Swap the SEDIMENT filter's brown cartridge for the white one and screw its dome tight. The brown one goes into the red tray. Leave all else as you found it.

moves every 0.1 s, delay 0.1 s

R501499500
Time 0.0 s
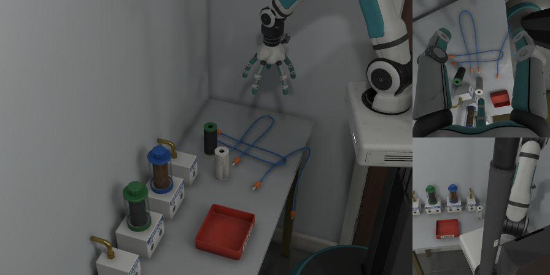C539 R555793692500600500494500400158t500410647i585472647m553573647r447573647l415472647e604656642

R498499497500505500500t500504500i496501500m498497500r502497500l504501500
R494499493500513500500t500507500i493502500m496494500r504494500l507502500
R488498487500518500500t500510500i491503500m494492500r506492500l509503500
R482497483500520500500t500510500i491503500m494492500r506492500l509503500
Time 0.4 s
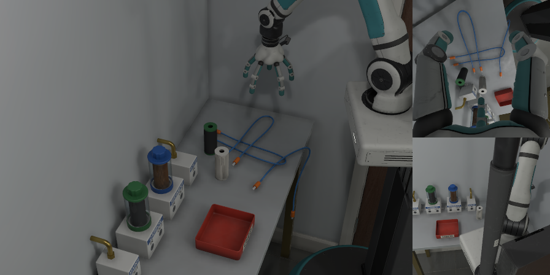C539 R553793690500600500482500402152t500416647i580474647m550568647r450568647l420474647e603656642

R477496478500520500500t500509500i490503500m494492500r506492500l510503500
R474497475500520500500t500506500i490504500m494492500r506492500l510504500
R473497473500520501500t500505500i490504500m494491500r506491500l510504500
R473497473500520501500t500505500i490503500m494491500r506491500l510503500
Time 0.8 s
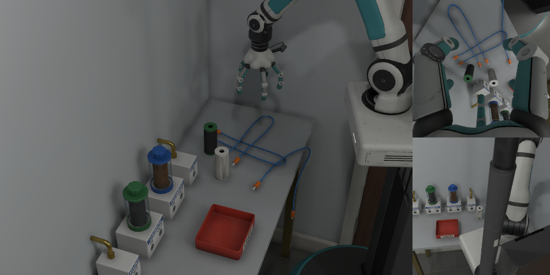C539 R541791679500600500451501413126t500427647i566479647m541557647r459557647l434479647e599656637

R472496474500520500500t500506500i490503500m494491500r506491500l510503500
R472496474499519500500t500507500i489503500m493491500r507491500l511503500
R472497473499519501500t500508500i489503500m493491500r507491500l511503500
R473497473500520501500t500509500i489504500m493491500r507491500l511504500
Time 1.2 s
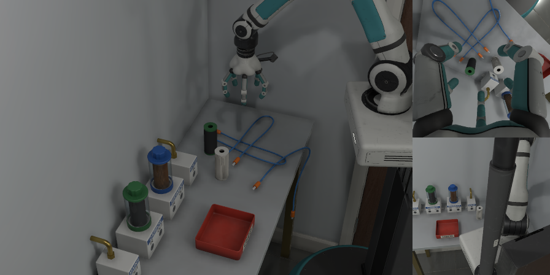C539 R530790669500600500431500428106t500434647i556482647m534547647r466547647l444482647e595657634

R473497473500520500500t500509500i489504500m493491500r507491500l511504500
R473497474500520500500t500509500i489504500m493491500r507491500l511504500
R472497474500520501500t500509500i495502500m497495500r503495500l505502500
R472497474499520501500t500509500i495502500m497495500r503495500l506502500
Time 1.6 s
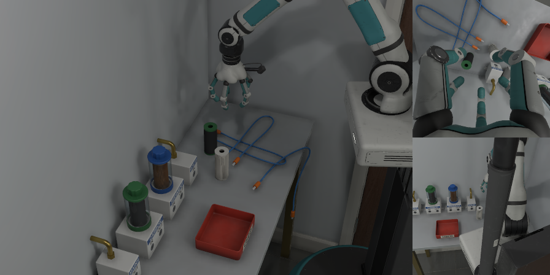C539 R518789658501600501412501452081t500446647i543486647m526537647r474537647l457486647e590659630

R472497474499520501500t500510500i496501500m497496500r503496500
R473497474500520500500t500506500
R473497474500520500500t500506500
R472498474499519501500t500504499i495502499m497496499r503496499l505501499
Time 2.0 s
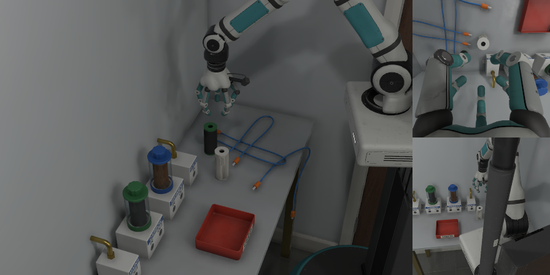C539 R506788646501600501402501479067t500456647i539487647m524533647r476533647l461488647e584662626

R472498474499519501500t500509497i488504496m493490496r507490496l512504496
R473498474500520500500t500502500i500500499m501501500r499501500l500500499
R473498474500520500500i504499501l496499501
R472499474500520501500
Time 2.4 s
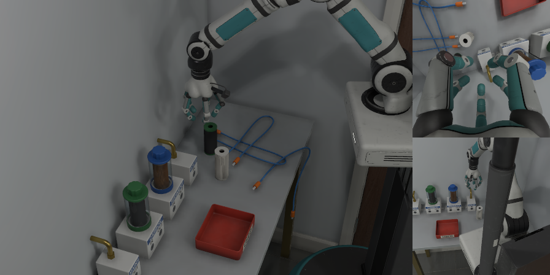C539 R493788635501600500400501508056t500462646i533489645m521528646r479528646l467489645e577667622

R472499474500520501500i503499501
R473499474499520500500
R473499475499520500500
R473500475500520501500
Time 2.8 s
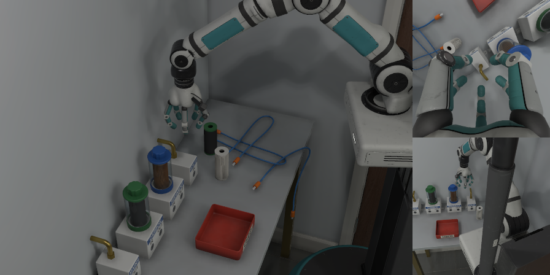C539 R481788624501600500407501537064t500460647i538488647m524532647r476532647l462488647e570673618

R472501474500519501500
R473502474500519501500
R475504477500520500500
R479505481500520501500
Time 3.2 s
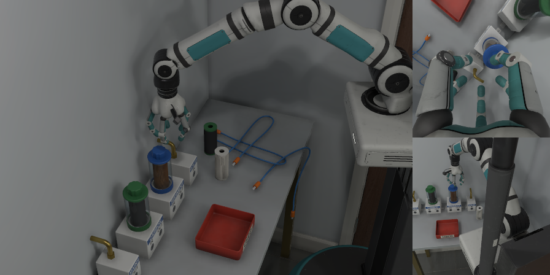C539 R469789612500600501422500562064t500460647i538488647m524532647r476532647l462488647e562682613

R485506486499520501500
R492506492499520501500
R497504497500514501500
R500501500500506500500
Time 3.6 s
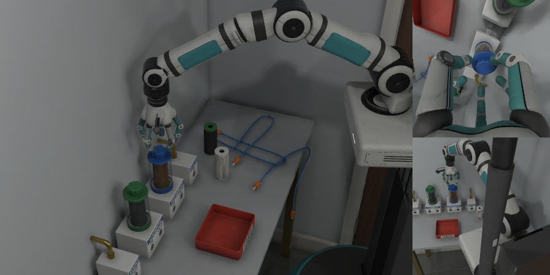C539 R463792607500600500443500582064t500460647i538488647m524532647r476532647l462488647e557689610

hold
R501499501
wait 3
R502498502
hold
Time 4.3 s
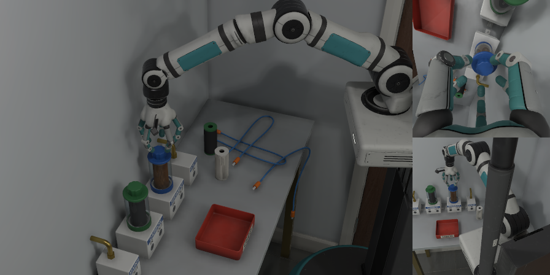C539 R462792607500600500445500583064t500460647i538488647m524532647r476532647l462488647e557690610

R502498502
hold
hold
R497503505t500503500i498501500m498498500r502498500l502501500
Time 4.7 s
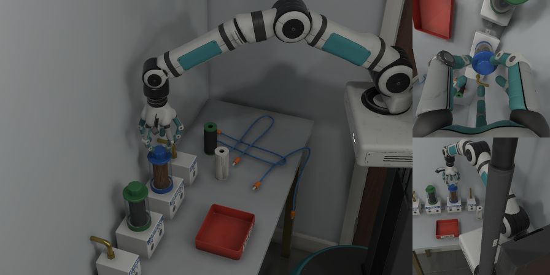C539 R463792607500600500445500583064t500460647i538488647m524532647r476532647l462488647e557690610

R494509508t500504499i495501499m497496499r503496499l505502499
R495519508t500513496i483505494m489485494r511485494l518506494
R499526504t500502500i498500500m499498500r501498500l502500500
R501524502t500503501i499500501m499499501r501499501l501500501
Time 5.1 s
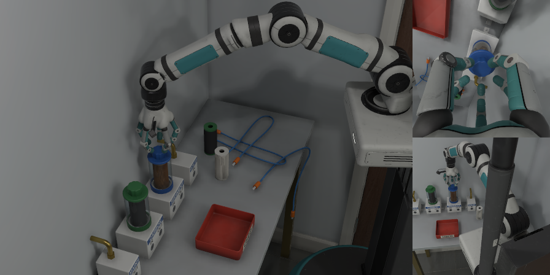C539 R460798609501600500445500583045t500468645i528491644m518524644r482524644l472491644e555694611

R501516501t500503502i500500503m500500503r500500503l500500503
R502507501t500504501i498501501
Rt500505500i496501500m497496500r503496500l504501500
R501499501t500505500i495502500m500499500r503495500l505502500
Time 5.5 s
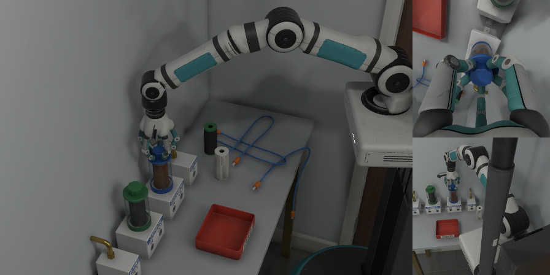C539 R460804609500600500445500583044t500471647i529490647m518525647r482525647l472491647e553698611

Rt500501499r500499499
Rt500512494i485505493m489486492r510486492l516505492
Rt500522487i472509482m480473481r519474481l530509481
Rt500527484i465512475m476468474r523468474l536512474
Rt500528483i463512473m475467472r525467472l538513472
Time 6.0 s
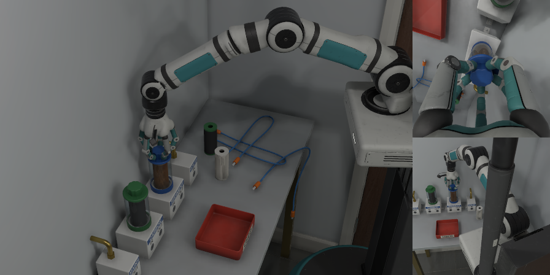C539 R460804609501600500445500583040t500473646i526491646m517523646r483523646l474491646e553698611

R501498501500497501500t500529482i463513472m475467471r525467471l538513471
R501498501500480501500
R501498501500461500500l538514471
R501498501500450500500i463510473r528469471l537517471
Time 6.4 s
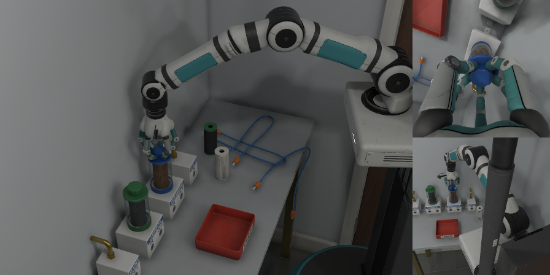C539 R460804609500600500430500571039t500474645i526494645m514524646r481520646l475489646e553698611

R501497502500448500500t500528483i463508473m480464472r530470471
R501498501499448500500
R501498501499448500500
R501498501500448500500i463511473m476466472
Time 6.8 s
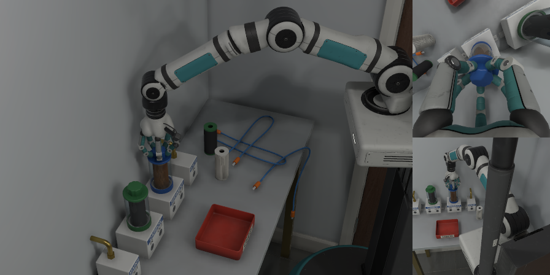C539 R460804609500600500401500514039t500474645i525491646m516523646r483522646l475491646e553698611

R501498500500449500500
R501498500500449500500
R501498500499449500500
R501498500500448500500
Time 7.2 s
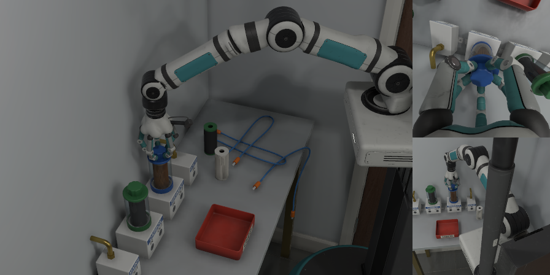C539 R460804609500600500418500442039t500474645i526491646m517522646r483522646l475492646e553697611

R501498500500448500500
R501498500500449500500
R501498500500449500500t500522488i470509481m480473480r521475480l530512480
R502498500500449500500t500508497i489504495m492490495r508491495l511505495
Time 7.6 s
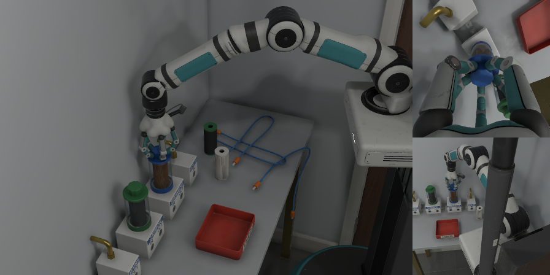C539 R460804610500600500480500402039t500474645i526491646m517522646r483522646l475492646e553697611

R502498500500449500500t500499500i499500500m500500501r500500501l500500501
R502498500500449500500i500500499m500501500r500501500l499500500
R502499500500452500500t500500499i500500499
R502499500500469500500t500500499i500500499m500500499r500501499l500501499
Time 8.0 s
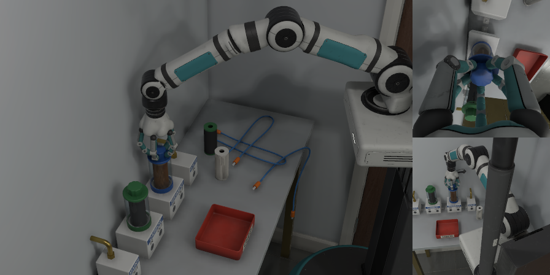C539 R460804609500600500552500415043t500471646i528490646m518524647r482523647l473490647e553697611

R502499500500488500500t500498499i501499499m502502499r499502499l498500499
Rt500494500i506498500m504505500r497506500l492499499
Rt500491500i509498500m505506500r496507500l490498499
Rt500493501i507498501l493498501
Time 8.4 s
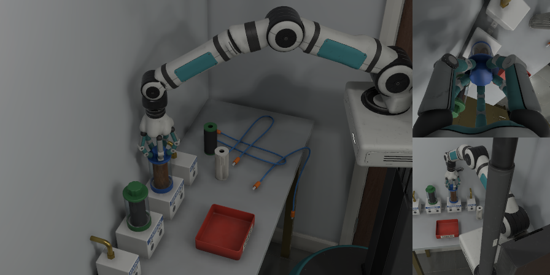C539 R460804609500600500573500432048t500468646i530490646m519526646r481525646l470490646e553697611

R501499502500504500500t500497501i503499501m501503500l497499501
R501499502500522500500
R501499501500542500500
R501499501500552500500
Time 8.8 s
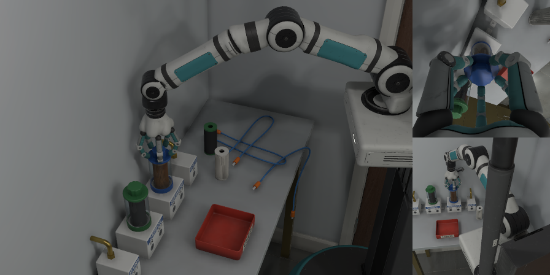C539 R460804609500600500564500423060t500462647i536488647m522531646r478531646l464488647e553697611

R501499501500554500500
R502499501500555500500
R502498501500555500500
R501498501500554500500
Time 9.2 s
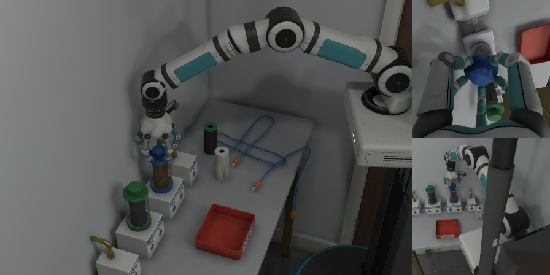C539 R460804609500600500491500400060t500462647i536488647m522531646r478531646l464488647e553697611

R501499501500554500500
R501500501500554500500
R501499501500554500500
R502498501500554500500
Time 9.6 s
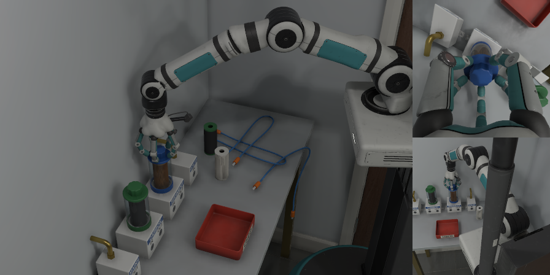C539 R460804609500600500423501436060t500462647i536488647m522531646r478531646l464488647e553698611

R502498501500555501500
R501499501500555501500
R501499501500554500500
R501499501500554500500
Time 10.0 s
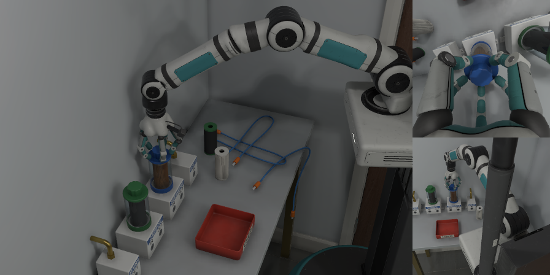C539 R460804609500600500401500511060t500462647i536488647m522531646r478531646l464488647e553697611

R501499501500554500500
R502499501500554500500
R502499501500555501500
R501499501500555501500t500502500i498501500m499498500r501499500l502501500
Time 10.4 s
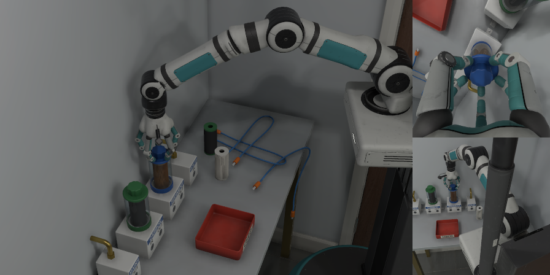C539 R460804609501600500438500579060t500462647i536488647m522531646r478531646l464488647e553698611

R501499501500554500500t500506500i495502500m497496500r503496500l506502500
R502499501499550500500t500509500i492503500m495493500r505494500l509503500
R502499501500530500500t500511500i490504500m494491500r506492500l510503500
R501498501500508500500t500505500i495502500m498496500r505492500l505502500
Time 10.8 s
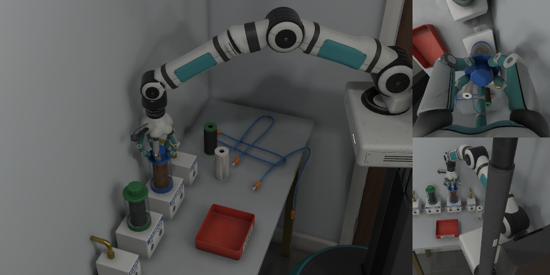C539 R460804609500600500511500599051t500468647i532489647m519528646r480528646l468490647e553698611

R501499501500497500500t500501500m501500500r502496500l505501500
R502499501500491501500t500507497i491503496m495492496r504495497l508503496
R501499501500474501500t500518491i476507488m486480488r513483489l523507488
R501499501500457500500t500523488i470509482m482474483r517478484l528510482
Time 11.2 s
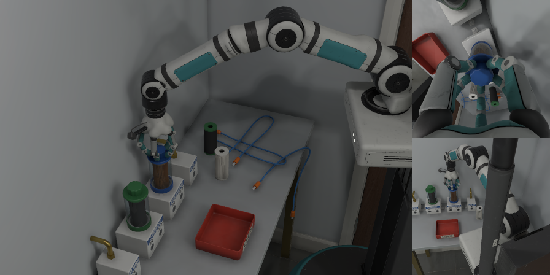C539 R460804609500600500514500599042t500472647i528491647m518525647r483523647l474491647e553697611

R501498501500449500500t500523488i469509481m481473482r519476483l530510482
R501498501500447500500t500527485i464511476m479469477r522473478l535512476
R501498501500446500500t500530481i460511471m477466471r525469472l539513471
R501498501500446500500t500529482i461511472m477466472r525470473l538513472
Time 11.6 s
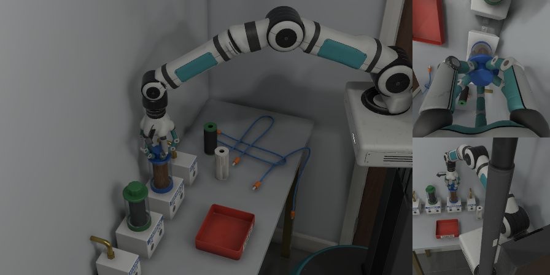C539 R461804609500600500448500585039t500474646i526492646m516524646r483522646l475492646e553697611

R501498501500447500500m477466473
R501498501500447500500r525471474l537513473
R501498500500446500500
R501498500500446500500
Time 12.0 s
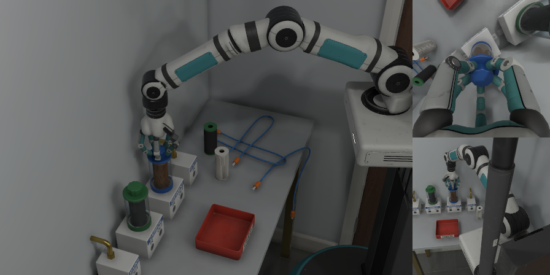C539 R461804609500600500403500524039t500474646i526492646m516524646r483522646l475492646e553697611

R501498500500447500500
R501498500500447500500t500528483i462510473m478466473r526471474
R501498500500446500500
R501498500500446500500
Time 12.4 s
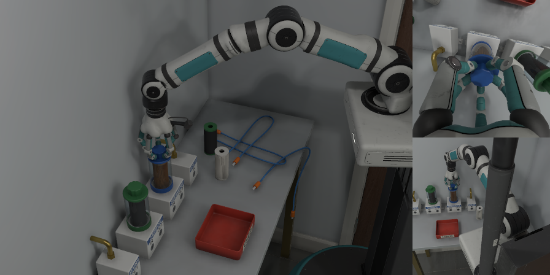C539 R460804610500600500420500440039t500474646i526492646m516523646r483522646l475492646e553697611

R502498499500447500500
R502498499500447500500
R502498499500446500500t500519490i473507485m484477485r518480485l526509485
R502498499500446500500t500505498i493502497m496494497r505495497l507502497
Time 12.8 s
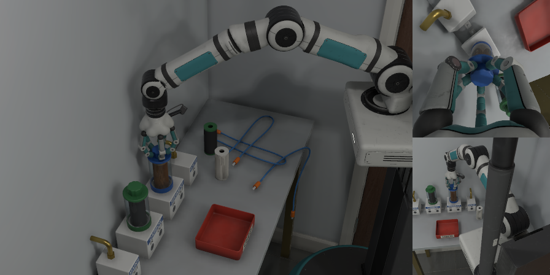C539 R460804610500600500476500403039t500474646i526492646m516523646r483522646l475492646e553697611

R502498500500447500500t500499500i500500501m500500501r500501500l500500501
R503499500500447500500i501500500m501500500l499500500
R503499500500450500500m501500500r500501500
R502500500500468500500t500500499i500500499m501500499l500501499
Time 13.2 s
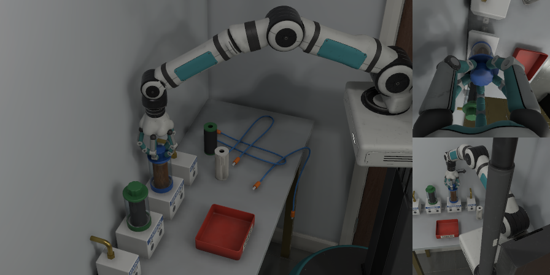C539 R460803609500600500551500414043t500471647i528491647m517525647r482523646l473490647e553697611

R502500500500488500500t500498499i503499499m502503500r499503500l498501499
Rt500493499i507497499m504506500r496507500l492499499
Rt500490499i508497499m505506500l490498499
Rt500493500i505498500m503504500l493498500
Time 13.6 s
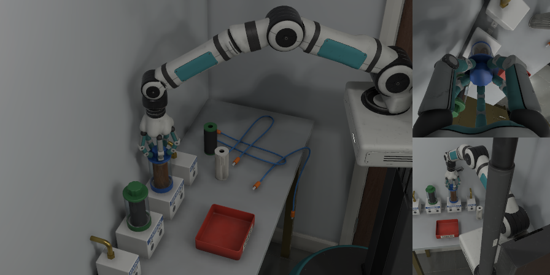C539 R460803609500600500573500432049t500468646i531490646m519527646r481526646l470491646e553697611

R501499502500504500500t500497501
R501499502500522500500t500500501l500499501
R501499501500542500500i500500501
R502498501500552500500t500501500
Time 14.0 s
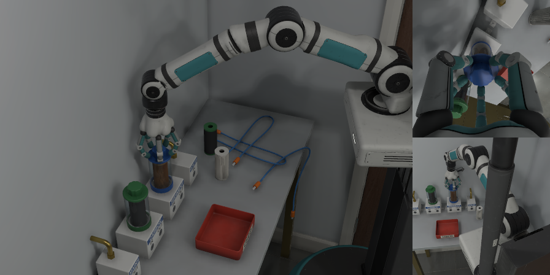C539 R460804609500600500564500423060t500461646i536488646m522531646r478530646l463488646e553697611

R502498501500554500500
R501499501500554500500
R501499501500554500500
R501499501500555500500
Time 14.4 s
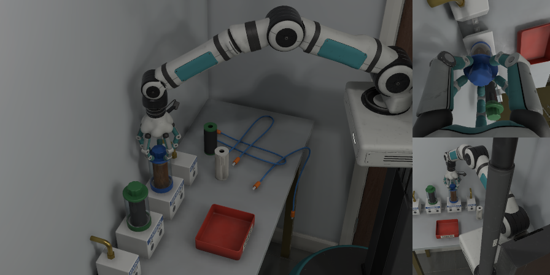C539 R460803609500600500492500400060t500462647i536488647m522531646r478530646l464488647e553697611

R501498501500555500500
R501499501500554500500
R501499501500554500500
R502499501500554501500
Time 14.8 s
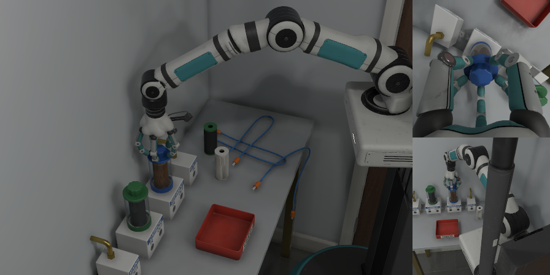C539 R460803609500600500423501436060t500462647i536488647m522531646r478530646l464488647e553697611

R502499501500554501500
R501498501500554500500
R501499501499555500500
R501499501500555500500
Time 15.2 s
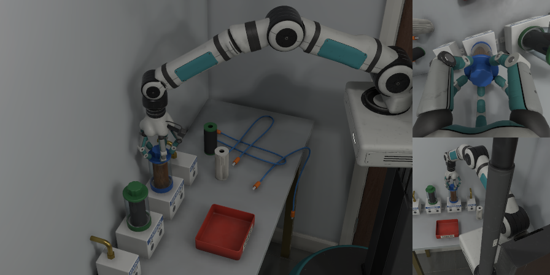C539 R460803609500600501401500510060t500462647i536488647m522531646r478530646l464488647e553697611

R502499501500554500500
R502499501500554500500
R501498501500554501500
R501498501500554501500t500502500i497501500m499499500r501499500l502501500
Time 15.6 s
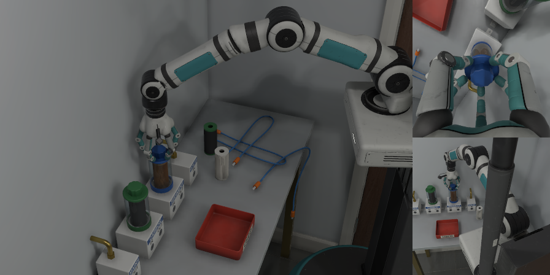C539 R461803609501600500438500579060t500462647i536488647m522531646r478530646l464488647e553697611

R501499501500554500500t500505500i494502500m497496500r503497500l506502500
R501499501500551500500t500508500i491503500m495493500r505494500l509503500
R501499501500530500500t500510500i494502499m494491500r506492500l510504499
R502499501500508500500t500505500i494502499m498496500r505492500l506502499
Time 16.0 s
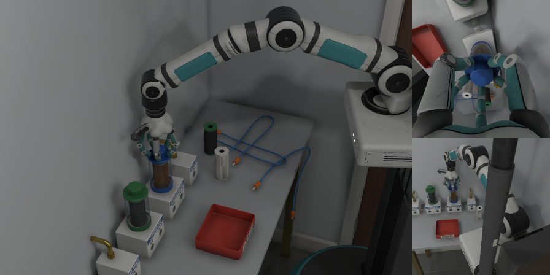C539 R460803609500600500511500599052t500467647i531490647m520527646r480528646l469490647e553697611

R502499501500497500500t500505500i495501500r503496500l505502500
R502499501500491500500t500506498i492503497m494493497r504494497l508503497
R501499501499474500500t500518491i476508487m484479487r514481487l524508487
R501499501499457500500t500527483i463511474m477468474r522470475l536512474
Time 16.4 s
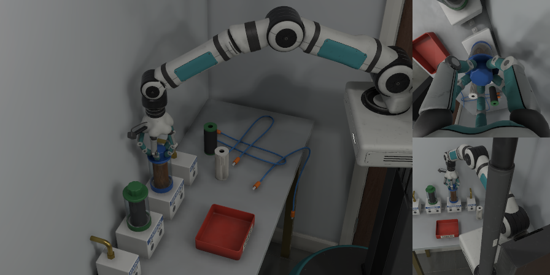C539 R460803609500600500513499599042t500472647i528491647m518524647r483523647l474491647e553697611

R502499501500449501500
R502498501500447501500t500528482i462511472m477467472r524469473l537514471
R501498501500446500500t500528482i462511472m477466472
R501498501500446500500l537514472
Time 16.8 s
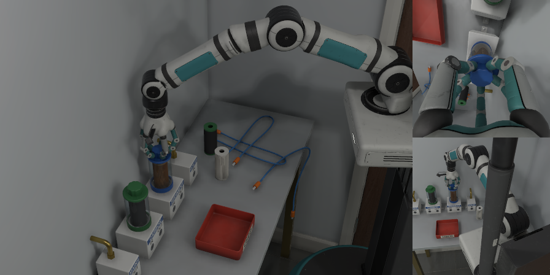C539 R460803609500600500447500585039t500474646i526493646m516523646r483522646l475491646e553697611

R501498501500447500500r525469472
R501498501500447500500
R501498500500447500500
R501498500500446500500
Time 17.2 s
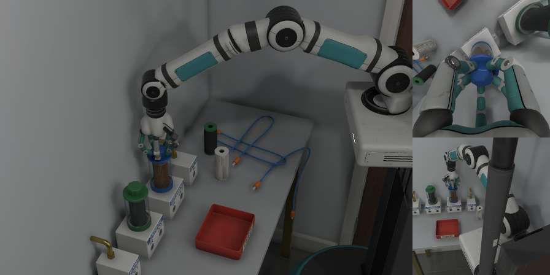C539 R461803609500600501403500523038t500474645i526493646m516523646r483522646l475492646e553697611

R501498500500446500500
R501498500500447499500
R501498500500447499500
R502498500500446500500
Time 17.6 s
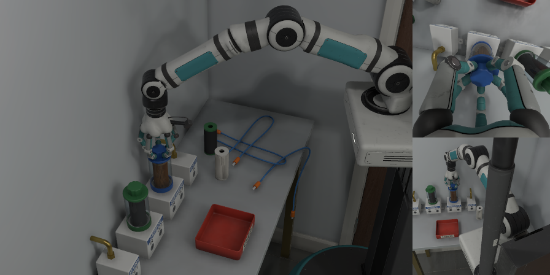C539 R460803609500600501420500440038t500474646i526493646m516523646r483522646l475492646e553697611

R502498500499446500500
R502498500500447500500i461510472m478465471
R502498500500447500500t500519490i473507484m484475484r518478484l527510484
R502498499500446500500t500505498i493502497m496494497r505494497l507503497
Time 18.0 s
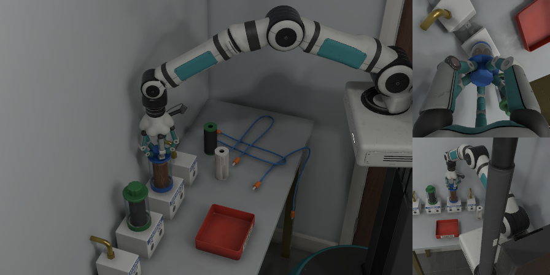C539 R460803609500600500476500403038t500474646i526492646m516523646r483522646l475492646e553697611

R502498500500446499500t500499500i500501500m500501500r499500500l500500501
R502499500500447500500i500501500r500501500l499500500
R502499500500451500500i500500499r500501500
R502499500500468500500t500500499i500500499m501500500l500501499
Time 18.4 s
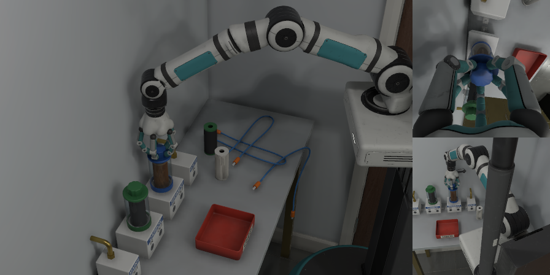C539 R460803609500600500552500414043t500471646i528492646m516525646r482523646l473490647e553697611

Rt500498499i503499499m502502499r499503499l497500499
R502499501500498500500t500493500i507497500m505506500r496507500l492499500
R502499501t500491500i508497500m505506500l490498499
Ri505498501m504504501l494498501
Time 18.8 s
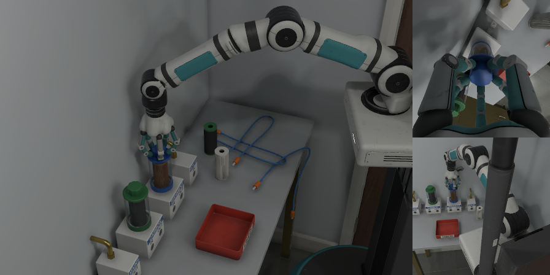C539 R460803609500600500574500432048t500468646i531491646m518527646r481526646l470490646e553697611

R501499501500504500500t500497501
R501499501500522500500t500500501
R501499501500542500500
R501499501500552500500
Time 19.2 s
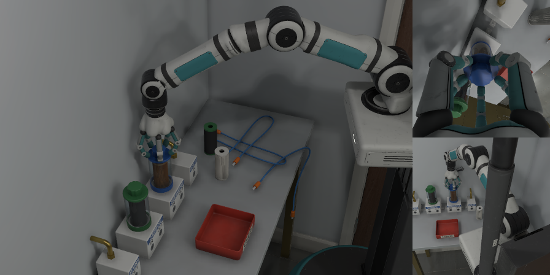C539 R460803609500600500564500423060t500461647i536489647m522531647r478530646l464488647e553697611

R502499501500554500500
R502498501500555500500
R501498501500555500500i500499500
R501499501500554500500
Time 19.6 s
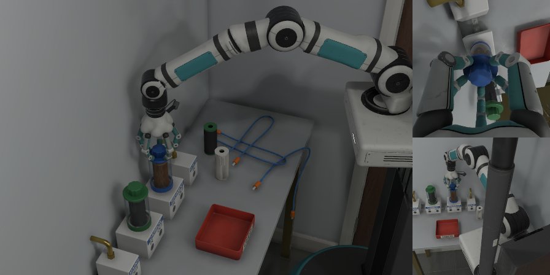C539 R461803609500600500492500400060t500462647i536489647m522531647r478530646l464488647e553697611

R501499501500554500500
R501499501500554500500
R501498501500554500500
R502499501500555500500
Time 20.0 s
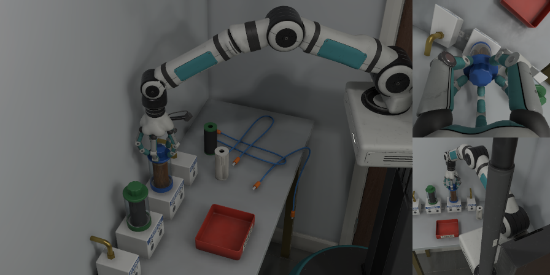C539 R460803609500600500423500436060t500462647i536488647m522531647r478530646l464488647e553697611

R501499501500555501500
R501499501500554500500
R502498501500554500500
R502499502500554500500
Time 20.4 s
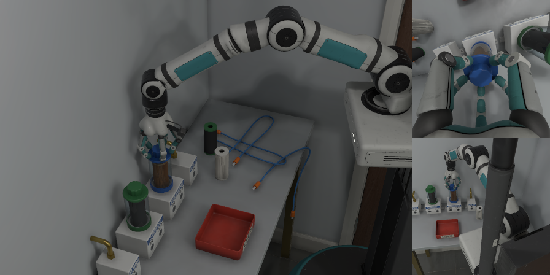C539 R460803609500600500401500511060t500462647i536488647m522531647r478530646l464488647e553697611

R501499501500554500500
R501499501500554500500
R501499501500555500500
R501498501500555501500t500503500i498501500m499498500r501499501l503501500
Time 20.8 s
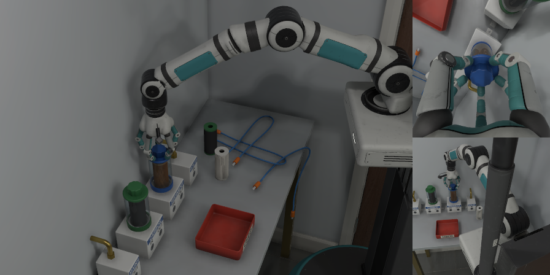C539 R460803609500600500438500578060t500462647i536488647m522531647r478530646l464488647e553697611

R502499501500554501500t500506500i495502500m497495500r503496501l506502500
R502499501500550500500t500509500i492503500m495493500r505494500l509503500
R502499501500530500500t500506500i490503500m494491500r506492500l506502500
R501499501500508500500t500506500i495502500m497496500r504495500l506502500
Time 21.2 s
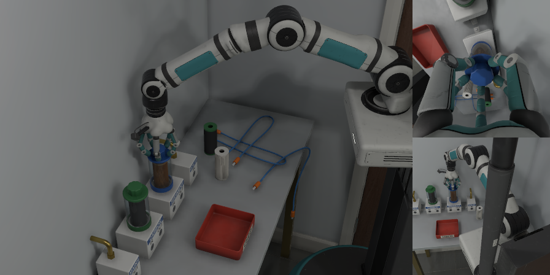C539 R461803609500600500511500599050t500468647i532490647m520527647r480527647l469489647e553697611

R501499501500497500500t500505500m499500500r503496500l505502500
R502499501500491500500t500507497i491503496m494492496r506493496l509503496
R502499501500474500500t500517491i476508487m485478487r515480487l523508487
R501499501500457500500t500518490i474508486m484477485r516479485l524508486
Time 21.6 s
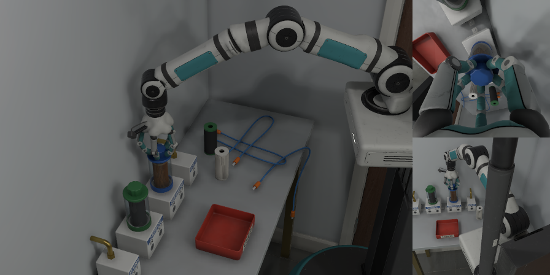C539 R460803609500600500513500599042t500472647i528491647m517525647r483523647l474491647e553697611

R501498501499449500500i474508485m484476484r516479485l524509486
R501498501499447500500t500522487i469509480m481472479r520474480l529511480
R501498501500446500500t500527484i463511475m478467474r523470474l535513475
R501498501500446500500t500528483i462511473m478466472r524469473l536513473
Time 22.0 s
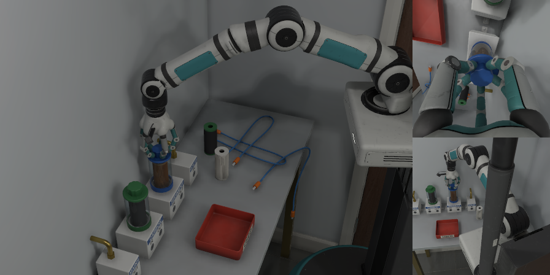C539 R460803609500600500448500585039t500473646i527492646m516523646r483522646l475491646e553697611

R501498500500447500500t500528482i462511472m477466471r525469472l537513472
R501498500500447500500i462511473m478466472l536513473
R501498500500446500500
R501498500499446500500i462511472m478465471r525468471l537513472
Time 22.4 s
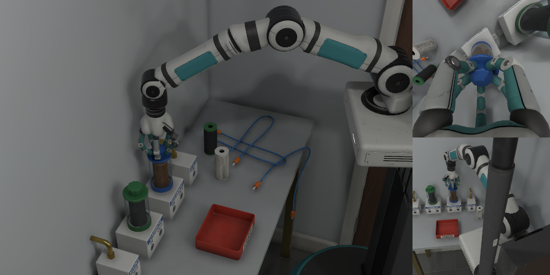C539 R460803609500600501403500523038t500474646i526492646m516523646r484522646l475492646e553697611

R502498500499447500500
R502498500500447500500
R502498500500446500500
R502498500500446500500
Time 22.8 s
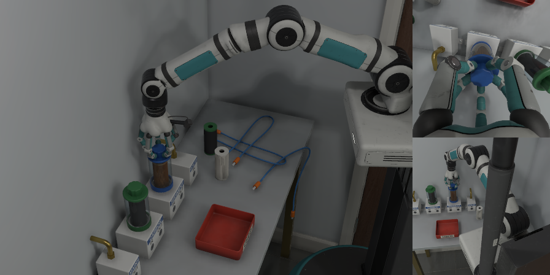C539 R460803609500600500420500440038t500474646i526492646m516523646r484522646l475492646e553696611

R502498500500447500500
R502498500500447500500
R502498500500447500500t500519490i473508484m484475484r518478484l526510484
R502498500500446500500t500505498i493502497m496493497r505494497l507503497
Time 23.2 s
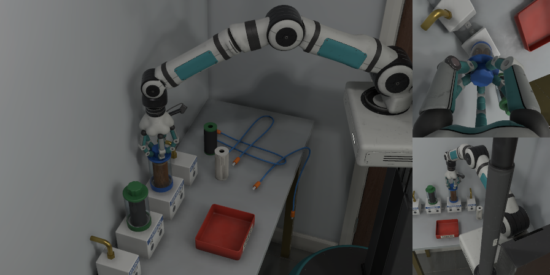C539 R460803609500600500476500403038t500474646i526492646m516523646r484522646l475491646e553696611

R503498500500446500500t500499500i500500501m500500501r500500501l500500501
R503498500500447500500i501500500m500501500r500501500l499500500
R502499500500450500500t500500499m501500499
R502500500500468500500i500500499m501500499r500501499l500501499
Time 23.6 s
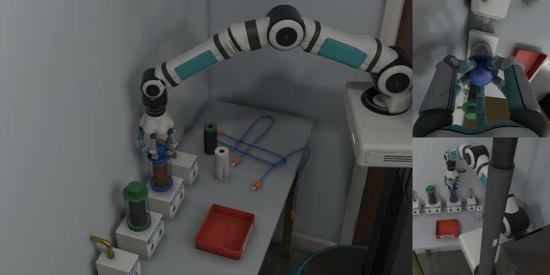C539 R460802609500600500552500414043t500471647i528491647m516524647r482523647l473490647e553696611

R502499501500488500500t500498499i503499499m503503499r499503499l498500499
R502499501t500493500i507498500m505506500r496507500l492499499
Rt500491500i508497500r496507500l490498499
Rt500494501i505498501l493499501
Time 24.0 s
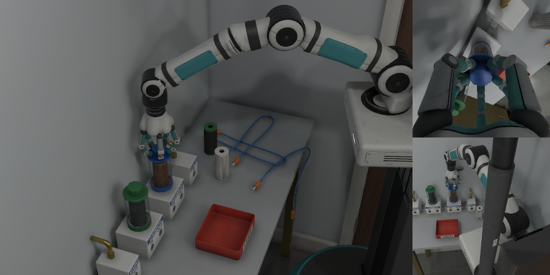C539 R460802609500600500574500432049t500468646i531490646m519527646r481526646l470490646e553696611

R501499501500504500500
R501499501500521500500
R501499501500540500500l501500500
R502499501500550500500
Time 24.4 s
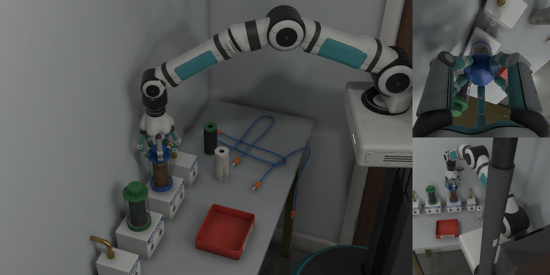C539 R460802609500600500565500424060t500462647i536488647m522530646r478530646l463488647e553697611

R502499501500552500500
R501498501500553500500
R501498501500553500500
R501499501500552500500
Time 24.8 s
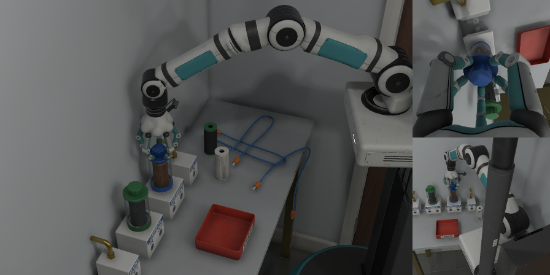C539 R461802609500600500495500400060t500462647i536488647m522531646r478531646l464488647e553696611

R501499501500552500500
R501499501500552500500
R502499501500553500500
R502499501500553500500
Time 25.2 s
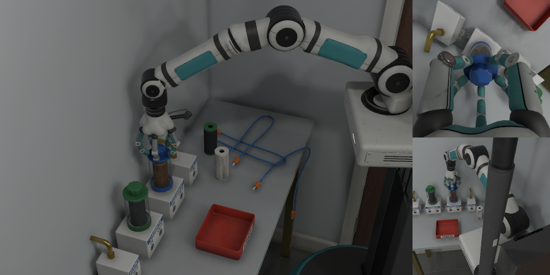C539 R460802609500600500427500431060t500462647i536488647m522531646r478531646l464488647e553697611

R501498501500552500500
R501499501500552500500
R501499501500552501500
R501499501500552501500
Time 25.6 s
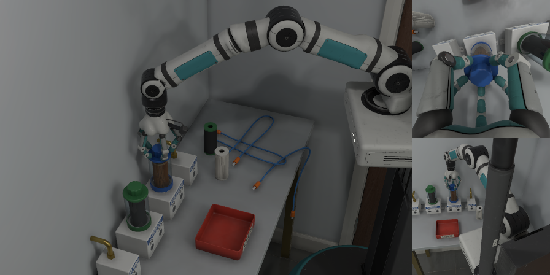C539 R461802609501600500400501501060t500462647i536488647m522531646r478531646l464488647e553697611

R501498501500552500500
R502499501499553500500
R501499502500553500500t500502500i498501500m500499501r500499501l502501500
R501498502500552500500t500506500i494502500m498496501r503497501l505502500
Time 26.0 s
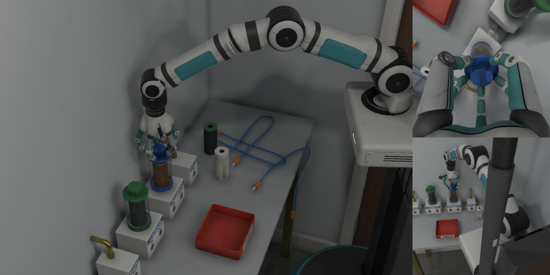C539 R460802609500600500429500571060t500462647i536488647m522531646r478531646l464488647e553697611

R502499501500548500500t500509500i491503500m495493500r505494500l508503500
R502499501500529501500t500510500i490503500m494491500r506492500l510503500
R501499501500508501500t500505500i494502500m496495500r503495500l505502500
R501499501500496500500t500505500i499500500r503495500l505502500
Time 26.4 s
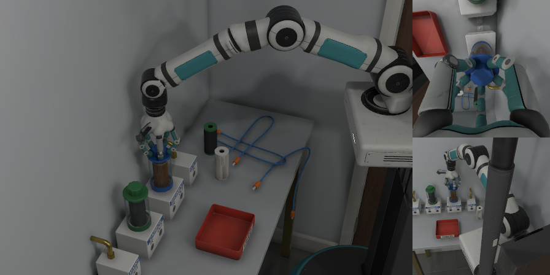C539 R461802609500600500485500599045t500470647i529491647m518525647r482526647l471491647e553696611

R502499501500491500500t500507497i490503495m494492495r505493496l508502496
R502499501500474500500t500518491i475508486m485479486r515481487l523507487
R501499501500456500500t500520489i472509484m484476484r516479485l526509485
R501498501500447500500t500518490i473508485l524508486
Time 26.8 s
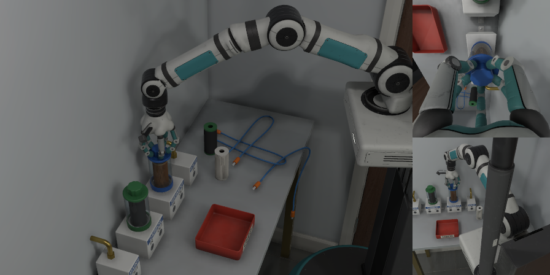C539 R460802609500600500467500595040t500473647i527492647m516524647r483522646l474491646e553696611

R501498501500445500500t500522488i469509481m483473481r519476482l528510482
R501498501500445500500t500525485i466510477m480469477r521473478l532511478
R501498501500445500500t500527483i463511474m479467474r523471475l535512475
R501498501500445500500
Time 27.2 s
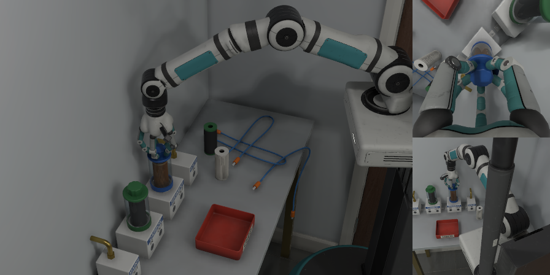C539 R460803609500600500410500543039t500474646i526492646m516523646r483522646l475492646e553696611

R501498500500445500500t500527483i462511473m478466473r524470474l536512474
R501498500500445500500t500528482i461511472m478466472r524469473l537512473
R501498500500445500500m478465472
R502498500500445500500l537513473
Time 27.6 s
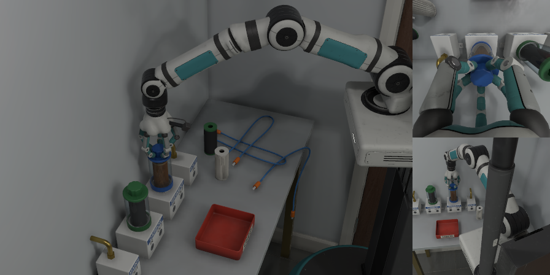C539 R460802609500600500410500456038t500474646i526492646m516523646r484522646l475492646e553696611

R502498500500445500500
R502498500500445500500
R502498500500445500500
R502498500500445500500
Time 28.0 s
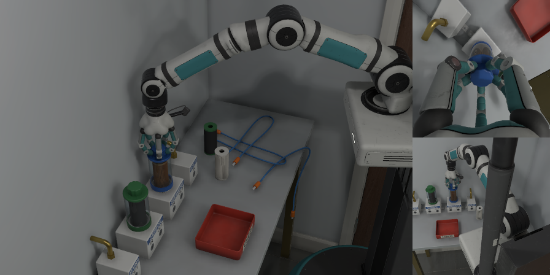C539 R460802609500600500460500408038t500474646i526492646m516523646r484522646l475492646e553696611

R502498500500445500500
R502498500500445500500
R503498500500447500500
R503496500500459500500
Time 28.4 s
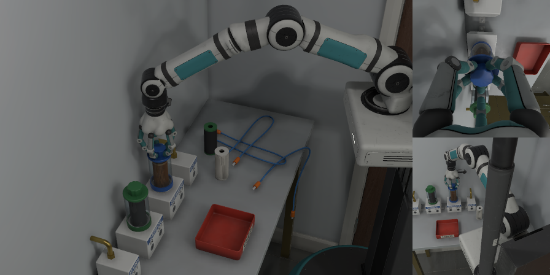C539 R460802609500600500547500412038t500474646i526492646m516523646r484522646l475492646e553696611

R502494501500474500500t500529482m478465471r525469472l537512472
R501495501500488500500
R501497501500496500500i460512471m477464470r525468472
hold
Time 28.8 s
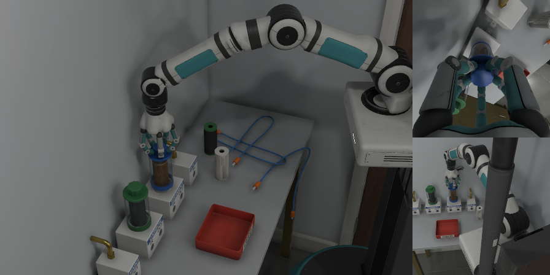C539 R461801609500600500573500432038t500474646i526492646m517523646r485523646l475493645e554696611

hold
R501492501
R501483501
R501470501
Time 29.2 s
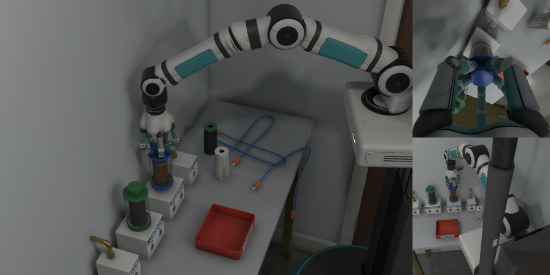C539 R461800609500600500574500432038t500474646i526492646m517523646r485523646l475493645e554695611

R502460501
R501452501
R502449500
R504454491
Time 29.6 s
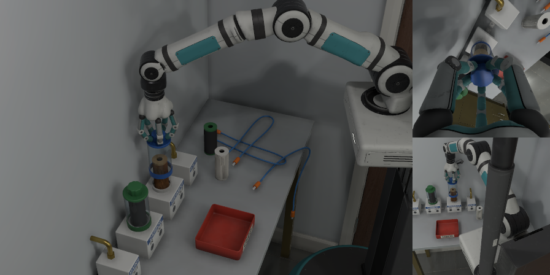C539 R461785609500600500574500432038t500474646i526491646m517523646r485523646l475493645e557689611

R507464480
R511485467
R514504457
R515517454
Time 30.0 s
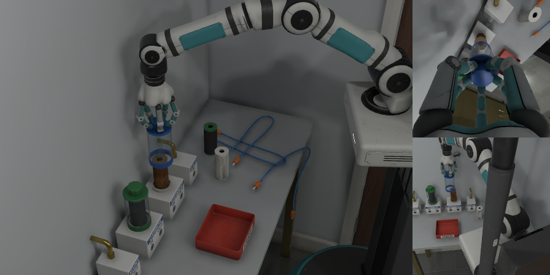C539 R463771601500600500574500432038t500474646i526491646m517523646r485523646l475493645e562682607

R514521455
R514525458
R514527459
R514529460i461513471r524468472l537511473
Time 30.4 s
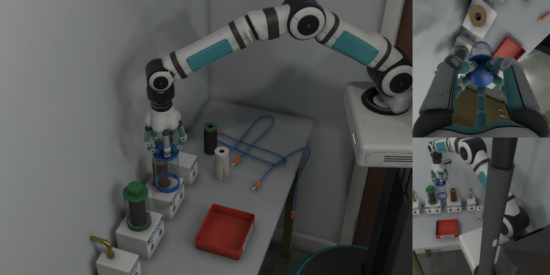C539 R468780581500600500574500432038t500474646i526491646m517523646r485523646l475493645e563682599

R513530461
R513533463
R512535465
R511537468
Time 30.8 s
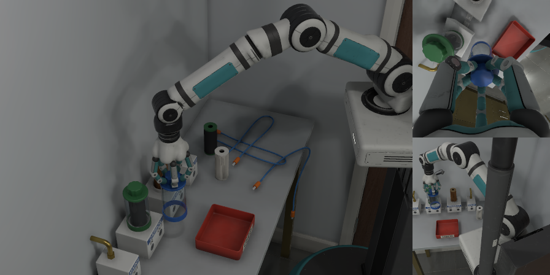C539 R474794564500600500574500432038t500474646i526492646m517523646r485522646l475493645e562687591

R510539472
R508543477
R507544482
R505539490
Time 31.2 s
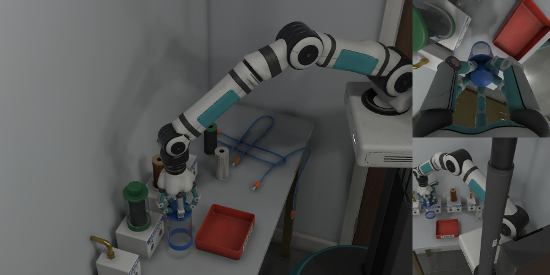C539 R477811552500600500574500432038t500474646i526492646m517523646r485522646l475493645e559696583

R503530496t500522488i468511481m482472480r519474481l530508482
R502520500t500508496i488504495m493489495r507490495l511503495
R501512501t500499500i499500500m500500501r500500501l500501500
R501505502i500500499m500501500r500501500l499500500
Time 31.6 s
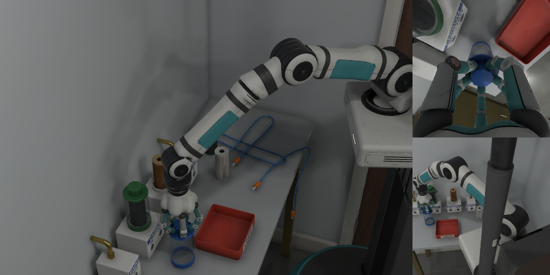C539 R478826548500600500574500432039t500473646i527491647m517523646r484522646l475492646e556705580

Ri500500499m500500499
Rt500500499i500500499m500500499r500500499l500500499
Rt500498499i502500499m502502499r499502499l498500499
Rt500493500i506498500m504505500r496506500l493498500
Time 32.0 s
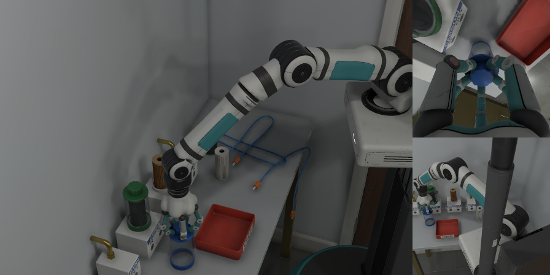C539 R478827549500600500574500432044t500471646i529491646m518525647r483524646l473491646e556706580

Rt500490500i509497500m505507500r494508500l490497500
Rt500493501i506498501m503505501r496505501l491497501
Rm501502500l496498500
Rl499499500
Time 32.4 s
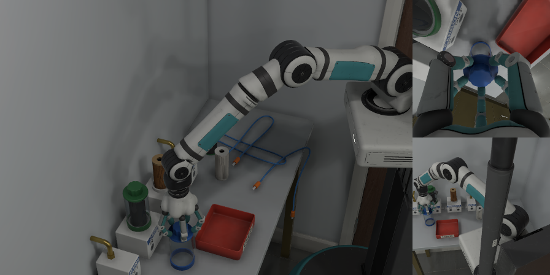C539 R478827549500600500574500432060t500462646i536488646m522531647r478531646l463489646e556706580

Rl501500500
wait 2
R501488501t500499500i501500500m501501500r499501500l499500501
R501476501
R500462504m501501500
R499455510
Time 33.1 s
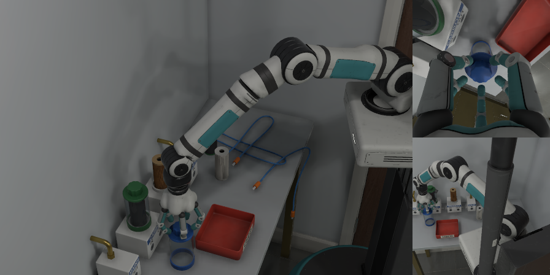C539 R478821549500600500574500432062t500461647i537488647m523531647r477532647l463488647e558700581

R495454522
R492459533
R489469543
R487477548
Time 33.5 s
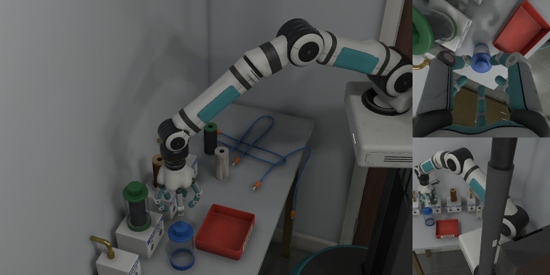C539 R475803559500600500574500432062t500461647i537488647m523532647r477532647l463488647e560690589

R486486552
R485491553
R486498553
R486502553
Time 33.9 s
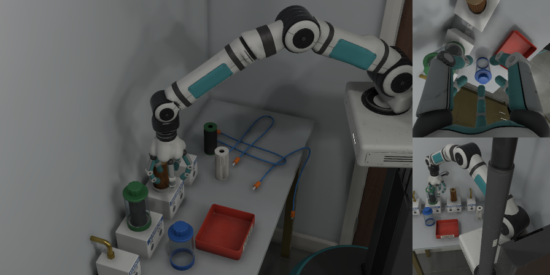C539 R469798578500600500574500432062t500461647i537488647m523532647r477532647l463488647e559689597

R487507553
R487511551
R489518544
R491523535
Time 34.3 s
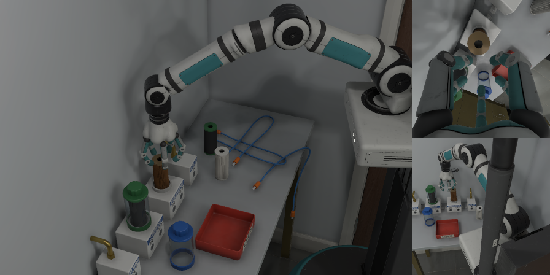C539 R463801600500600500574499432062t500461647i537488647m523532647r477532647l463488647e555694607

R496525520
R499524507t500502500i498500500m499499500r501498500l503501500
R501520501t500505500i494502500m497496500r503495500l506502500
R502516500t500508500i491503500m495493500r505493500l509503500
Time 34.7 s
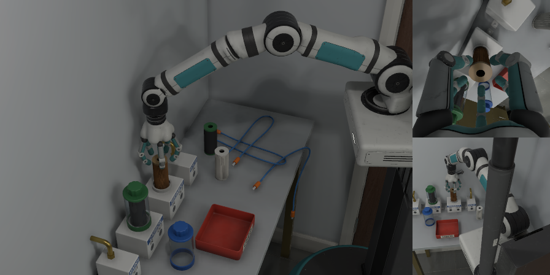C539 R460811609501600500574499432062t500461647i537488647m523532647r477532647l463488647e551702611

R501509501t500510500m494491500r506491500l506502500
R501503501t500505500i494502500m497496500r503495500l506502500
Rt500500499i499500500m497496500r501499500l501500500
Rt500506497i491502496m495493496r506492496l509503496
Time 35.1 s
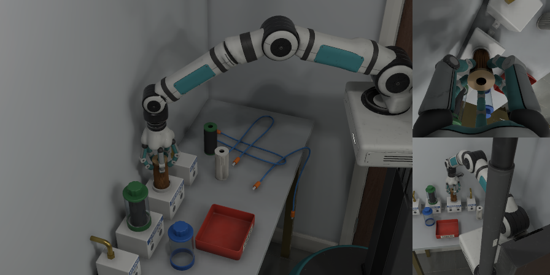C539 R460816609500600500574500432046t500469647i530491647m518525647r482525648l470491647e550704611

Rt500513495i482505492m490486493r511485492l518505492
Rt500518492i476508487m487482488r515480487l524508487
Rt500517493i477507488m487482489r514481488
Rl522507488
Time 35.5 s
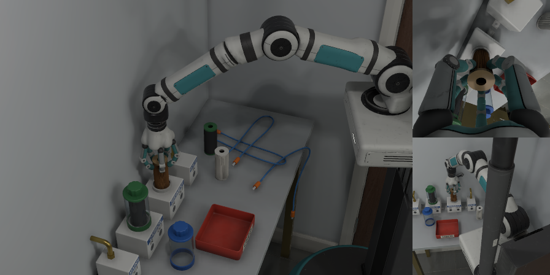C539 R460816609500600500574500432043t500470646i528491646m517523646r483524646l472491646e550704611

R501497501r513481489l522507489
R501490501
R503481500
R511476495
R521475487
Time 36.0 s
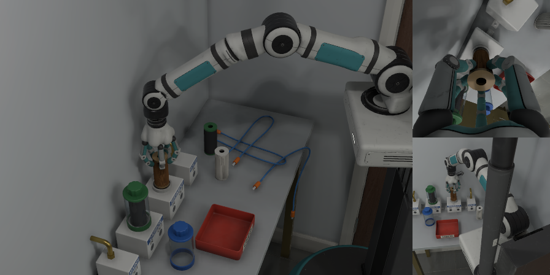C539 R461812609500600500574500432043t500470646i528491646m517523646r483524646l472491646e551702611

R534484479
R543495473
R547504470
R547507470
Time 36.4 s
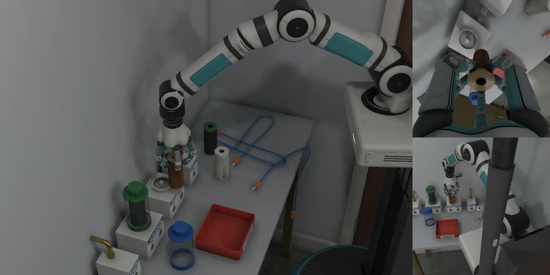C539 R478808597500600500574500432043t500470646i528491646m517523646r483524646l472491646e561684605

R547510471i477506489r512480489
R546512471
R545515471
R545517472
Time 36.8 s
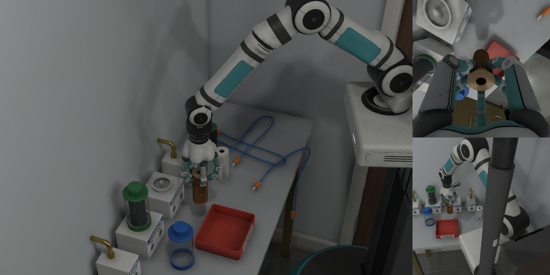C539 R495812586500600500574500432043t500470646i528491646m517523646r483524646l472491646e566678600

R542519474
R537520477
R527520484
R516516491
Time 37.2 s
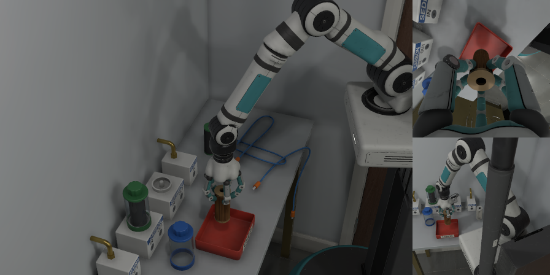C539 R512821575500600500574500432043t500470646i528491646m517523646r483524646l472491646e569676593

R507509497
Ri477505489l522508489
hold
hold
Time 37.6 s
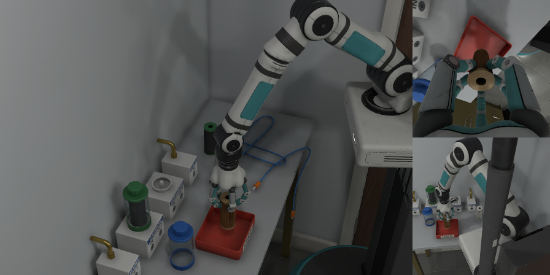C539 R514825573500600500574500432043t500470646i528491646m517523646r483524646l472491646e569677591

R501507501
R500516501
R500524501
R500526501t500512494i482504492m491486492r509485492l517506492
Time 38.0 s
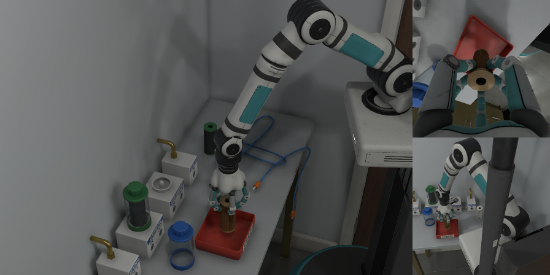C539 R514829573500600500574500432043t500470646i528491646m517523646r483524646l472491646e567680591

R501521501t500504499i494501498m497495498r503495498l506502498
R501513501t500499500i501500500m500501500r500501500l499500500
R502506501
Rm500501500r499500500
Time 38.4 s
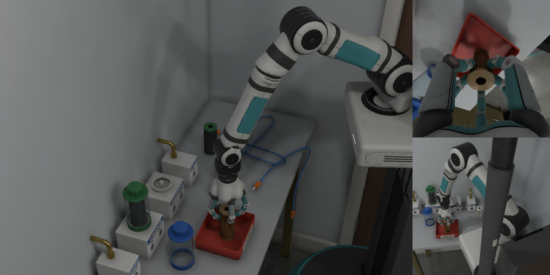C539 R514838573500600500574500432046t500469647i530491647m518525646r482525647l470490647e562686589

Rt500499500i500499500r499500500l499500500
Rt500497500i503499500m502502500r498502500l498499500
Rt500493500i507497500m505506500r496506500l493497500
Rt500493500i507497500m505507500r495506500l492497500
Ri505498500m504505500r497504500l495498500
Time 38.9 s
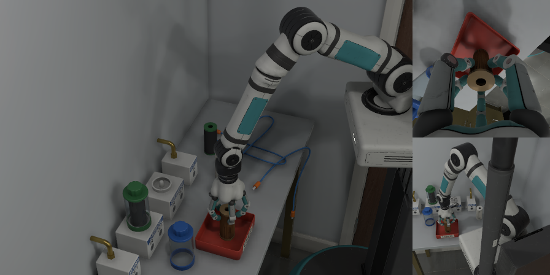C539 R514838573500600500574500432053t500465647i533490647m520527646r480528647l468489647e562687589

hold
hold
hold
hold
R501489501
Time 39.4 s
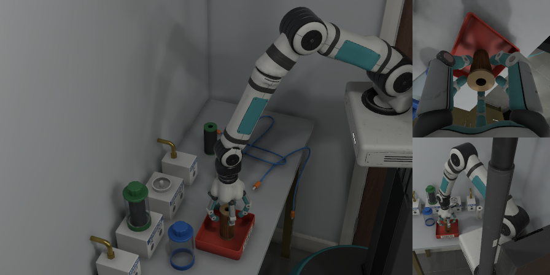C539 R514838573500600500574500432063t500460647i538488647m523532647r477532647l463488647e562687589

R501479502
R501469509
R500466519t500499500i502499500m501501500r499502500l498500500
R499471533t500498500m501502500r498502500
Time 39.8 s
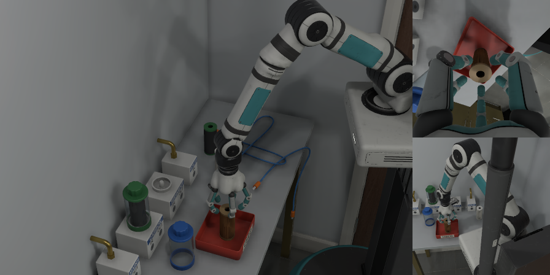C539 R514829576500600500574500432063t500460647i538488647m524532647r477532647l463488647e566681591

R499480545t500498500
R499487551
R499490552
R499493552
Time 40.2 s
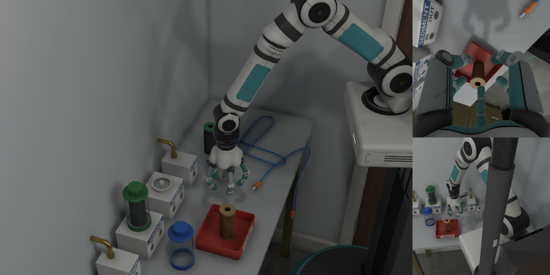C539 R513821594500600499574500432068t500458647i539487647m524534647r475534647l461487647e569674601

R499494552
R499496552
R499497553
R499500553
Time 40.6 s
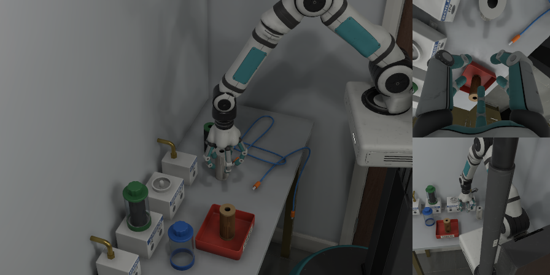C539 R512819616500600499574499432068t500458647i540487647m525534647r475534647l461487647e570672613

R499502552
R499505549
R500508544
R500510531
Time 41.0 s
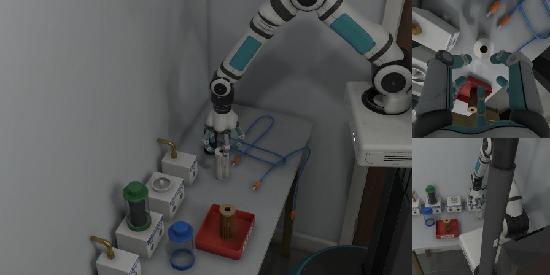C539 R511821637500600499574499432068t500458647i540487647m525534647r475534647l461487647e569674625

R500511517
R500507507
hold
hold
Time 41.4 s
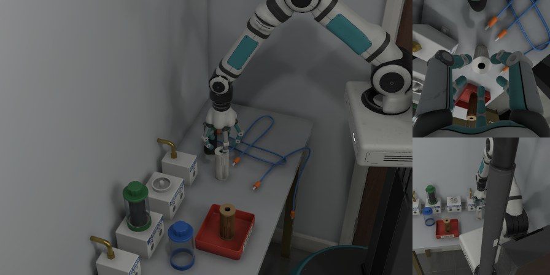C539 R511825644500600500574499432068t500458647i540487647m525534647r475534647l461487647e567678630

hold
hold
hold
R500499499
hold
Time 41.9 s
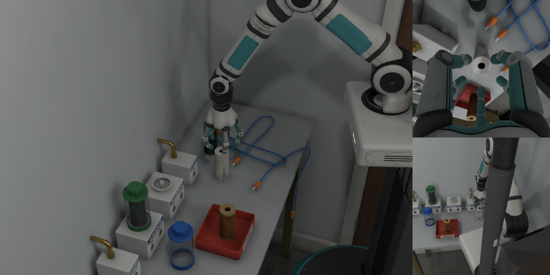C539 R511825644500600500574500432068t500458647i540487647m525534647r475534647l461487647e567678630

R501500500
hold
hold
R502506501t500502500i498501500m499499500r502498500l502501500
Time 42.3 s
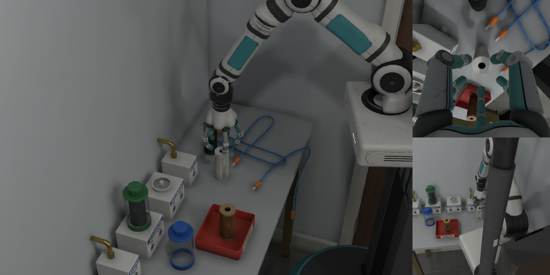C539 R511825644500600500574500432068t500458647i540487647m525534647r475534647l461487647e567678630

R503515502i496501499m498497499r503497499l504501499
R503524502t500508498i489504497m493491497r507491497l511503497
R502528502t500502500i498501500m499498500r502498500l502500500
R501524501t500504501i497501501m498498501r502497501l503501501
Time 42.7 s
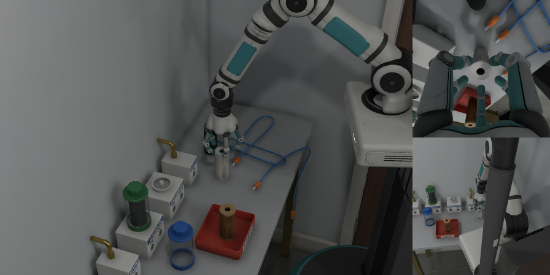C539 R512832644500600500574500432056t500463646i533489645m521529645r479528645l467489645e564682631

R501517500t500505501i496501501m498497501r502497501l504501501
R501508500t500509500i492503500m495493500l504501500
Rt500506500i495502500m498496500r503496500l505502500
Rt500501500i496501500m498497500r500500501l505502500
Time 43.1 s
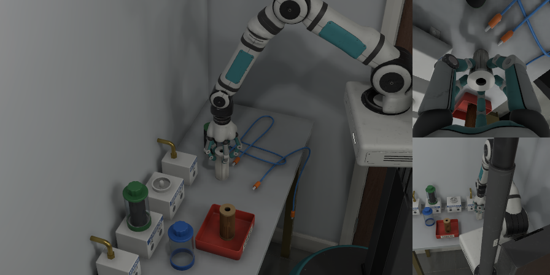C539 R512839644500600500574500432047t500469647i529491647m518525646r481526647l470490647e561688632

Rt500504498i495501498m497496498r503495498l505502498
Rt500511496i486504494m492489495r509488494l513504494
Rt500516492i478507489m487483490r513481489l520506489
Rt500517492i478507488m487482489r514481489l521507489
Rr513481489
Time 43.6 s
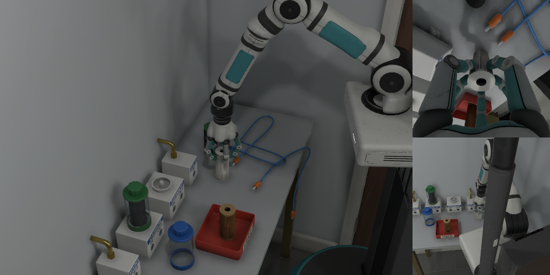C539 R512839645500600500574500432044t500471646i528492646m517524646r482525646l472491646e561688632

R501497500t500515493
R501489500
R500479500i479505489
R498467498
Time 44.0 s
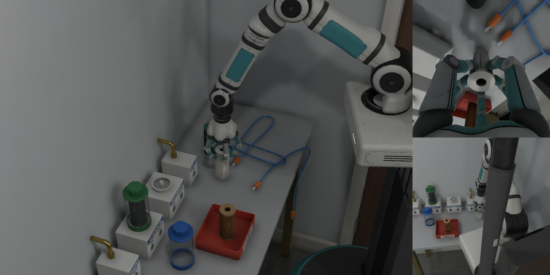C539 R511836644500600500574500432044t500471646i528492646m517524646r482525646l472491646e561686631

R494458495
R485455489
R476459483
R469465479
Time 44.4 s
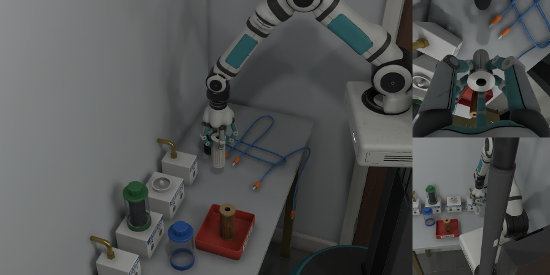C539 R507819641500600500574500432044t500471646i528492646m517524646r482525646l472491646e568677628

R465471476
R463477474
R462481473
R460485472
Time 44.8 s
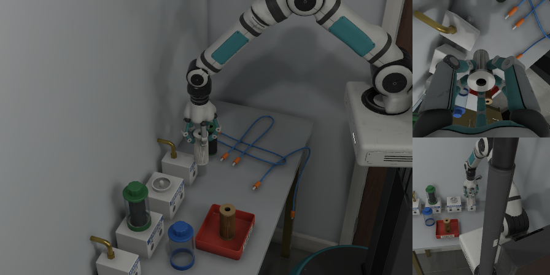C539 R491808631500600500574500432044t500471646i528492646m517524646r482525646l472491646e567676622

R459488471
R459492471
R459496472
R461502474
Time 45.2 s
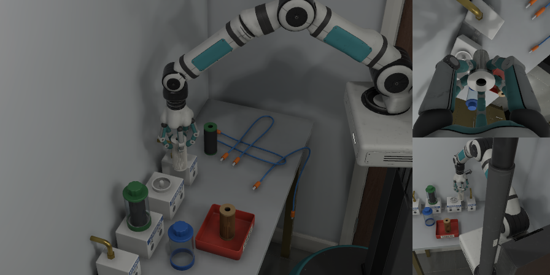C539 R474804618501600500574500432044t500471646i528492646m517524646r482525646l472491646e560684616

R466507476
R478511485
R490512493
R498508499
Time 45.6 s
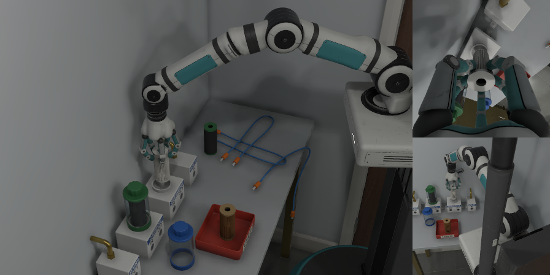C539 R461808609501600500574500432044t500471646i528492646m517524646r482525646l472491646e553698611

hold
hold
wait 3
R501498502
Ri478504489m488482490l520508490
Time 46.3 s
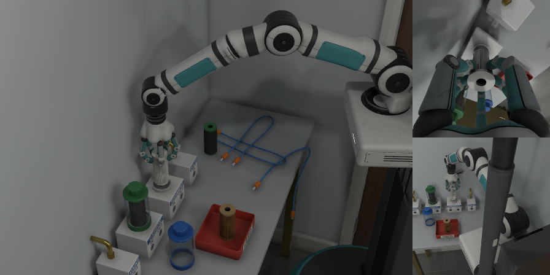C539 R460809609500600500574500432044t500471646i528492646m517524646r482525646l472491646e552700611

hold
hold
R501504502
R501509502
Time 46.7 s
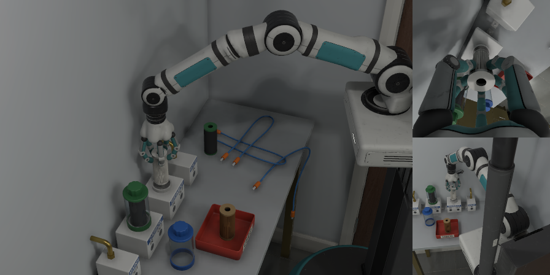C539 R460810609500600500574500432044t500471646i527491646m517524646r482525646l472491646e552701611

R502512501
R502511501
R501510501
R501509501
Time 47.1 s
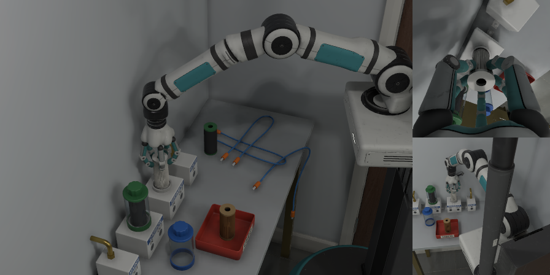C539 R461815609500600500574500432044t500471646i527491646m517524646r482525646l472491646e551703611

hold
R502501501
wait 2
Rt500508497i489503495m494491495r507490495l511504495
Rt500501500i499500500m500499500r500499500l501500500
Rt500499500i501500500m500501500r500501500l499500500
R501500501
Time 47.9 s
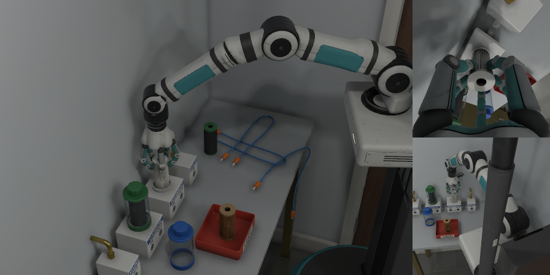C539 R460816609500600500574500432046t500470647i529491646m518525646r482526646l471491646e550704611

R501500501t500499500m500500499r500500499
Ri500499500m501500500r499500500l499500500
Rt500495500i505498500m503504500r497504500l495499500
Rt500491499i509496500m505507500r494507500l491497500
Rt500492500i508497500r495506500l493498500
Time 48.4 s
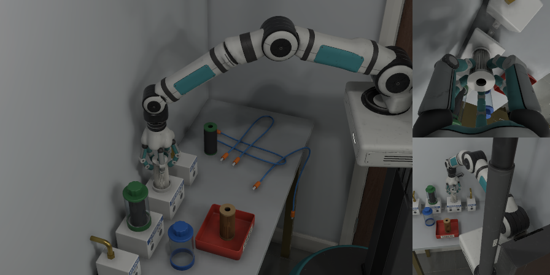C539 R460817609500600500574500432050t500468647i531490646m519526646r480528646l469490646e550705611

Rt500496500i504498500m502503500r498502500l496498500
Ri501500500
Rm500500501
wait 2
R501489501
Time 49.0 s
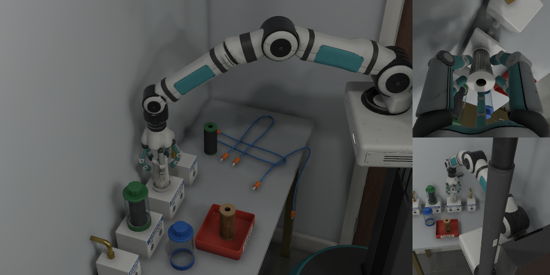C539 R460817609500600500574500432063t500460646i538488646m523532647r477532646l462487646e550705611

R502477500
R503464495
R505458488
R509462474
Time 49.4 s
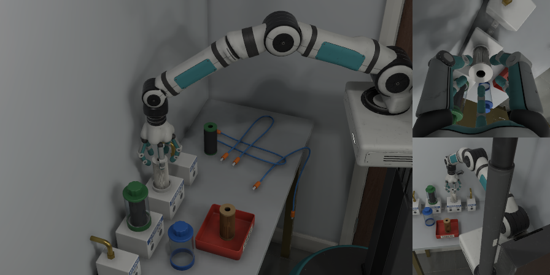C539 R461809609500600500574500432063t500460646i538488646m523532647r477532646l462487646e552699610

R512470461m500501500
R515480453
R516487451
R516493450
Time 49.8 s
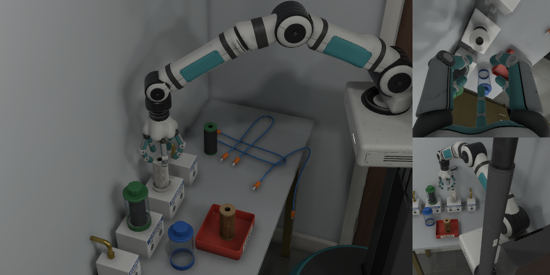C539 R466795591500600500574500432064t500460646i538488646m523532647r477532646l462487646e558688601

R516498450
R516503450
R516509450
R515516452
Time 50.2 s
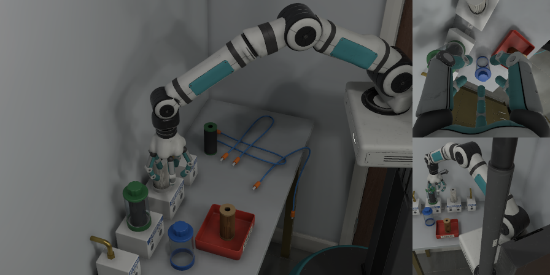C539 R472795569500600500574500432064t500460646i538488646m523533647r477532646l462487646e561688591

R514523456
R512530465
R509535475
R506531487
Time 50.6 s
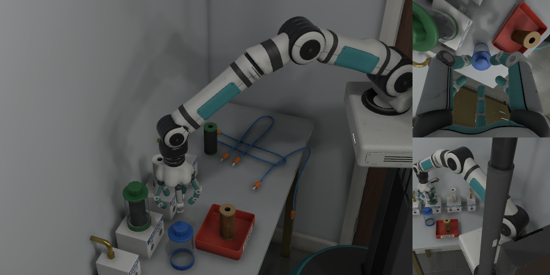C539 R477805553500600500574500432064t500460646i538488646m523533647r477532646l462487646e560692584

R503521495
R502509500
hold
R501499501
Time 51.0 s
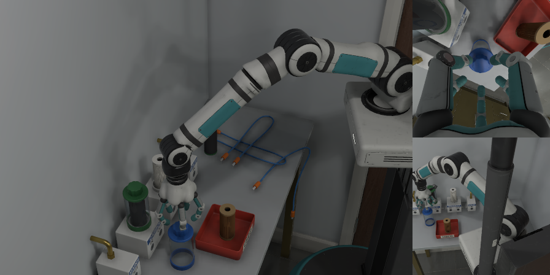C539 R478815549500600500574500432064t500460646i538488646m523533647r477532646l462487646e559698582

hold
R501500501t500501500i499500500m499498500r501499500l501501500
R501505501r500499500
R500512501t500509498i488504497m493489496r507490497l512504497
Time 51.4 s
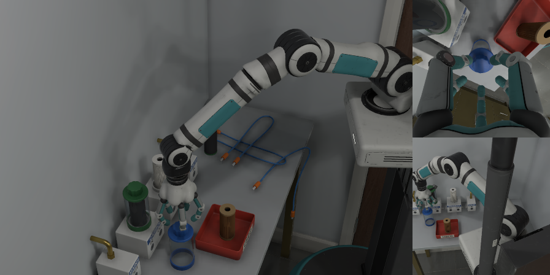C539 R478815549500600500574500432063t500461646i537488646m523532647r477532646l462488646e559698582

R500520501t500501500i499500500m499499500r500499500l501500500
R501523501t500502501i498501501m499499501r501499501l502500501
R502520501t500503501i498501501m499499501r501499501l502500501
R501513501t500508501i493502501m496494501r504494501l507502501
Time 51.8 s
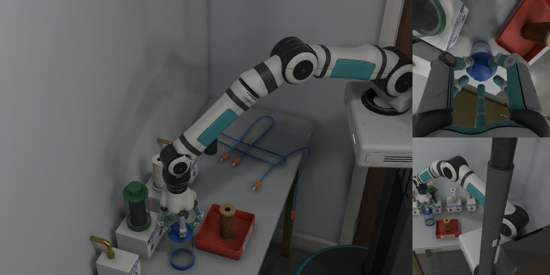C539 R478824549500600500574500432055t500464647i533489646m520528647r479529646l466489646e557703581

R501506501t500505500i495501500m497496500r506492500l509503500
R501501501t500505500i495501500m497496500r503496500l505502500
Rt500504499i496501499m498498499l503501499
Rt500514494i481506491m488484491r511485491l518506491
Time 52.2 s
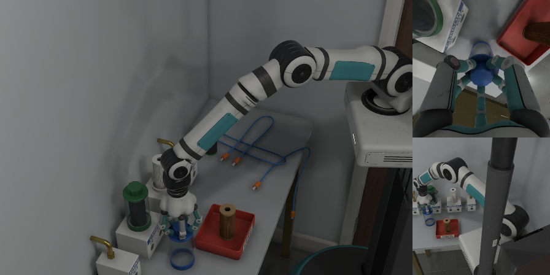C539 R478827549500600500574500432043t500472647i528491647m518524647r483524647l473491647e556706581

Rt500524486i468511479m479472479r520472479l532511479
Rt500529482i462513472m476466471r524467471l538513471
Rr524467471
Ri462512472m476466471l538512472
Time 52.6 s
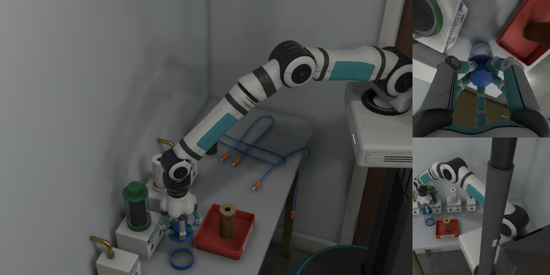C539 R478827549500600500574500432038t500474646i526492646m516523646r484522646l475492645e556706581

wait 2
R501488501
R501477502
R500463505
R499455510
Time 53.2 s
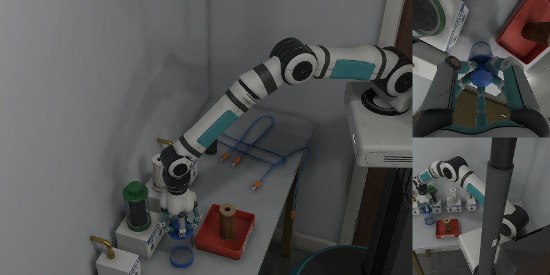C539 R478823549500600500574500432038t500474646i526492646m516523646r484522646l475492645e557703581

R496450518
R494452526l537513473
R492455532
R491458535
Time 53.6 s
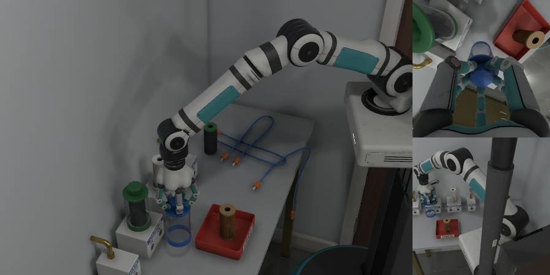C539 R476804556500600500574500432038t500474646i526492646m516523646r483522646l475492645e560691586

R490461537
R490462539
R490464541
R489466542
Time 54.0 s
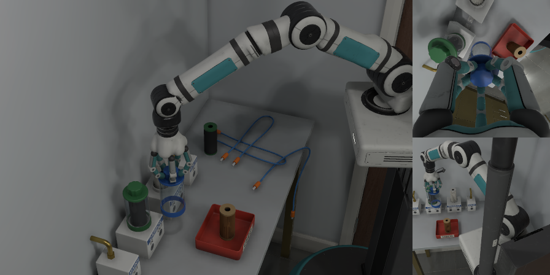C539 R471787571500600500574500432038t500474646i526492646m516523646r483522646l475492645e563684594

R489469544
R488471545
R488475547
R488480547
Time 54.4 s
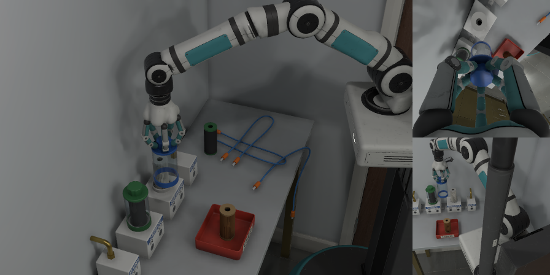C539 R466774589500600500574500432038t500474646i526492646m516523646r484522646l475492645e563681603

R489494544
R491509537
R495524522
R499533508
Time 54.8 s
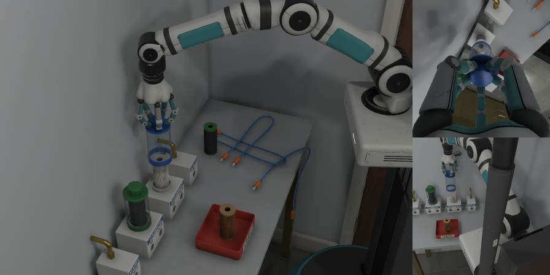C539 R461771607500600500574500432038t500474646i526492646m516523646r483522646l475492645e560685610

R502536501
R502536501
R502536501
R501536501r525468472l537514473
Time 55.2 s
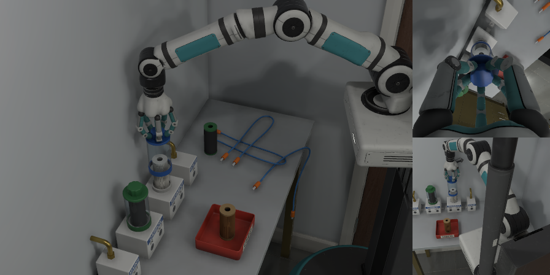C539 R460787609500600500574500432038t500474646i526492646m516523646r483522646l475492645e557690611

R501529501
R502520501
R502509501
R502502501
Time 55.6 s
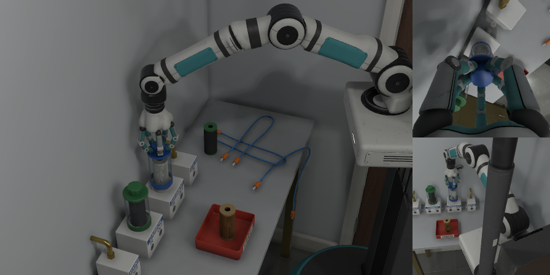C539 R460800609500600500574500432038t500474645i526492646m516523646r484523646l475492645e554695611

hold
hold
R501500501
R501501502
R501502502m475467470r524467471
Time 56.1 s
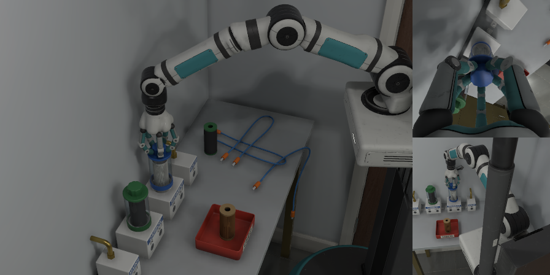C539 R460801609500600500574500432038t500474645i526492646m516523646r484523646l475492645e554696611

R501502502
R502502501
R502502501
R502501500
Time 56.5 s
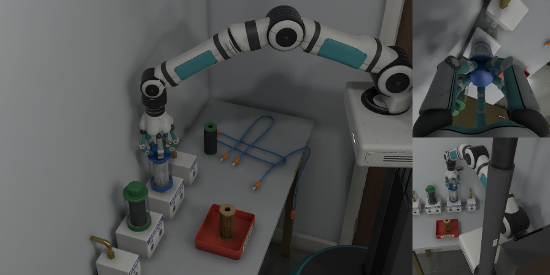C539 R460802609500600500574500432038t500474645i525492646m516523646r484522646l475492646e553697611

hold
hold
R502501500500522500500
R502501500500544500500
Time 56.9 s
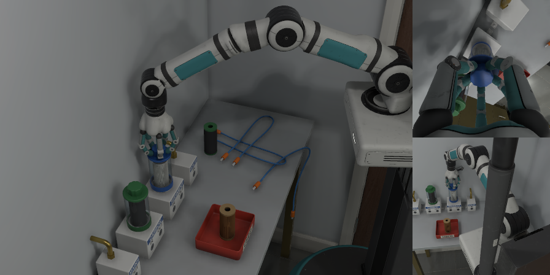C539 R460802609500600500574500432038t500474645i525492646m516523646r484522646l475492645e553697611

R502501500500554500500
R502501500500555500500
R502501500500555500500
R502501500500555500500i463513473
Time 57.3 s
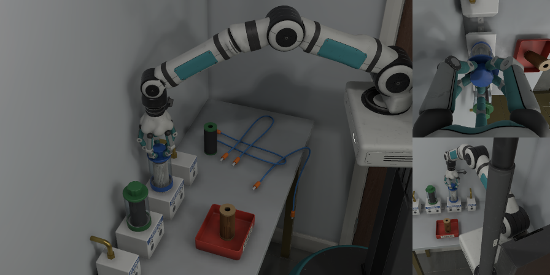C539 R460802609500600500513500401038t500474646i525492646m516523646r484522646l475492645e553697611

R502501500500556500500
R502501500500556500500
R501501500500555500500
R501501500500555500500
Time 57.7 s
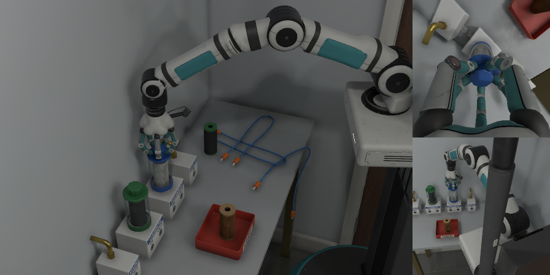C539 R460803609500600500438500422038t500474645i525492646m516523646r484522646l475492645e553697611

R501501500500555500500
R501501500500555500500
R501501500500555500500
R501501500500555500500
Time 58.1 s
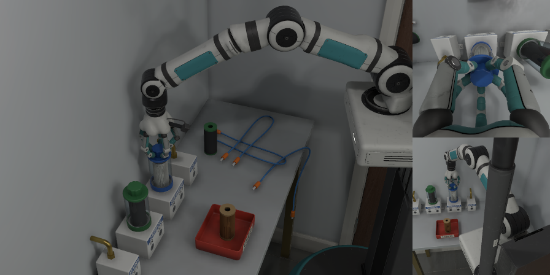C539 R460803609500600500401500490038t500474646i525492646m516523646r484522646l475492645e553697611

R501501500500555500500
R501501500500555500500
R501501501500556500500t500519490i474510485m482476484r517477484l526510485
R501501501500556500500t500505498i493502497m495494497r505494497l507503497
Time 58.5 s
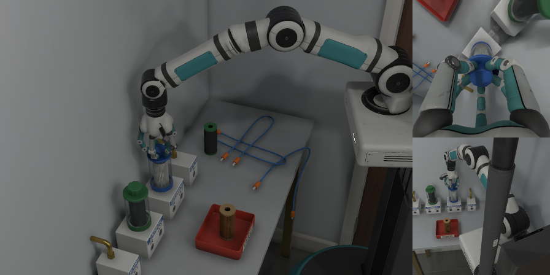C539 R460803609500600500423500564038t500474645i525492645m516523646r484522646l475492646e553697611

R501501501500555500500t500499500i500500501m500500501r500500501l500500501
R501502501500555500500i501500500m501500500r500501500l500500499
R502502501500552500500t500500499l500500499
R502502501500533500500t500500499i500500499m500500499r500500499l500500499
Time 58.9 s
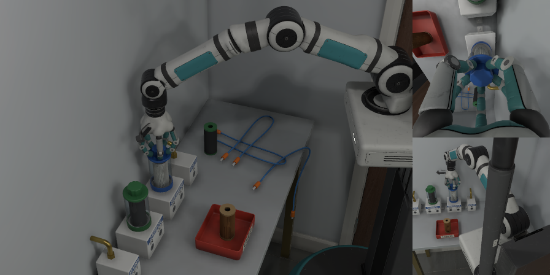C539 R460803609500600500492500600042t500472646i527491647m517524647r483524647l473491646e553697611

R501501501500513500500t500497500i503500500m501503500r498502500l497499500
Rt500491501i508498500m504507500r495506500l492497501
Rt500490501i510497500m505508500r494507500l490497501
Rm505508500l494498500
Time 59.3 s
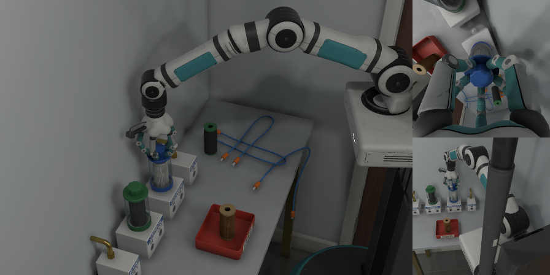C539 R460803609500600500522500598048t500468646i530490646m519526646r481526646l470490646e553698611

R502499501500496500500t500498500i507498500m504506500r498502500l495498500
R502499501500478500500i501500500m501501500
R501499501500458501500m499498500l499499500
R501498501499448500500i498501500l501500500
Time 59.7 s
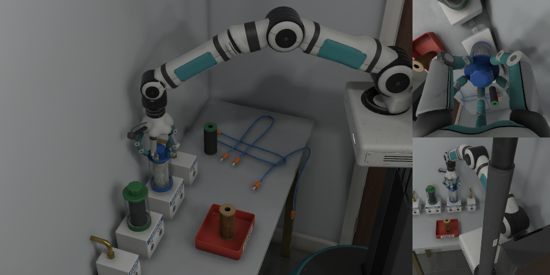C539 R460803609500600500500500600062t500462646i538488646m524533646r477531646l463488646e553697611

R502498501500446500500
R501499501500446500500i499500501m500499501
R501499501500445500500
R502499501500445500500
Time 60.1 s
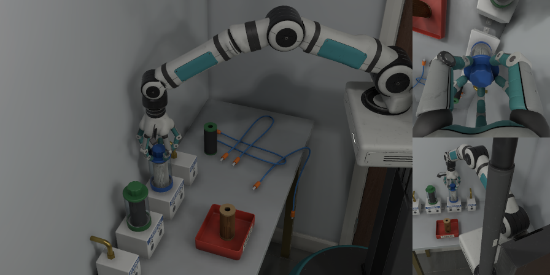C539 R460803609500600500436500577061t500462646i537488646m522531646r477531646l464488646e553697611

R502498501500446500500
R501498501500446500500
R501499501500446500500
R501499501500446500500
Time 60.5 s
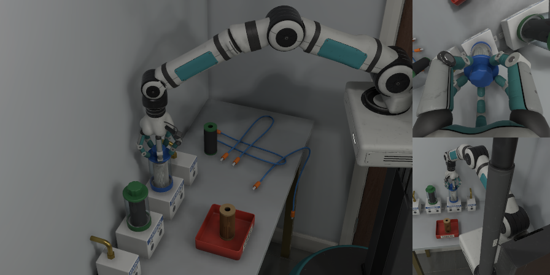C539 R460803609500600500400500508061t500462646i537488647m523531647r477531646l464488646e553697611

R501499501500446500500
R501498501500445500500
R502499501500445500500
R502498501500446500500
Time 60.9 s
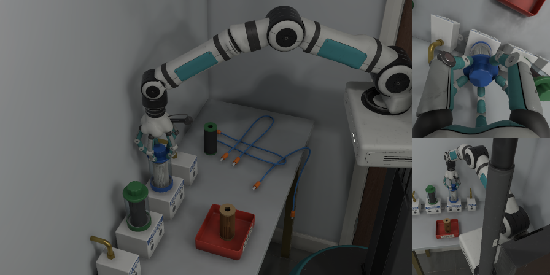C539 R460803609500600500425500434061t500462646i537488647m523531647r477531646l464488646e553697611

R502499501500446500500
R501498501500446500500
R501499501500446500500
R501499501500446500500t500502501i497501500m498498500r501500501
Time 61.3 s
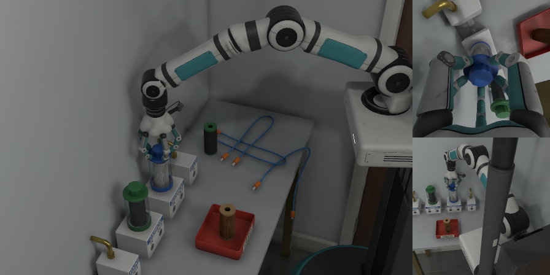C539 R460803609500600500504500400061t500462646i537488647m523531647r477531646l464488646e553697611

R501499501500445500500t500505501i494502500m496495500r503497501l504502501
R501498501500449500500t500508500i491503500m494492500r505494501l507503501
R502498501500470500500t500507500i490503500m493491500r506491500l510503501
R502498501500492500500t500506500i494502500m496495500r504495500l506502500
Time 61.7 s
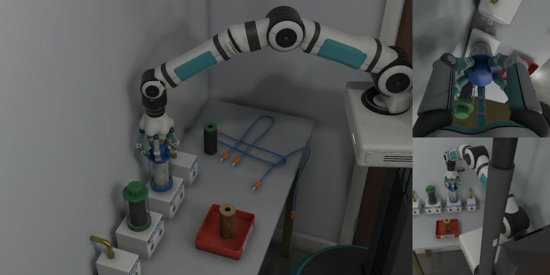C539 R460803609500600500570500429049t500468647i530490647m518525647r480528647l468490647e553697611

R501498501500504500500i495502499m497496499r504495499l506502499
R501499501500509501500t500507497i490503496m494492496r505493496l510503496
R501499501500525501500t500518491i475508486m484478486r514480487l525507487
R501499501500543500500t500522488i470510481m481474481r517475483l530509482
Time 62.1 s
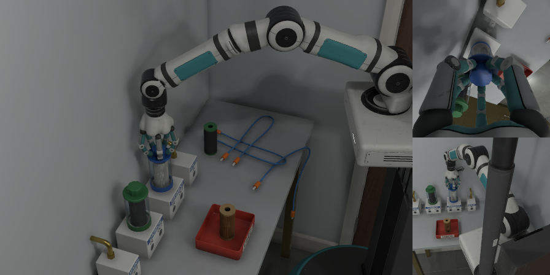C539 R460803609500600500568500426041t500471647i527491647m517523647r484523647l472492647e553697611

R501498501500552500500t500518491i475509485m484478485r514480487l525507486
R501498501500553500500t500522488i470510481m481474480r517476483l530508482
R501498501500553500500t500526485i465512476m478470475r520471478l535510477
R501498501500554500500t500527483i463512473m477468472r521470475l537510474
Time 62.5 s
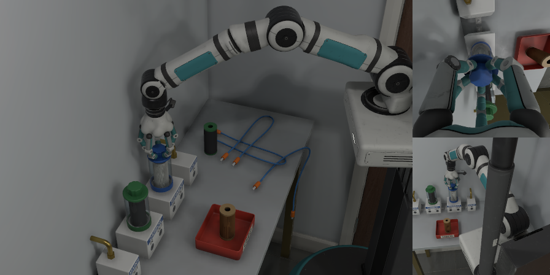C539 R460803609500600500506500400038t500472646i526492646m516521647r485522646l473492646e553697611

R502498501500554501500
R502498501500553501500t500528483m477468472r521469475
R502498501500553500500t500529482i462513471m476467470r522468473l538511472
R502498501500554500500l539511471
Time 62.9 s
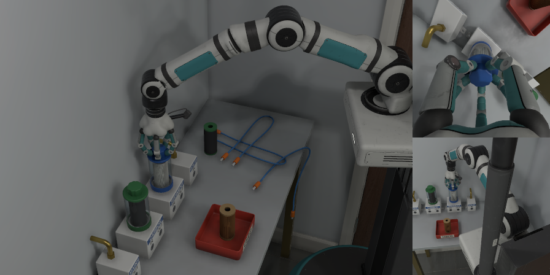C539 R460803609500600500434500425038t500473646i525492646m515521646r484522646l474492646e553697611

R502498501500554500500i461513471m476466469r523468473
R502498501500553500500
R502498501500553500500
R502498501500554500500
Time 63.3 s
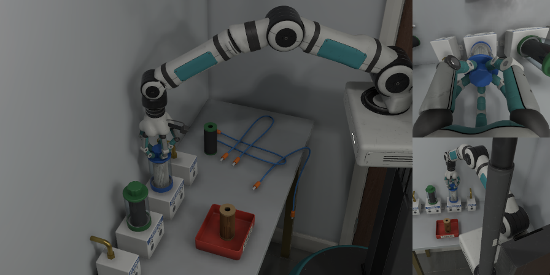C539 R460803609500600500400500494038t500473646i525492646m515521646r484522646l474492646e553697611

R502498501500554500500
R502498501500553500500
R502498501500553500500t500520490i472509484m483476483r516477485l528508484
R502498501500554500500t500505498i493502497m495494497r504494497l507502497
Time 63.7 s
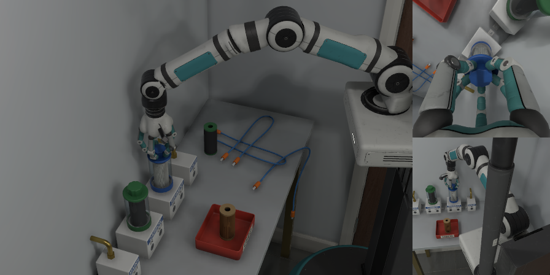C539 R460803609500600500425500566038t500473646i525492646m515521646r485522646l474492646e553697611

R502498500500554500500t500499500i500500501m500500501r500500501l500500501
R502499500500553500500i500500499m500501500r499500500l499500500
R502499500500549500500t500500499i500500499r500500499
R502500501500532500500t500499500i500500499m500500499r500500499l500499499
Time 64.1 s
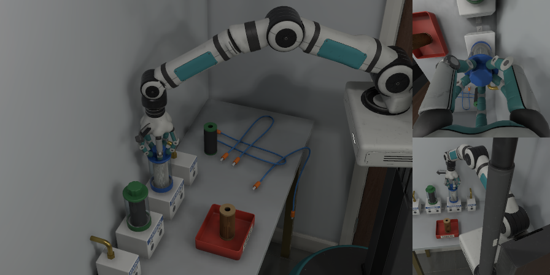C539 R460803609500600500493500600042t500471646i528491647m517523648r484524647l472492647e553697611

Rt500497499i502499499m501502499r498502499l497498499
Rt500492500i508498500m504507499r494505500l492496500
Rt500492500i510497500m505509499r494506500
Rt500495501i507498501m504506500
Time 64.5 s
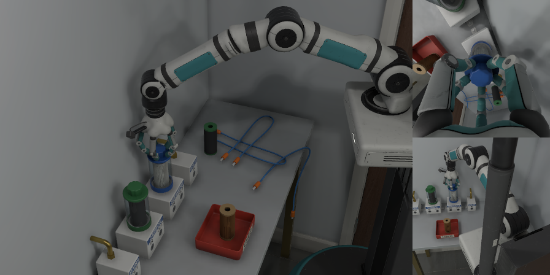C539 R460803609500600501521499598049t500467646i530490646m519526647r482526646l469490646e553697611

R501498501499497500500i502499500m502502500l498499500
R501498501499478500500
R501499501500458501500
R501499501500448501500
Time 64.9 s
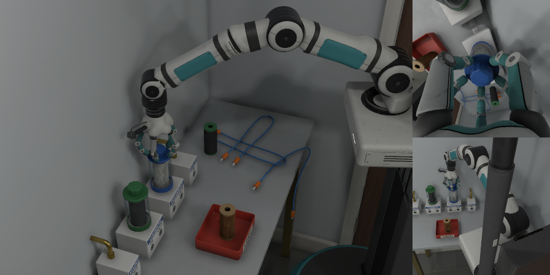C539 R460803609500600500500500600060t500462647i537488646m523531646r478531646l464488647e553697611

R502499501500446500500
R502499501500445500500
R501499501500445500500
R501498501500446500500
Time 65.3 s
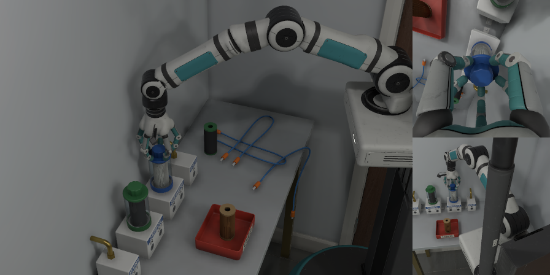C539 R460803609500600500436500577061t500462647i536488646m523531646r478531646l464488647e553697611

R501499501500446500500
R501499501500446500500
R502499501500446500500
R502499501500446500500
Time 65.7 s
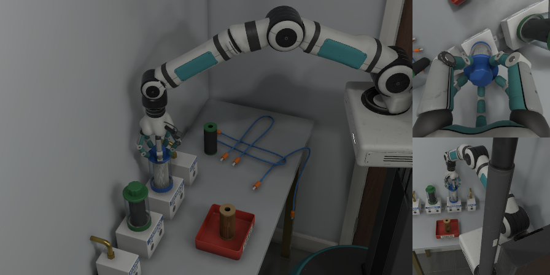C539 R460803609500600500400500508061t500462647i536488646m523531646r478531646l464488647e553697611

R501498501500445500500
R501499501500445500500
R501499501500446500500
R501499501500446500500
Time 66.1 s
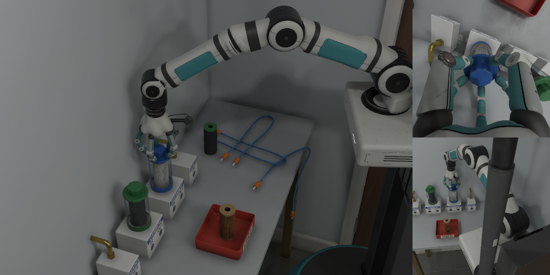C539 R460803609500600500425500434061t500462647i536488646m523531646r478531646l464488647e553697611

R501498501500446500500
R502499501500446500500
R502499501500446500500
R501499501500445500500t500502500i498500500m499499500r500499500l502501500
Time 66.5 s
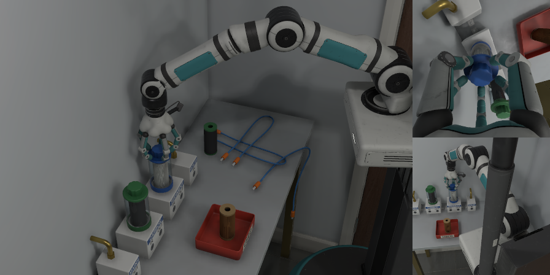C539 R460803609500600500504500400061t500462647i536488646m523531646r478531646l464488647e553697611

R501498501500445500500t500506500i495502500m497496500r502496500l505502500
R501498501500450500500t500509500i492503500m495493500r505494500l508503500
R501498501500470500500t500510500i490503500m494492500r506492500l510503500
R501499501499492501500t500505500i495501500m494492500r506492500l505501500
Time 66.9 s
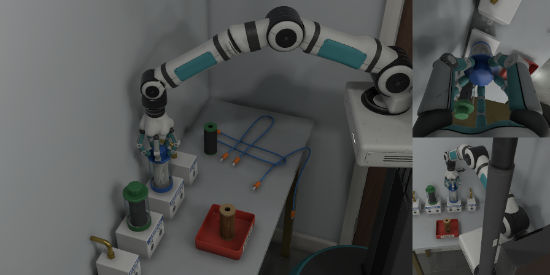C539 R460803609500600500566500425052t500468647i532490647m520528646r479528646l468490647e553697611

R502499501499504501500t500500499i495501500m497496500r502497500l505501500
R502499500500509500500t500502499i498500499m500499499l502500499
R501500500500525500500t500514494i483506492m490487492r509487492l518505491
R501500501500543500500t500526487i469511481m481475481r518475482l532510480
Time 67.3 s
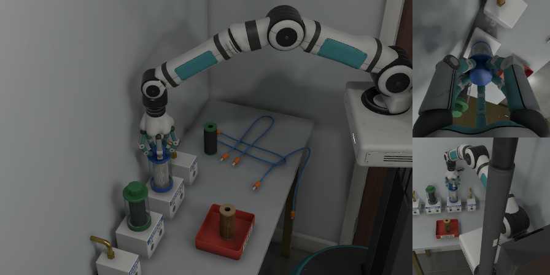C539 R460803609500600500564500423042t500471647i527490647m518523647r483523646l472491647e553697611

R502499501500552500500t500532480i460514470m475468471r523468472l540512470
R502499501500553500500t500531481
R502499500500553500500i462513471m476468472l539511471
R502499500500554500500
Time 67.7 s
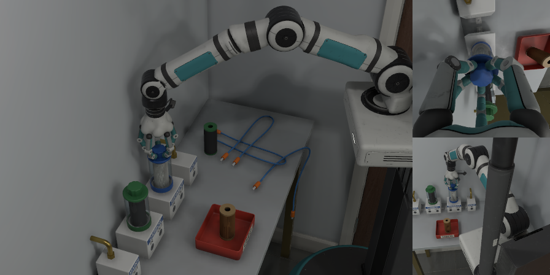C539 R460803609500600500505500400038t500473646i526492646m516522645r484522645l474492646e553697611

R502499500499554500500i462513472
R502499500499553500500
R501499500500553500500
R501499500500554500500
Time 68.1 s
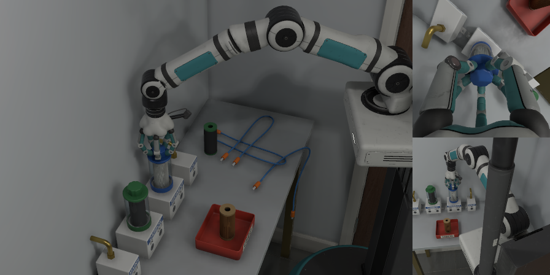C539 R460803609500600500433500425038t500473646i525492646m516522645r484522645l474492646e553697611

R501499500500554500500
R501499500500553500500
R501499500500553500500
R501499501500553501500
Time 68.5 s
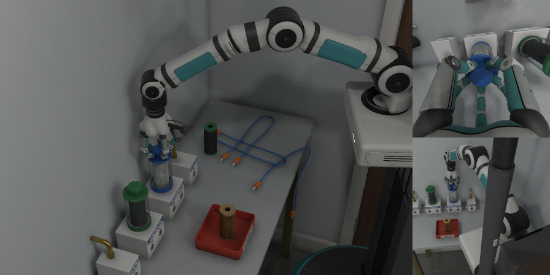C539 R460803609501600500400501504038t500474646i525492646m516522645r484522645l474492646e553698611

R501499501500554501500
R502499501500554500500
R501499501500553500500t500520490i473509484m483477485r516477485l528507484
R501499501500553500500t500505498i493502497m496494497r504494497l507502497
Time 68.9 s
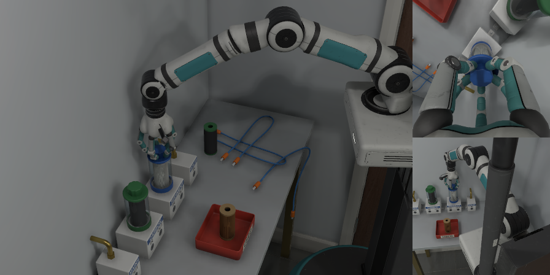C539 R460804609500600500425500566038t500474646i525492646m516522645r484522645l474493646e553697611

R502499501500554501500t500499500i500500501m500500501r500500501l500500501
R502499501500554501500i501500500m500500499r500500499l499500500
R502500501500550500500t500500499m500500499r500500499
R501500501500531500500t500500499i500500499m500500499r499500499
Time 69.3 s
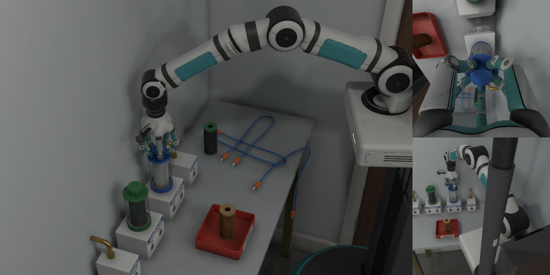C539 R460803609500600500494500600042t500471646i528491647m518524647r483524646l472492647e553697611

R501500501500512500500t500497499i502500499m501502499r498502499l497498499
Rt500492500i508498499m504507500r494506500l492496499
R502499501t500491501i510497500m505508501r494507501l491495500
Rt500494501i506498501m503505501r496505501l494497501
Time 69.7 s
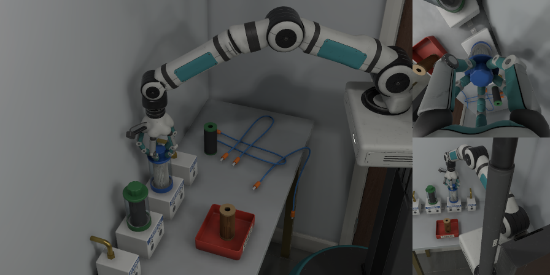C539 R460804609500600500522500598049t500468646i530490646m519526645r481526645l469491646e553697611

R501498501500496500500r499502501l498499501
R501499501500478500500
R501499501500458500500
R501499501500448500500
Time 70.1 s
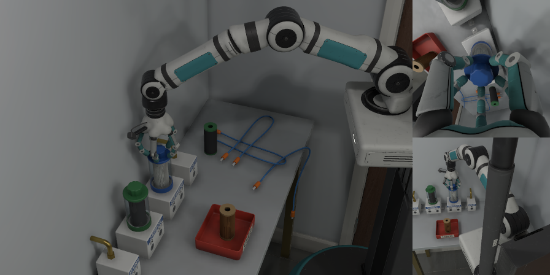C539 R460804609500600500501500600060t500462647i536488647m522531646r478531646l464488647e553697611

R501498501499446500500
R502499501499445500500
R502499501500445500500
R501499501500446500500
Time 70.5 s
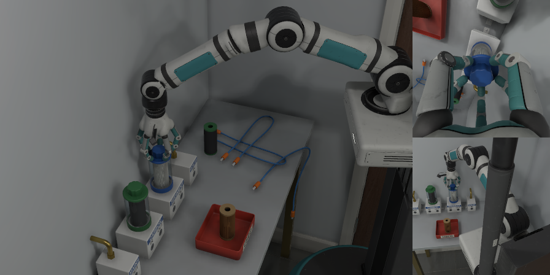C539 R460804609500600500436500577060t500462647i536488647m522531646r478531646l464488647e553697611

R501498501500446500500
R501499501500446500500
R501499501500446500500
R502499501500446500500
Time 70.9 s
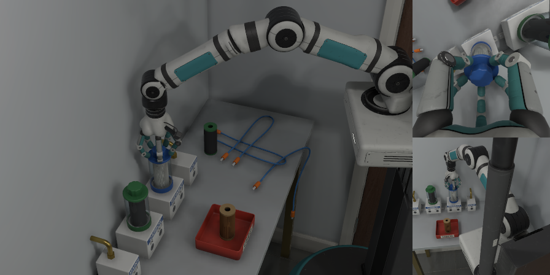C539 R460804609500600500400500509060t500462647i536488647m522531646r478531646l464488647e553697611

R501498501500445500500
R501498501500445500500
R501499501500446500500
R502499501500446500500
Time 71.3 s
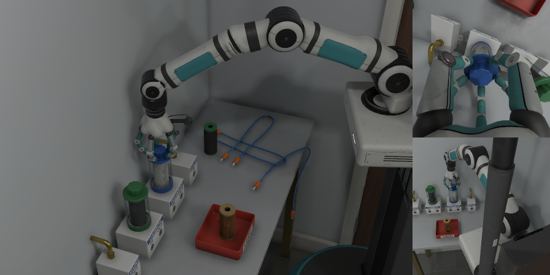C539 R460803609500600500424500434060t500462647i536488647m522531646r478531646l464488647e553697611

R502499501500446500500
R501499501500446500500
R501499501499446500500
R501499501499445500500t500502500i498500500m499499500r501499500l502501500
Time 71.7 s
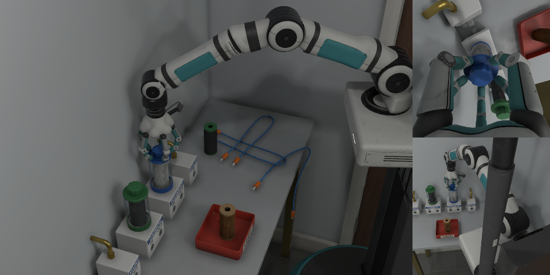C539 R460804609500600500504500400060t500462647i536488647m522531646r478531646l464488647e553697611

R501499501500445500500t500505500i495502500m497496500r503496500l505502500
R502499501500450500500t500509500i492503500m495493500r505493500l508503500
R502498501500470500500t500510500i490503500m494491500r506491500l510503500
R501498501500492501500t500503499i495501499m497496499r503496499l505502499
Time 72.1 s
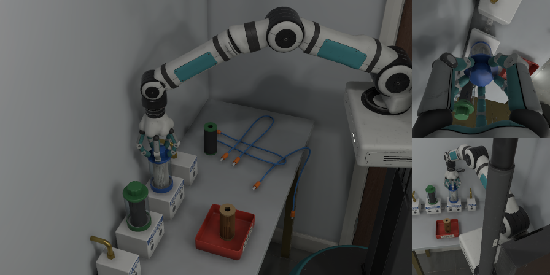C539 R460804609501600500566500425052t500467647i532490647m520528646r480528646l468490647e553698611

R501499501500503501500t500512494i483505491m490486492r510486492l517505491
R501499500500509500500t500522488i470509481m482476482r518475482l530510481
R501498501500526500500t500529482i463512473m478470474r522469474l538512472
R501498501500543500500t500527483m478471475r520470475l537511474
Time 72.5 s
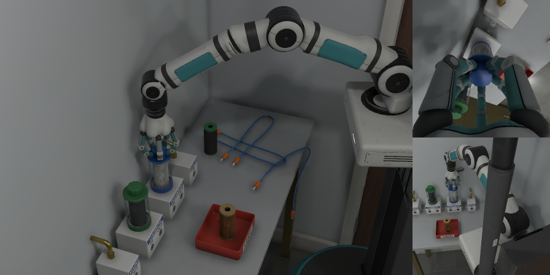C539 R460804609500600500568500426039t500472645i526491645m516522645r485522645l473492645e553697611

R502497501500551500500l536510474
R502497501500553500500t500526484
R502497501500554500500
R502497501500554501500
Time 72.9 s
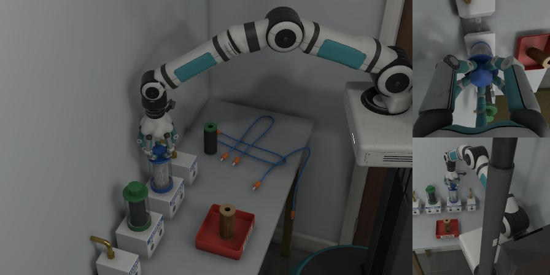C539 R460804609500600500505500400038t500473645i526491645m516521645r485522645l474492645e553697611

R502498501500553500500
R502498501500553500500
R502498501500554500500
R502498500500554500500i465512475l537509475
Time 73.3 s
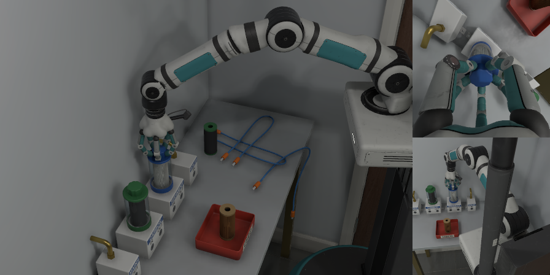C539 R460804609500600500433500425038t500473645i526492645m516522644r485522645l474492645e553697611

R502498501500553500500
R502498501500553500500
R502498501500554500500
R502498501500554500500
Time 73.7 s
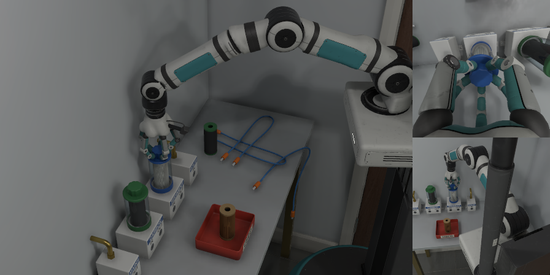C539 R460804609500600500400500494038t500473645i526492645m516522644r485522645l474492645e553697611

R502498500500553500500
R502498500500553500500
R502498500500554500500t500518491i475509485m485480486r514479486l526506485
R502498500500554500500t500504499i494502498m496495498r504494498l507502498
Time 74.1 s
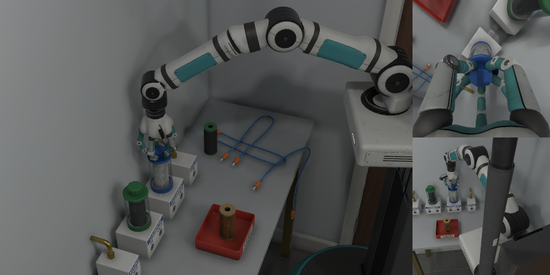C539 R460804609500600500425500566038t500473645i526492645m516522644r485522645l474492645e553698611

R502498500500553500500t500499500i500500501m500500501r500500501l500500501
R502498501500553500500i501500500m500500499r500500499l500499500
R502499501500550500500t500499499i500500499m500500499r500500499l500499499
R501500501500532500500i500500499r499500499l500499499
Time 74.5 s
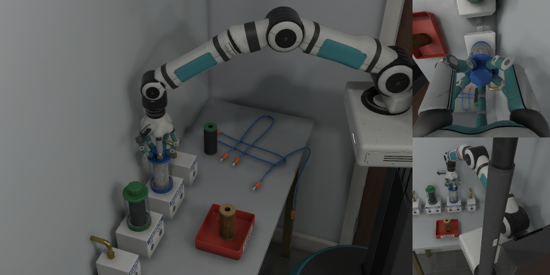C539 R460804609500600500494500600043t500471646i528491646m518523646r484524646l472492646e553697611

Rt500497499i502499499m501502499r498502499l497499499
Rt500493501i507498500m503506500r495505500l492497500
Ri508498500m504508501r494505501
R502499501500497500500i505499501m503504502r496503502l496498501
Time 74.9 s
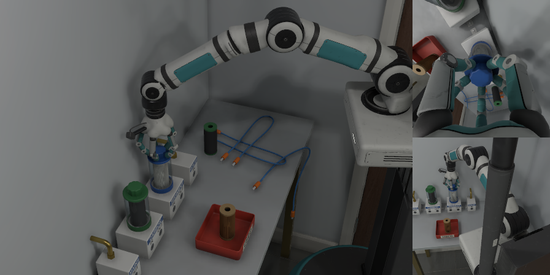C539 R460804609500600500522500598048t500467645i530490645m519526645r482526645l469491645e553698611

R502499501500478500500t500496501i504499501m503503501r497503501l496498501
R501498501499458500500m502502501
R501498501499448500500r499502500
R501499501500446500500
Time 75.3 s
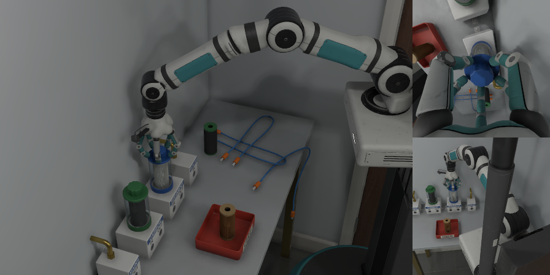C539 R460804609500600500491500600061t500462646i536489646m523531646r478531646l463488646e553698611

R501499501500445501500
R501499501500445500500
R502498501500446500500
R502499501500446500500
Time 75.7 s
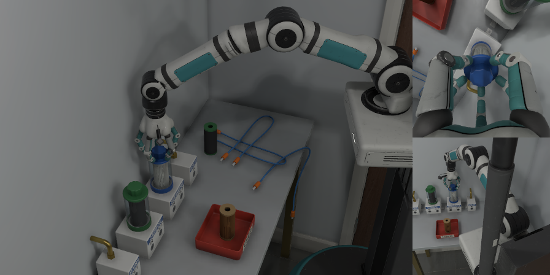C539 R460804609500600500422500563062t500461646i537488646m523532647r477532646l462488647e553698611

R501499501500446500500
R501499501500446500500
R501499501500446500500
R502498501500445500500
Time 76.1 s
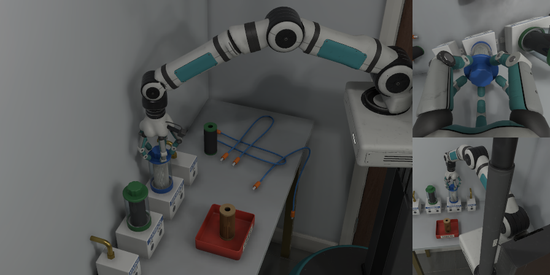C539 R460804609500600500402500479062t500461646i537488646m523532647r477532646l462488647e553697611

R502499501500445500500
R501499501500446500500
R501499501500446500500t500503500i498500500m498498500r501498500l503501500
R501498501500446500500t500506500i494501500m496495500r503495500l506502500
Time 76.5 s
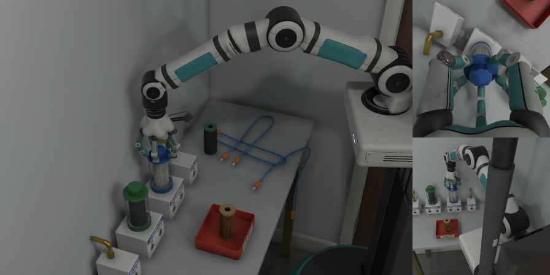C539 R460804609500600500439500421062t500461646i537488646m523532647r477532646l462488647e553697611

R502498501500453500500t500509500i491503500m494492500r505493500l509503500
R501499501500475500500t500510500i490503500m493491500r506491500l510503500
R501499501500495500500t500502499i498501499m498497499r502498499l503501499
R501499501500504500500t500510496i486505494m491487493r509488494l515505494
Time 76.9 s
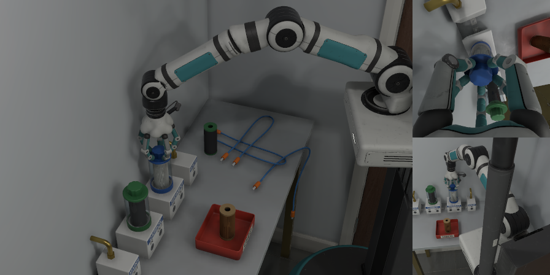C539 R460804609500600500496500400046t500470647i529490647m518525647r481525646l470491647e553697611

R502499501500511500500t500521489i472509484m483476483r517477484l528509483
R502499501500529500500t500530482i462512473m476468472r523468473l539512472
R502498501500545500500t500528483i464512474m477469473r522469475l537511473
R502498501500552500500r521469475l537510474
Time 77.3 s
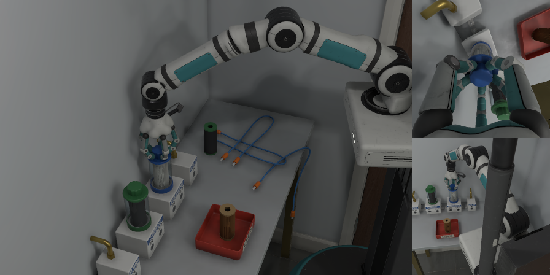C539 R460804609500600500475500403039t500473645i526491645m516522645r484522645l473492645e553698611

R501498500500553500500m477470474
R502498501500553500500
R502498501500553501500
R502498501500553501500
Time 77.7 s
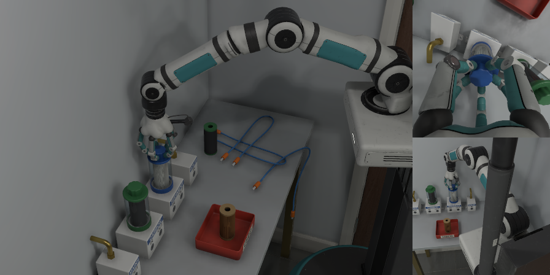C539 R460804609500600500410501456038t500473645i525492645m516522645r484522645l474492645e553697611

R502498501500552500500
R501498501499552500500
R502498501500553500500
R502498501500549500500
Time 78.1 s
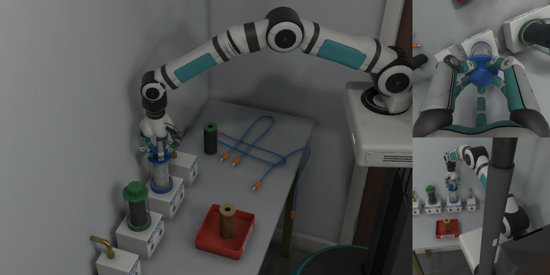C539 R460805609500600500405500530038t500473645i525492645m516522645r484522645l474492645e553698611

R502498501500543500500
R502498501500535500500
R502498500500528500500i465513474m476470474r519468475l537508474
R502498500500522500500
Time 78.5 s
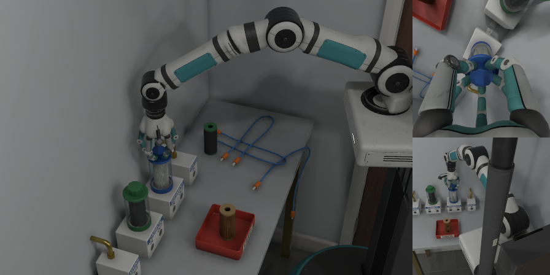C539 R460805609500600500433500575038t500473645i525491645m517521645r486523645l474493645e553698611

R501498500500516500500i465514474m474471474l537506474
R501498500500510500500
hold
Ri465515474m473472474r517467475l537505474
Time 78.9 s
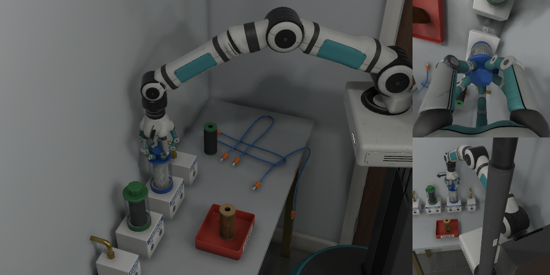C539 R460805609500600500453500588038t500473645i525490645m518521645r486523645l474494645e553698611

hold
Ri465516474r516467476l538503475
R501498500500504500500
R501498500500508500500
R501498500500508500500i466517474m472473474r515466476
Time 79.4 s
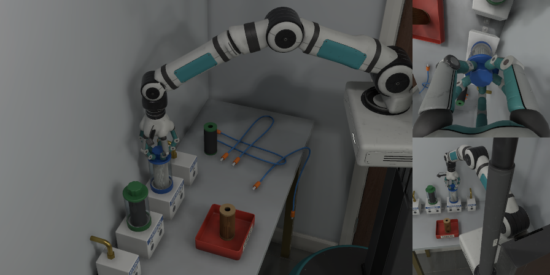C539 R460805609500600500454500589038t500473645i525490645m518520645r487523645l474494645e553698611

Ri466518474m471474474r514465476l538501475
R501498500
Ri466520474m469475474r512465476l538499475
Rt500525486i467516476m473474476r514468477l536502476
Rt500512495i484509492m487488492r507485493l517502492
Rt500499500i499500500m500499500r500500501l501500500
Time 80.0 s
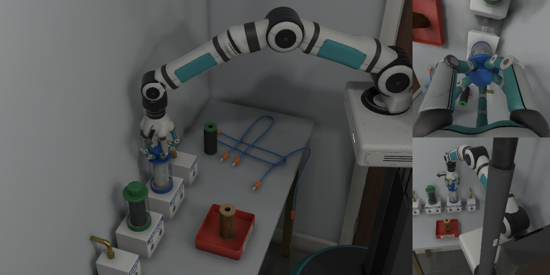C539 R460805609500600500458500591038t500473645i526489645m520520645r488524644l474495645e553698611

Ri500501500m500501500r499500500l499500500
Ri500500499l500499500
Rt500500499i500500499r499499499l500499499
Rt500499499i501500499m500501499r499500499l500498499
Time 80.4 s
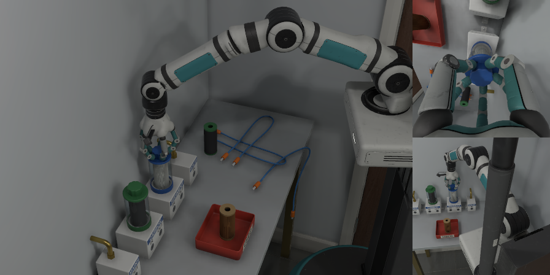C539 R460804609500600500460500592043t500471645i527488645m521521646r487526645l472495646e553698611

Rt500494500i506499501m503505500r495503500l495496500
Rt500491501i508500501m503509500r492505500l492494500
Rm502508501r492505501l493495501
Rt500496501i505501501m500505501r495503501
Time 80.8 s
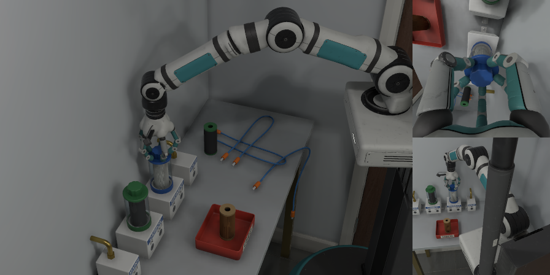C539 R460804609500600500460500592055t500464645i533488646m523527646r481530645l466491645e553698611

R501496501r498501501
R501491501
R502482501
R503473501t500499500i502499500m500502500r499501500l498499500
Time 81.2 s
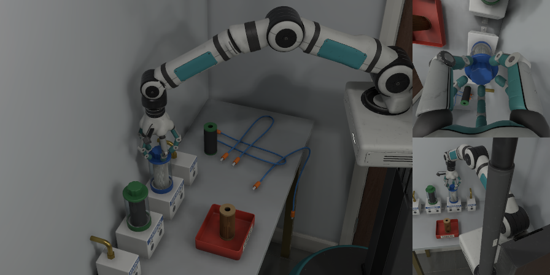C539 R460802609500600500460500592061t500462646i536488646m523531646r478532646l464489646e553697611

R510465498t500495500i505498500m502504500r497503500l495498500
R520461494t500492500i508497500m505507500r495506500l492497500
R531465489t500490500i510497500m506509500r493508500l490497500
R541474486t500492500
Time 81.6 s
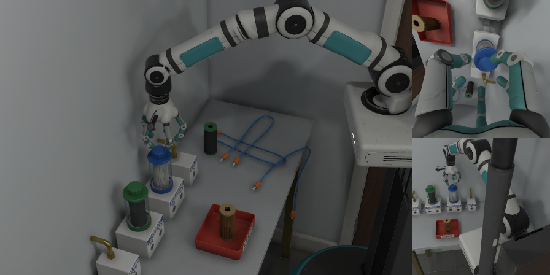C539 R466788607500600500460500592072t500456646i542486646m526535647r475535646l458487646e559687610

R545484484m503504500r497504500
R544491485
R536496488
R525498492
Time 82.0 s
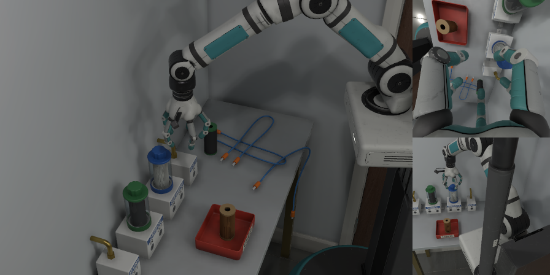C539 R484782600500600500460500592084t500449646i547485646m529541647r471540646l452485646e572671608

R514499496
hold
hold
hold
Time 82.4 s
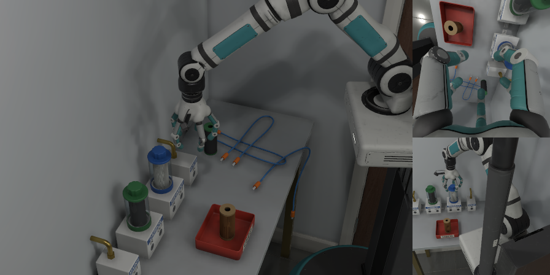C539 R488782598500600500460500592085t500449646i548485646m529541647r471540646l452485646e576667607

hold
hold
hold
hold
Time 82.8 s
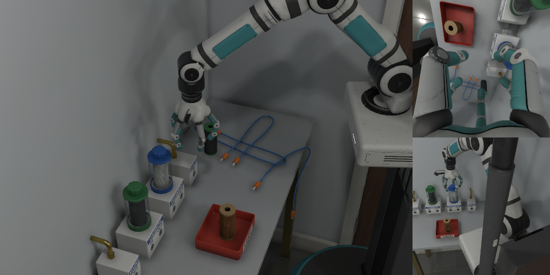C539 R488782598500600500460500592085t500449646i548485646m529541647r471540646l452485646e576667607

hold
hold
hold
hold
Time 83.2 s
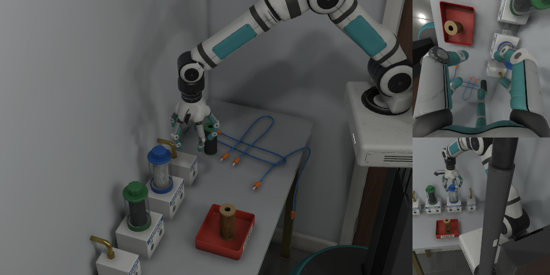C539 R488782598500600500460500592085t500449646i548485646m529541647r471540646l452485646e576667607

done
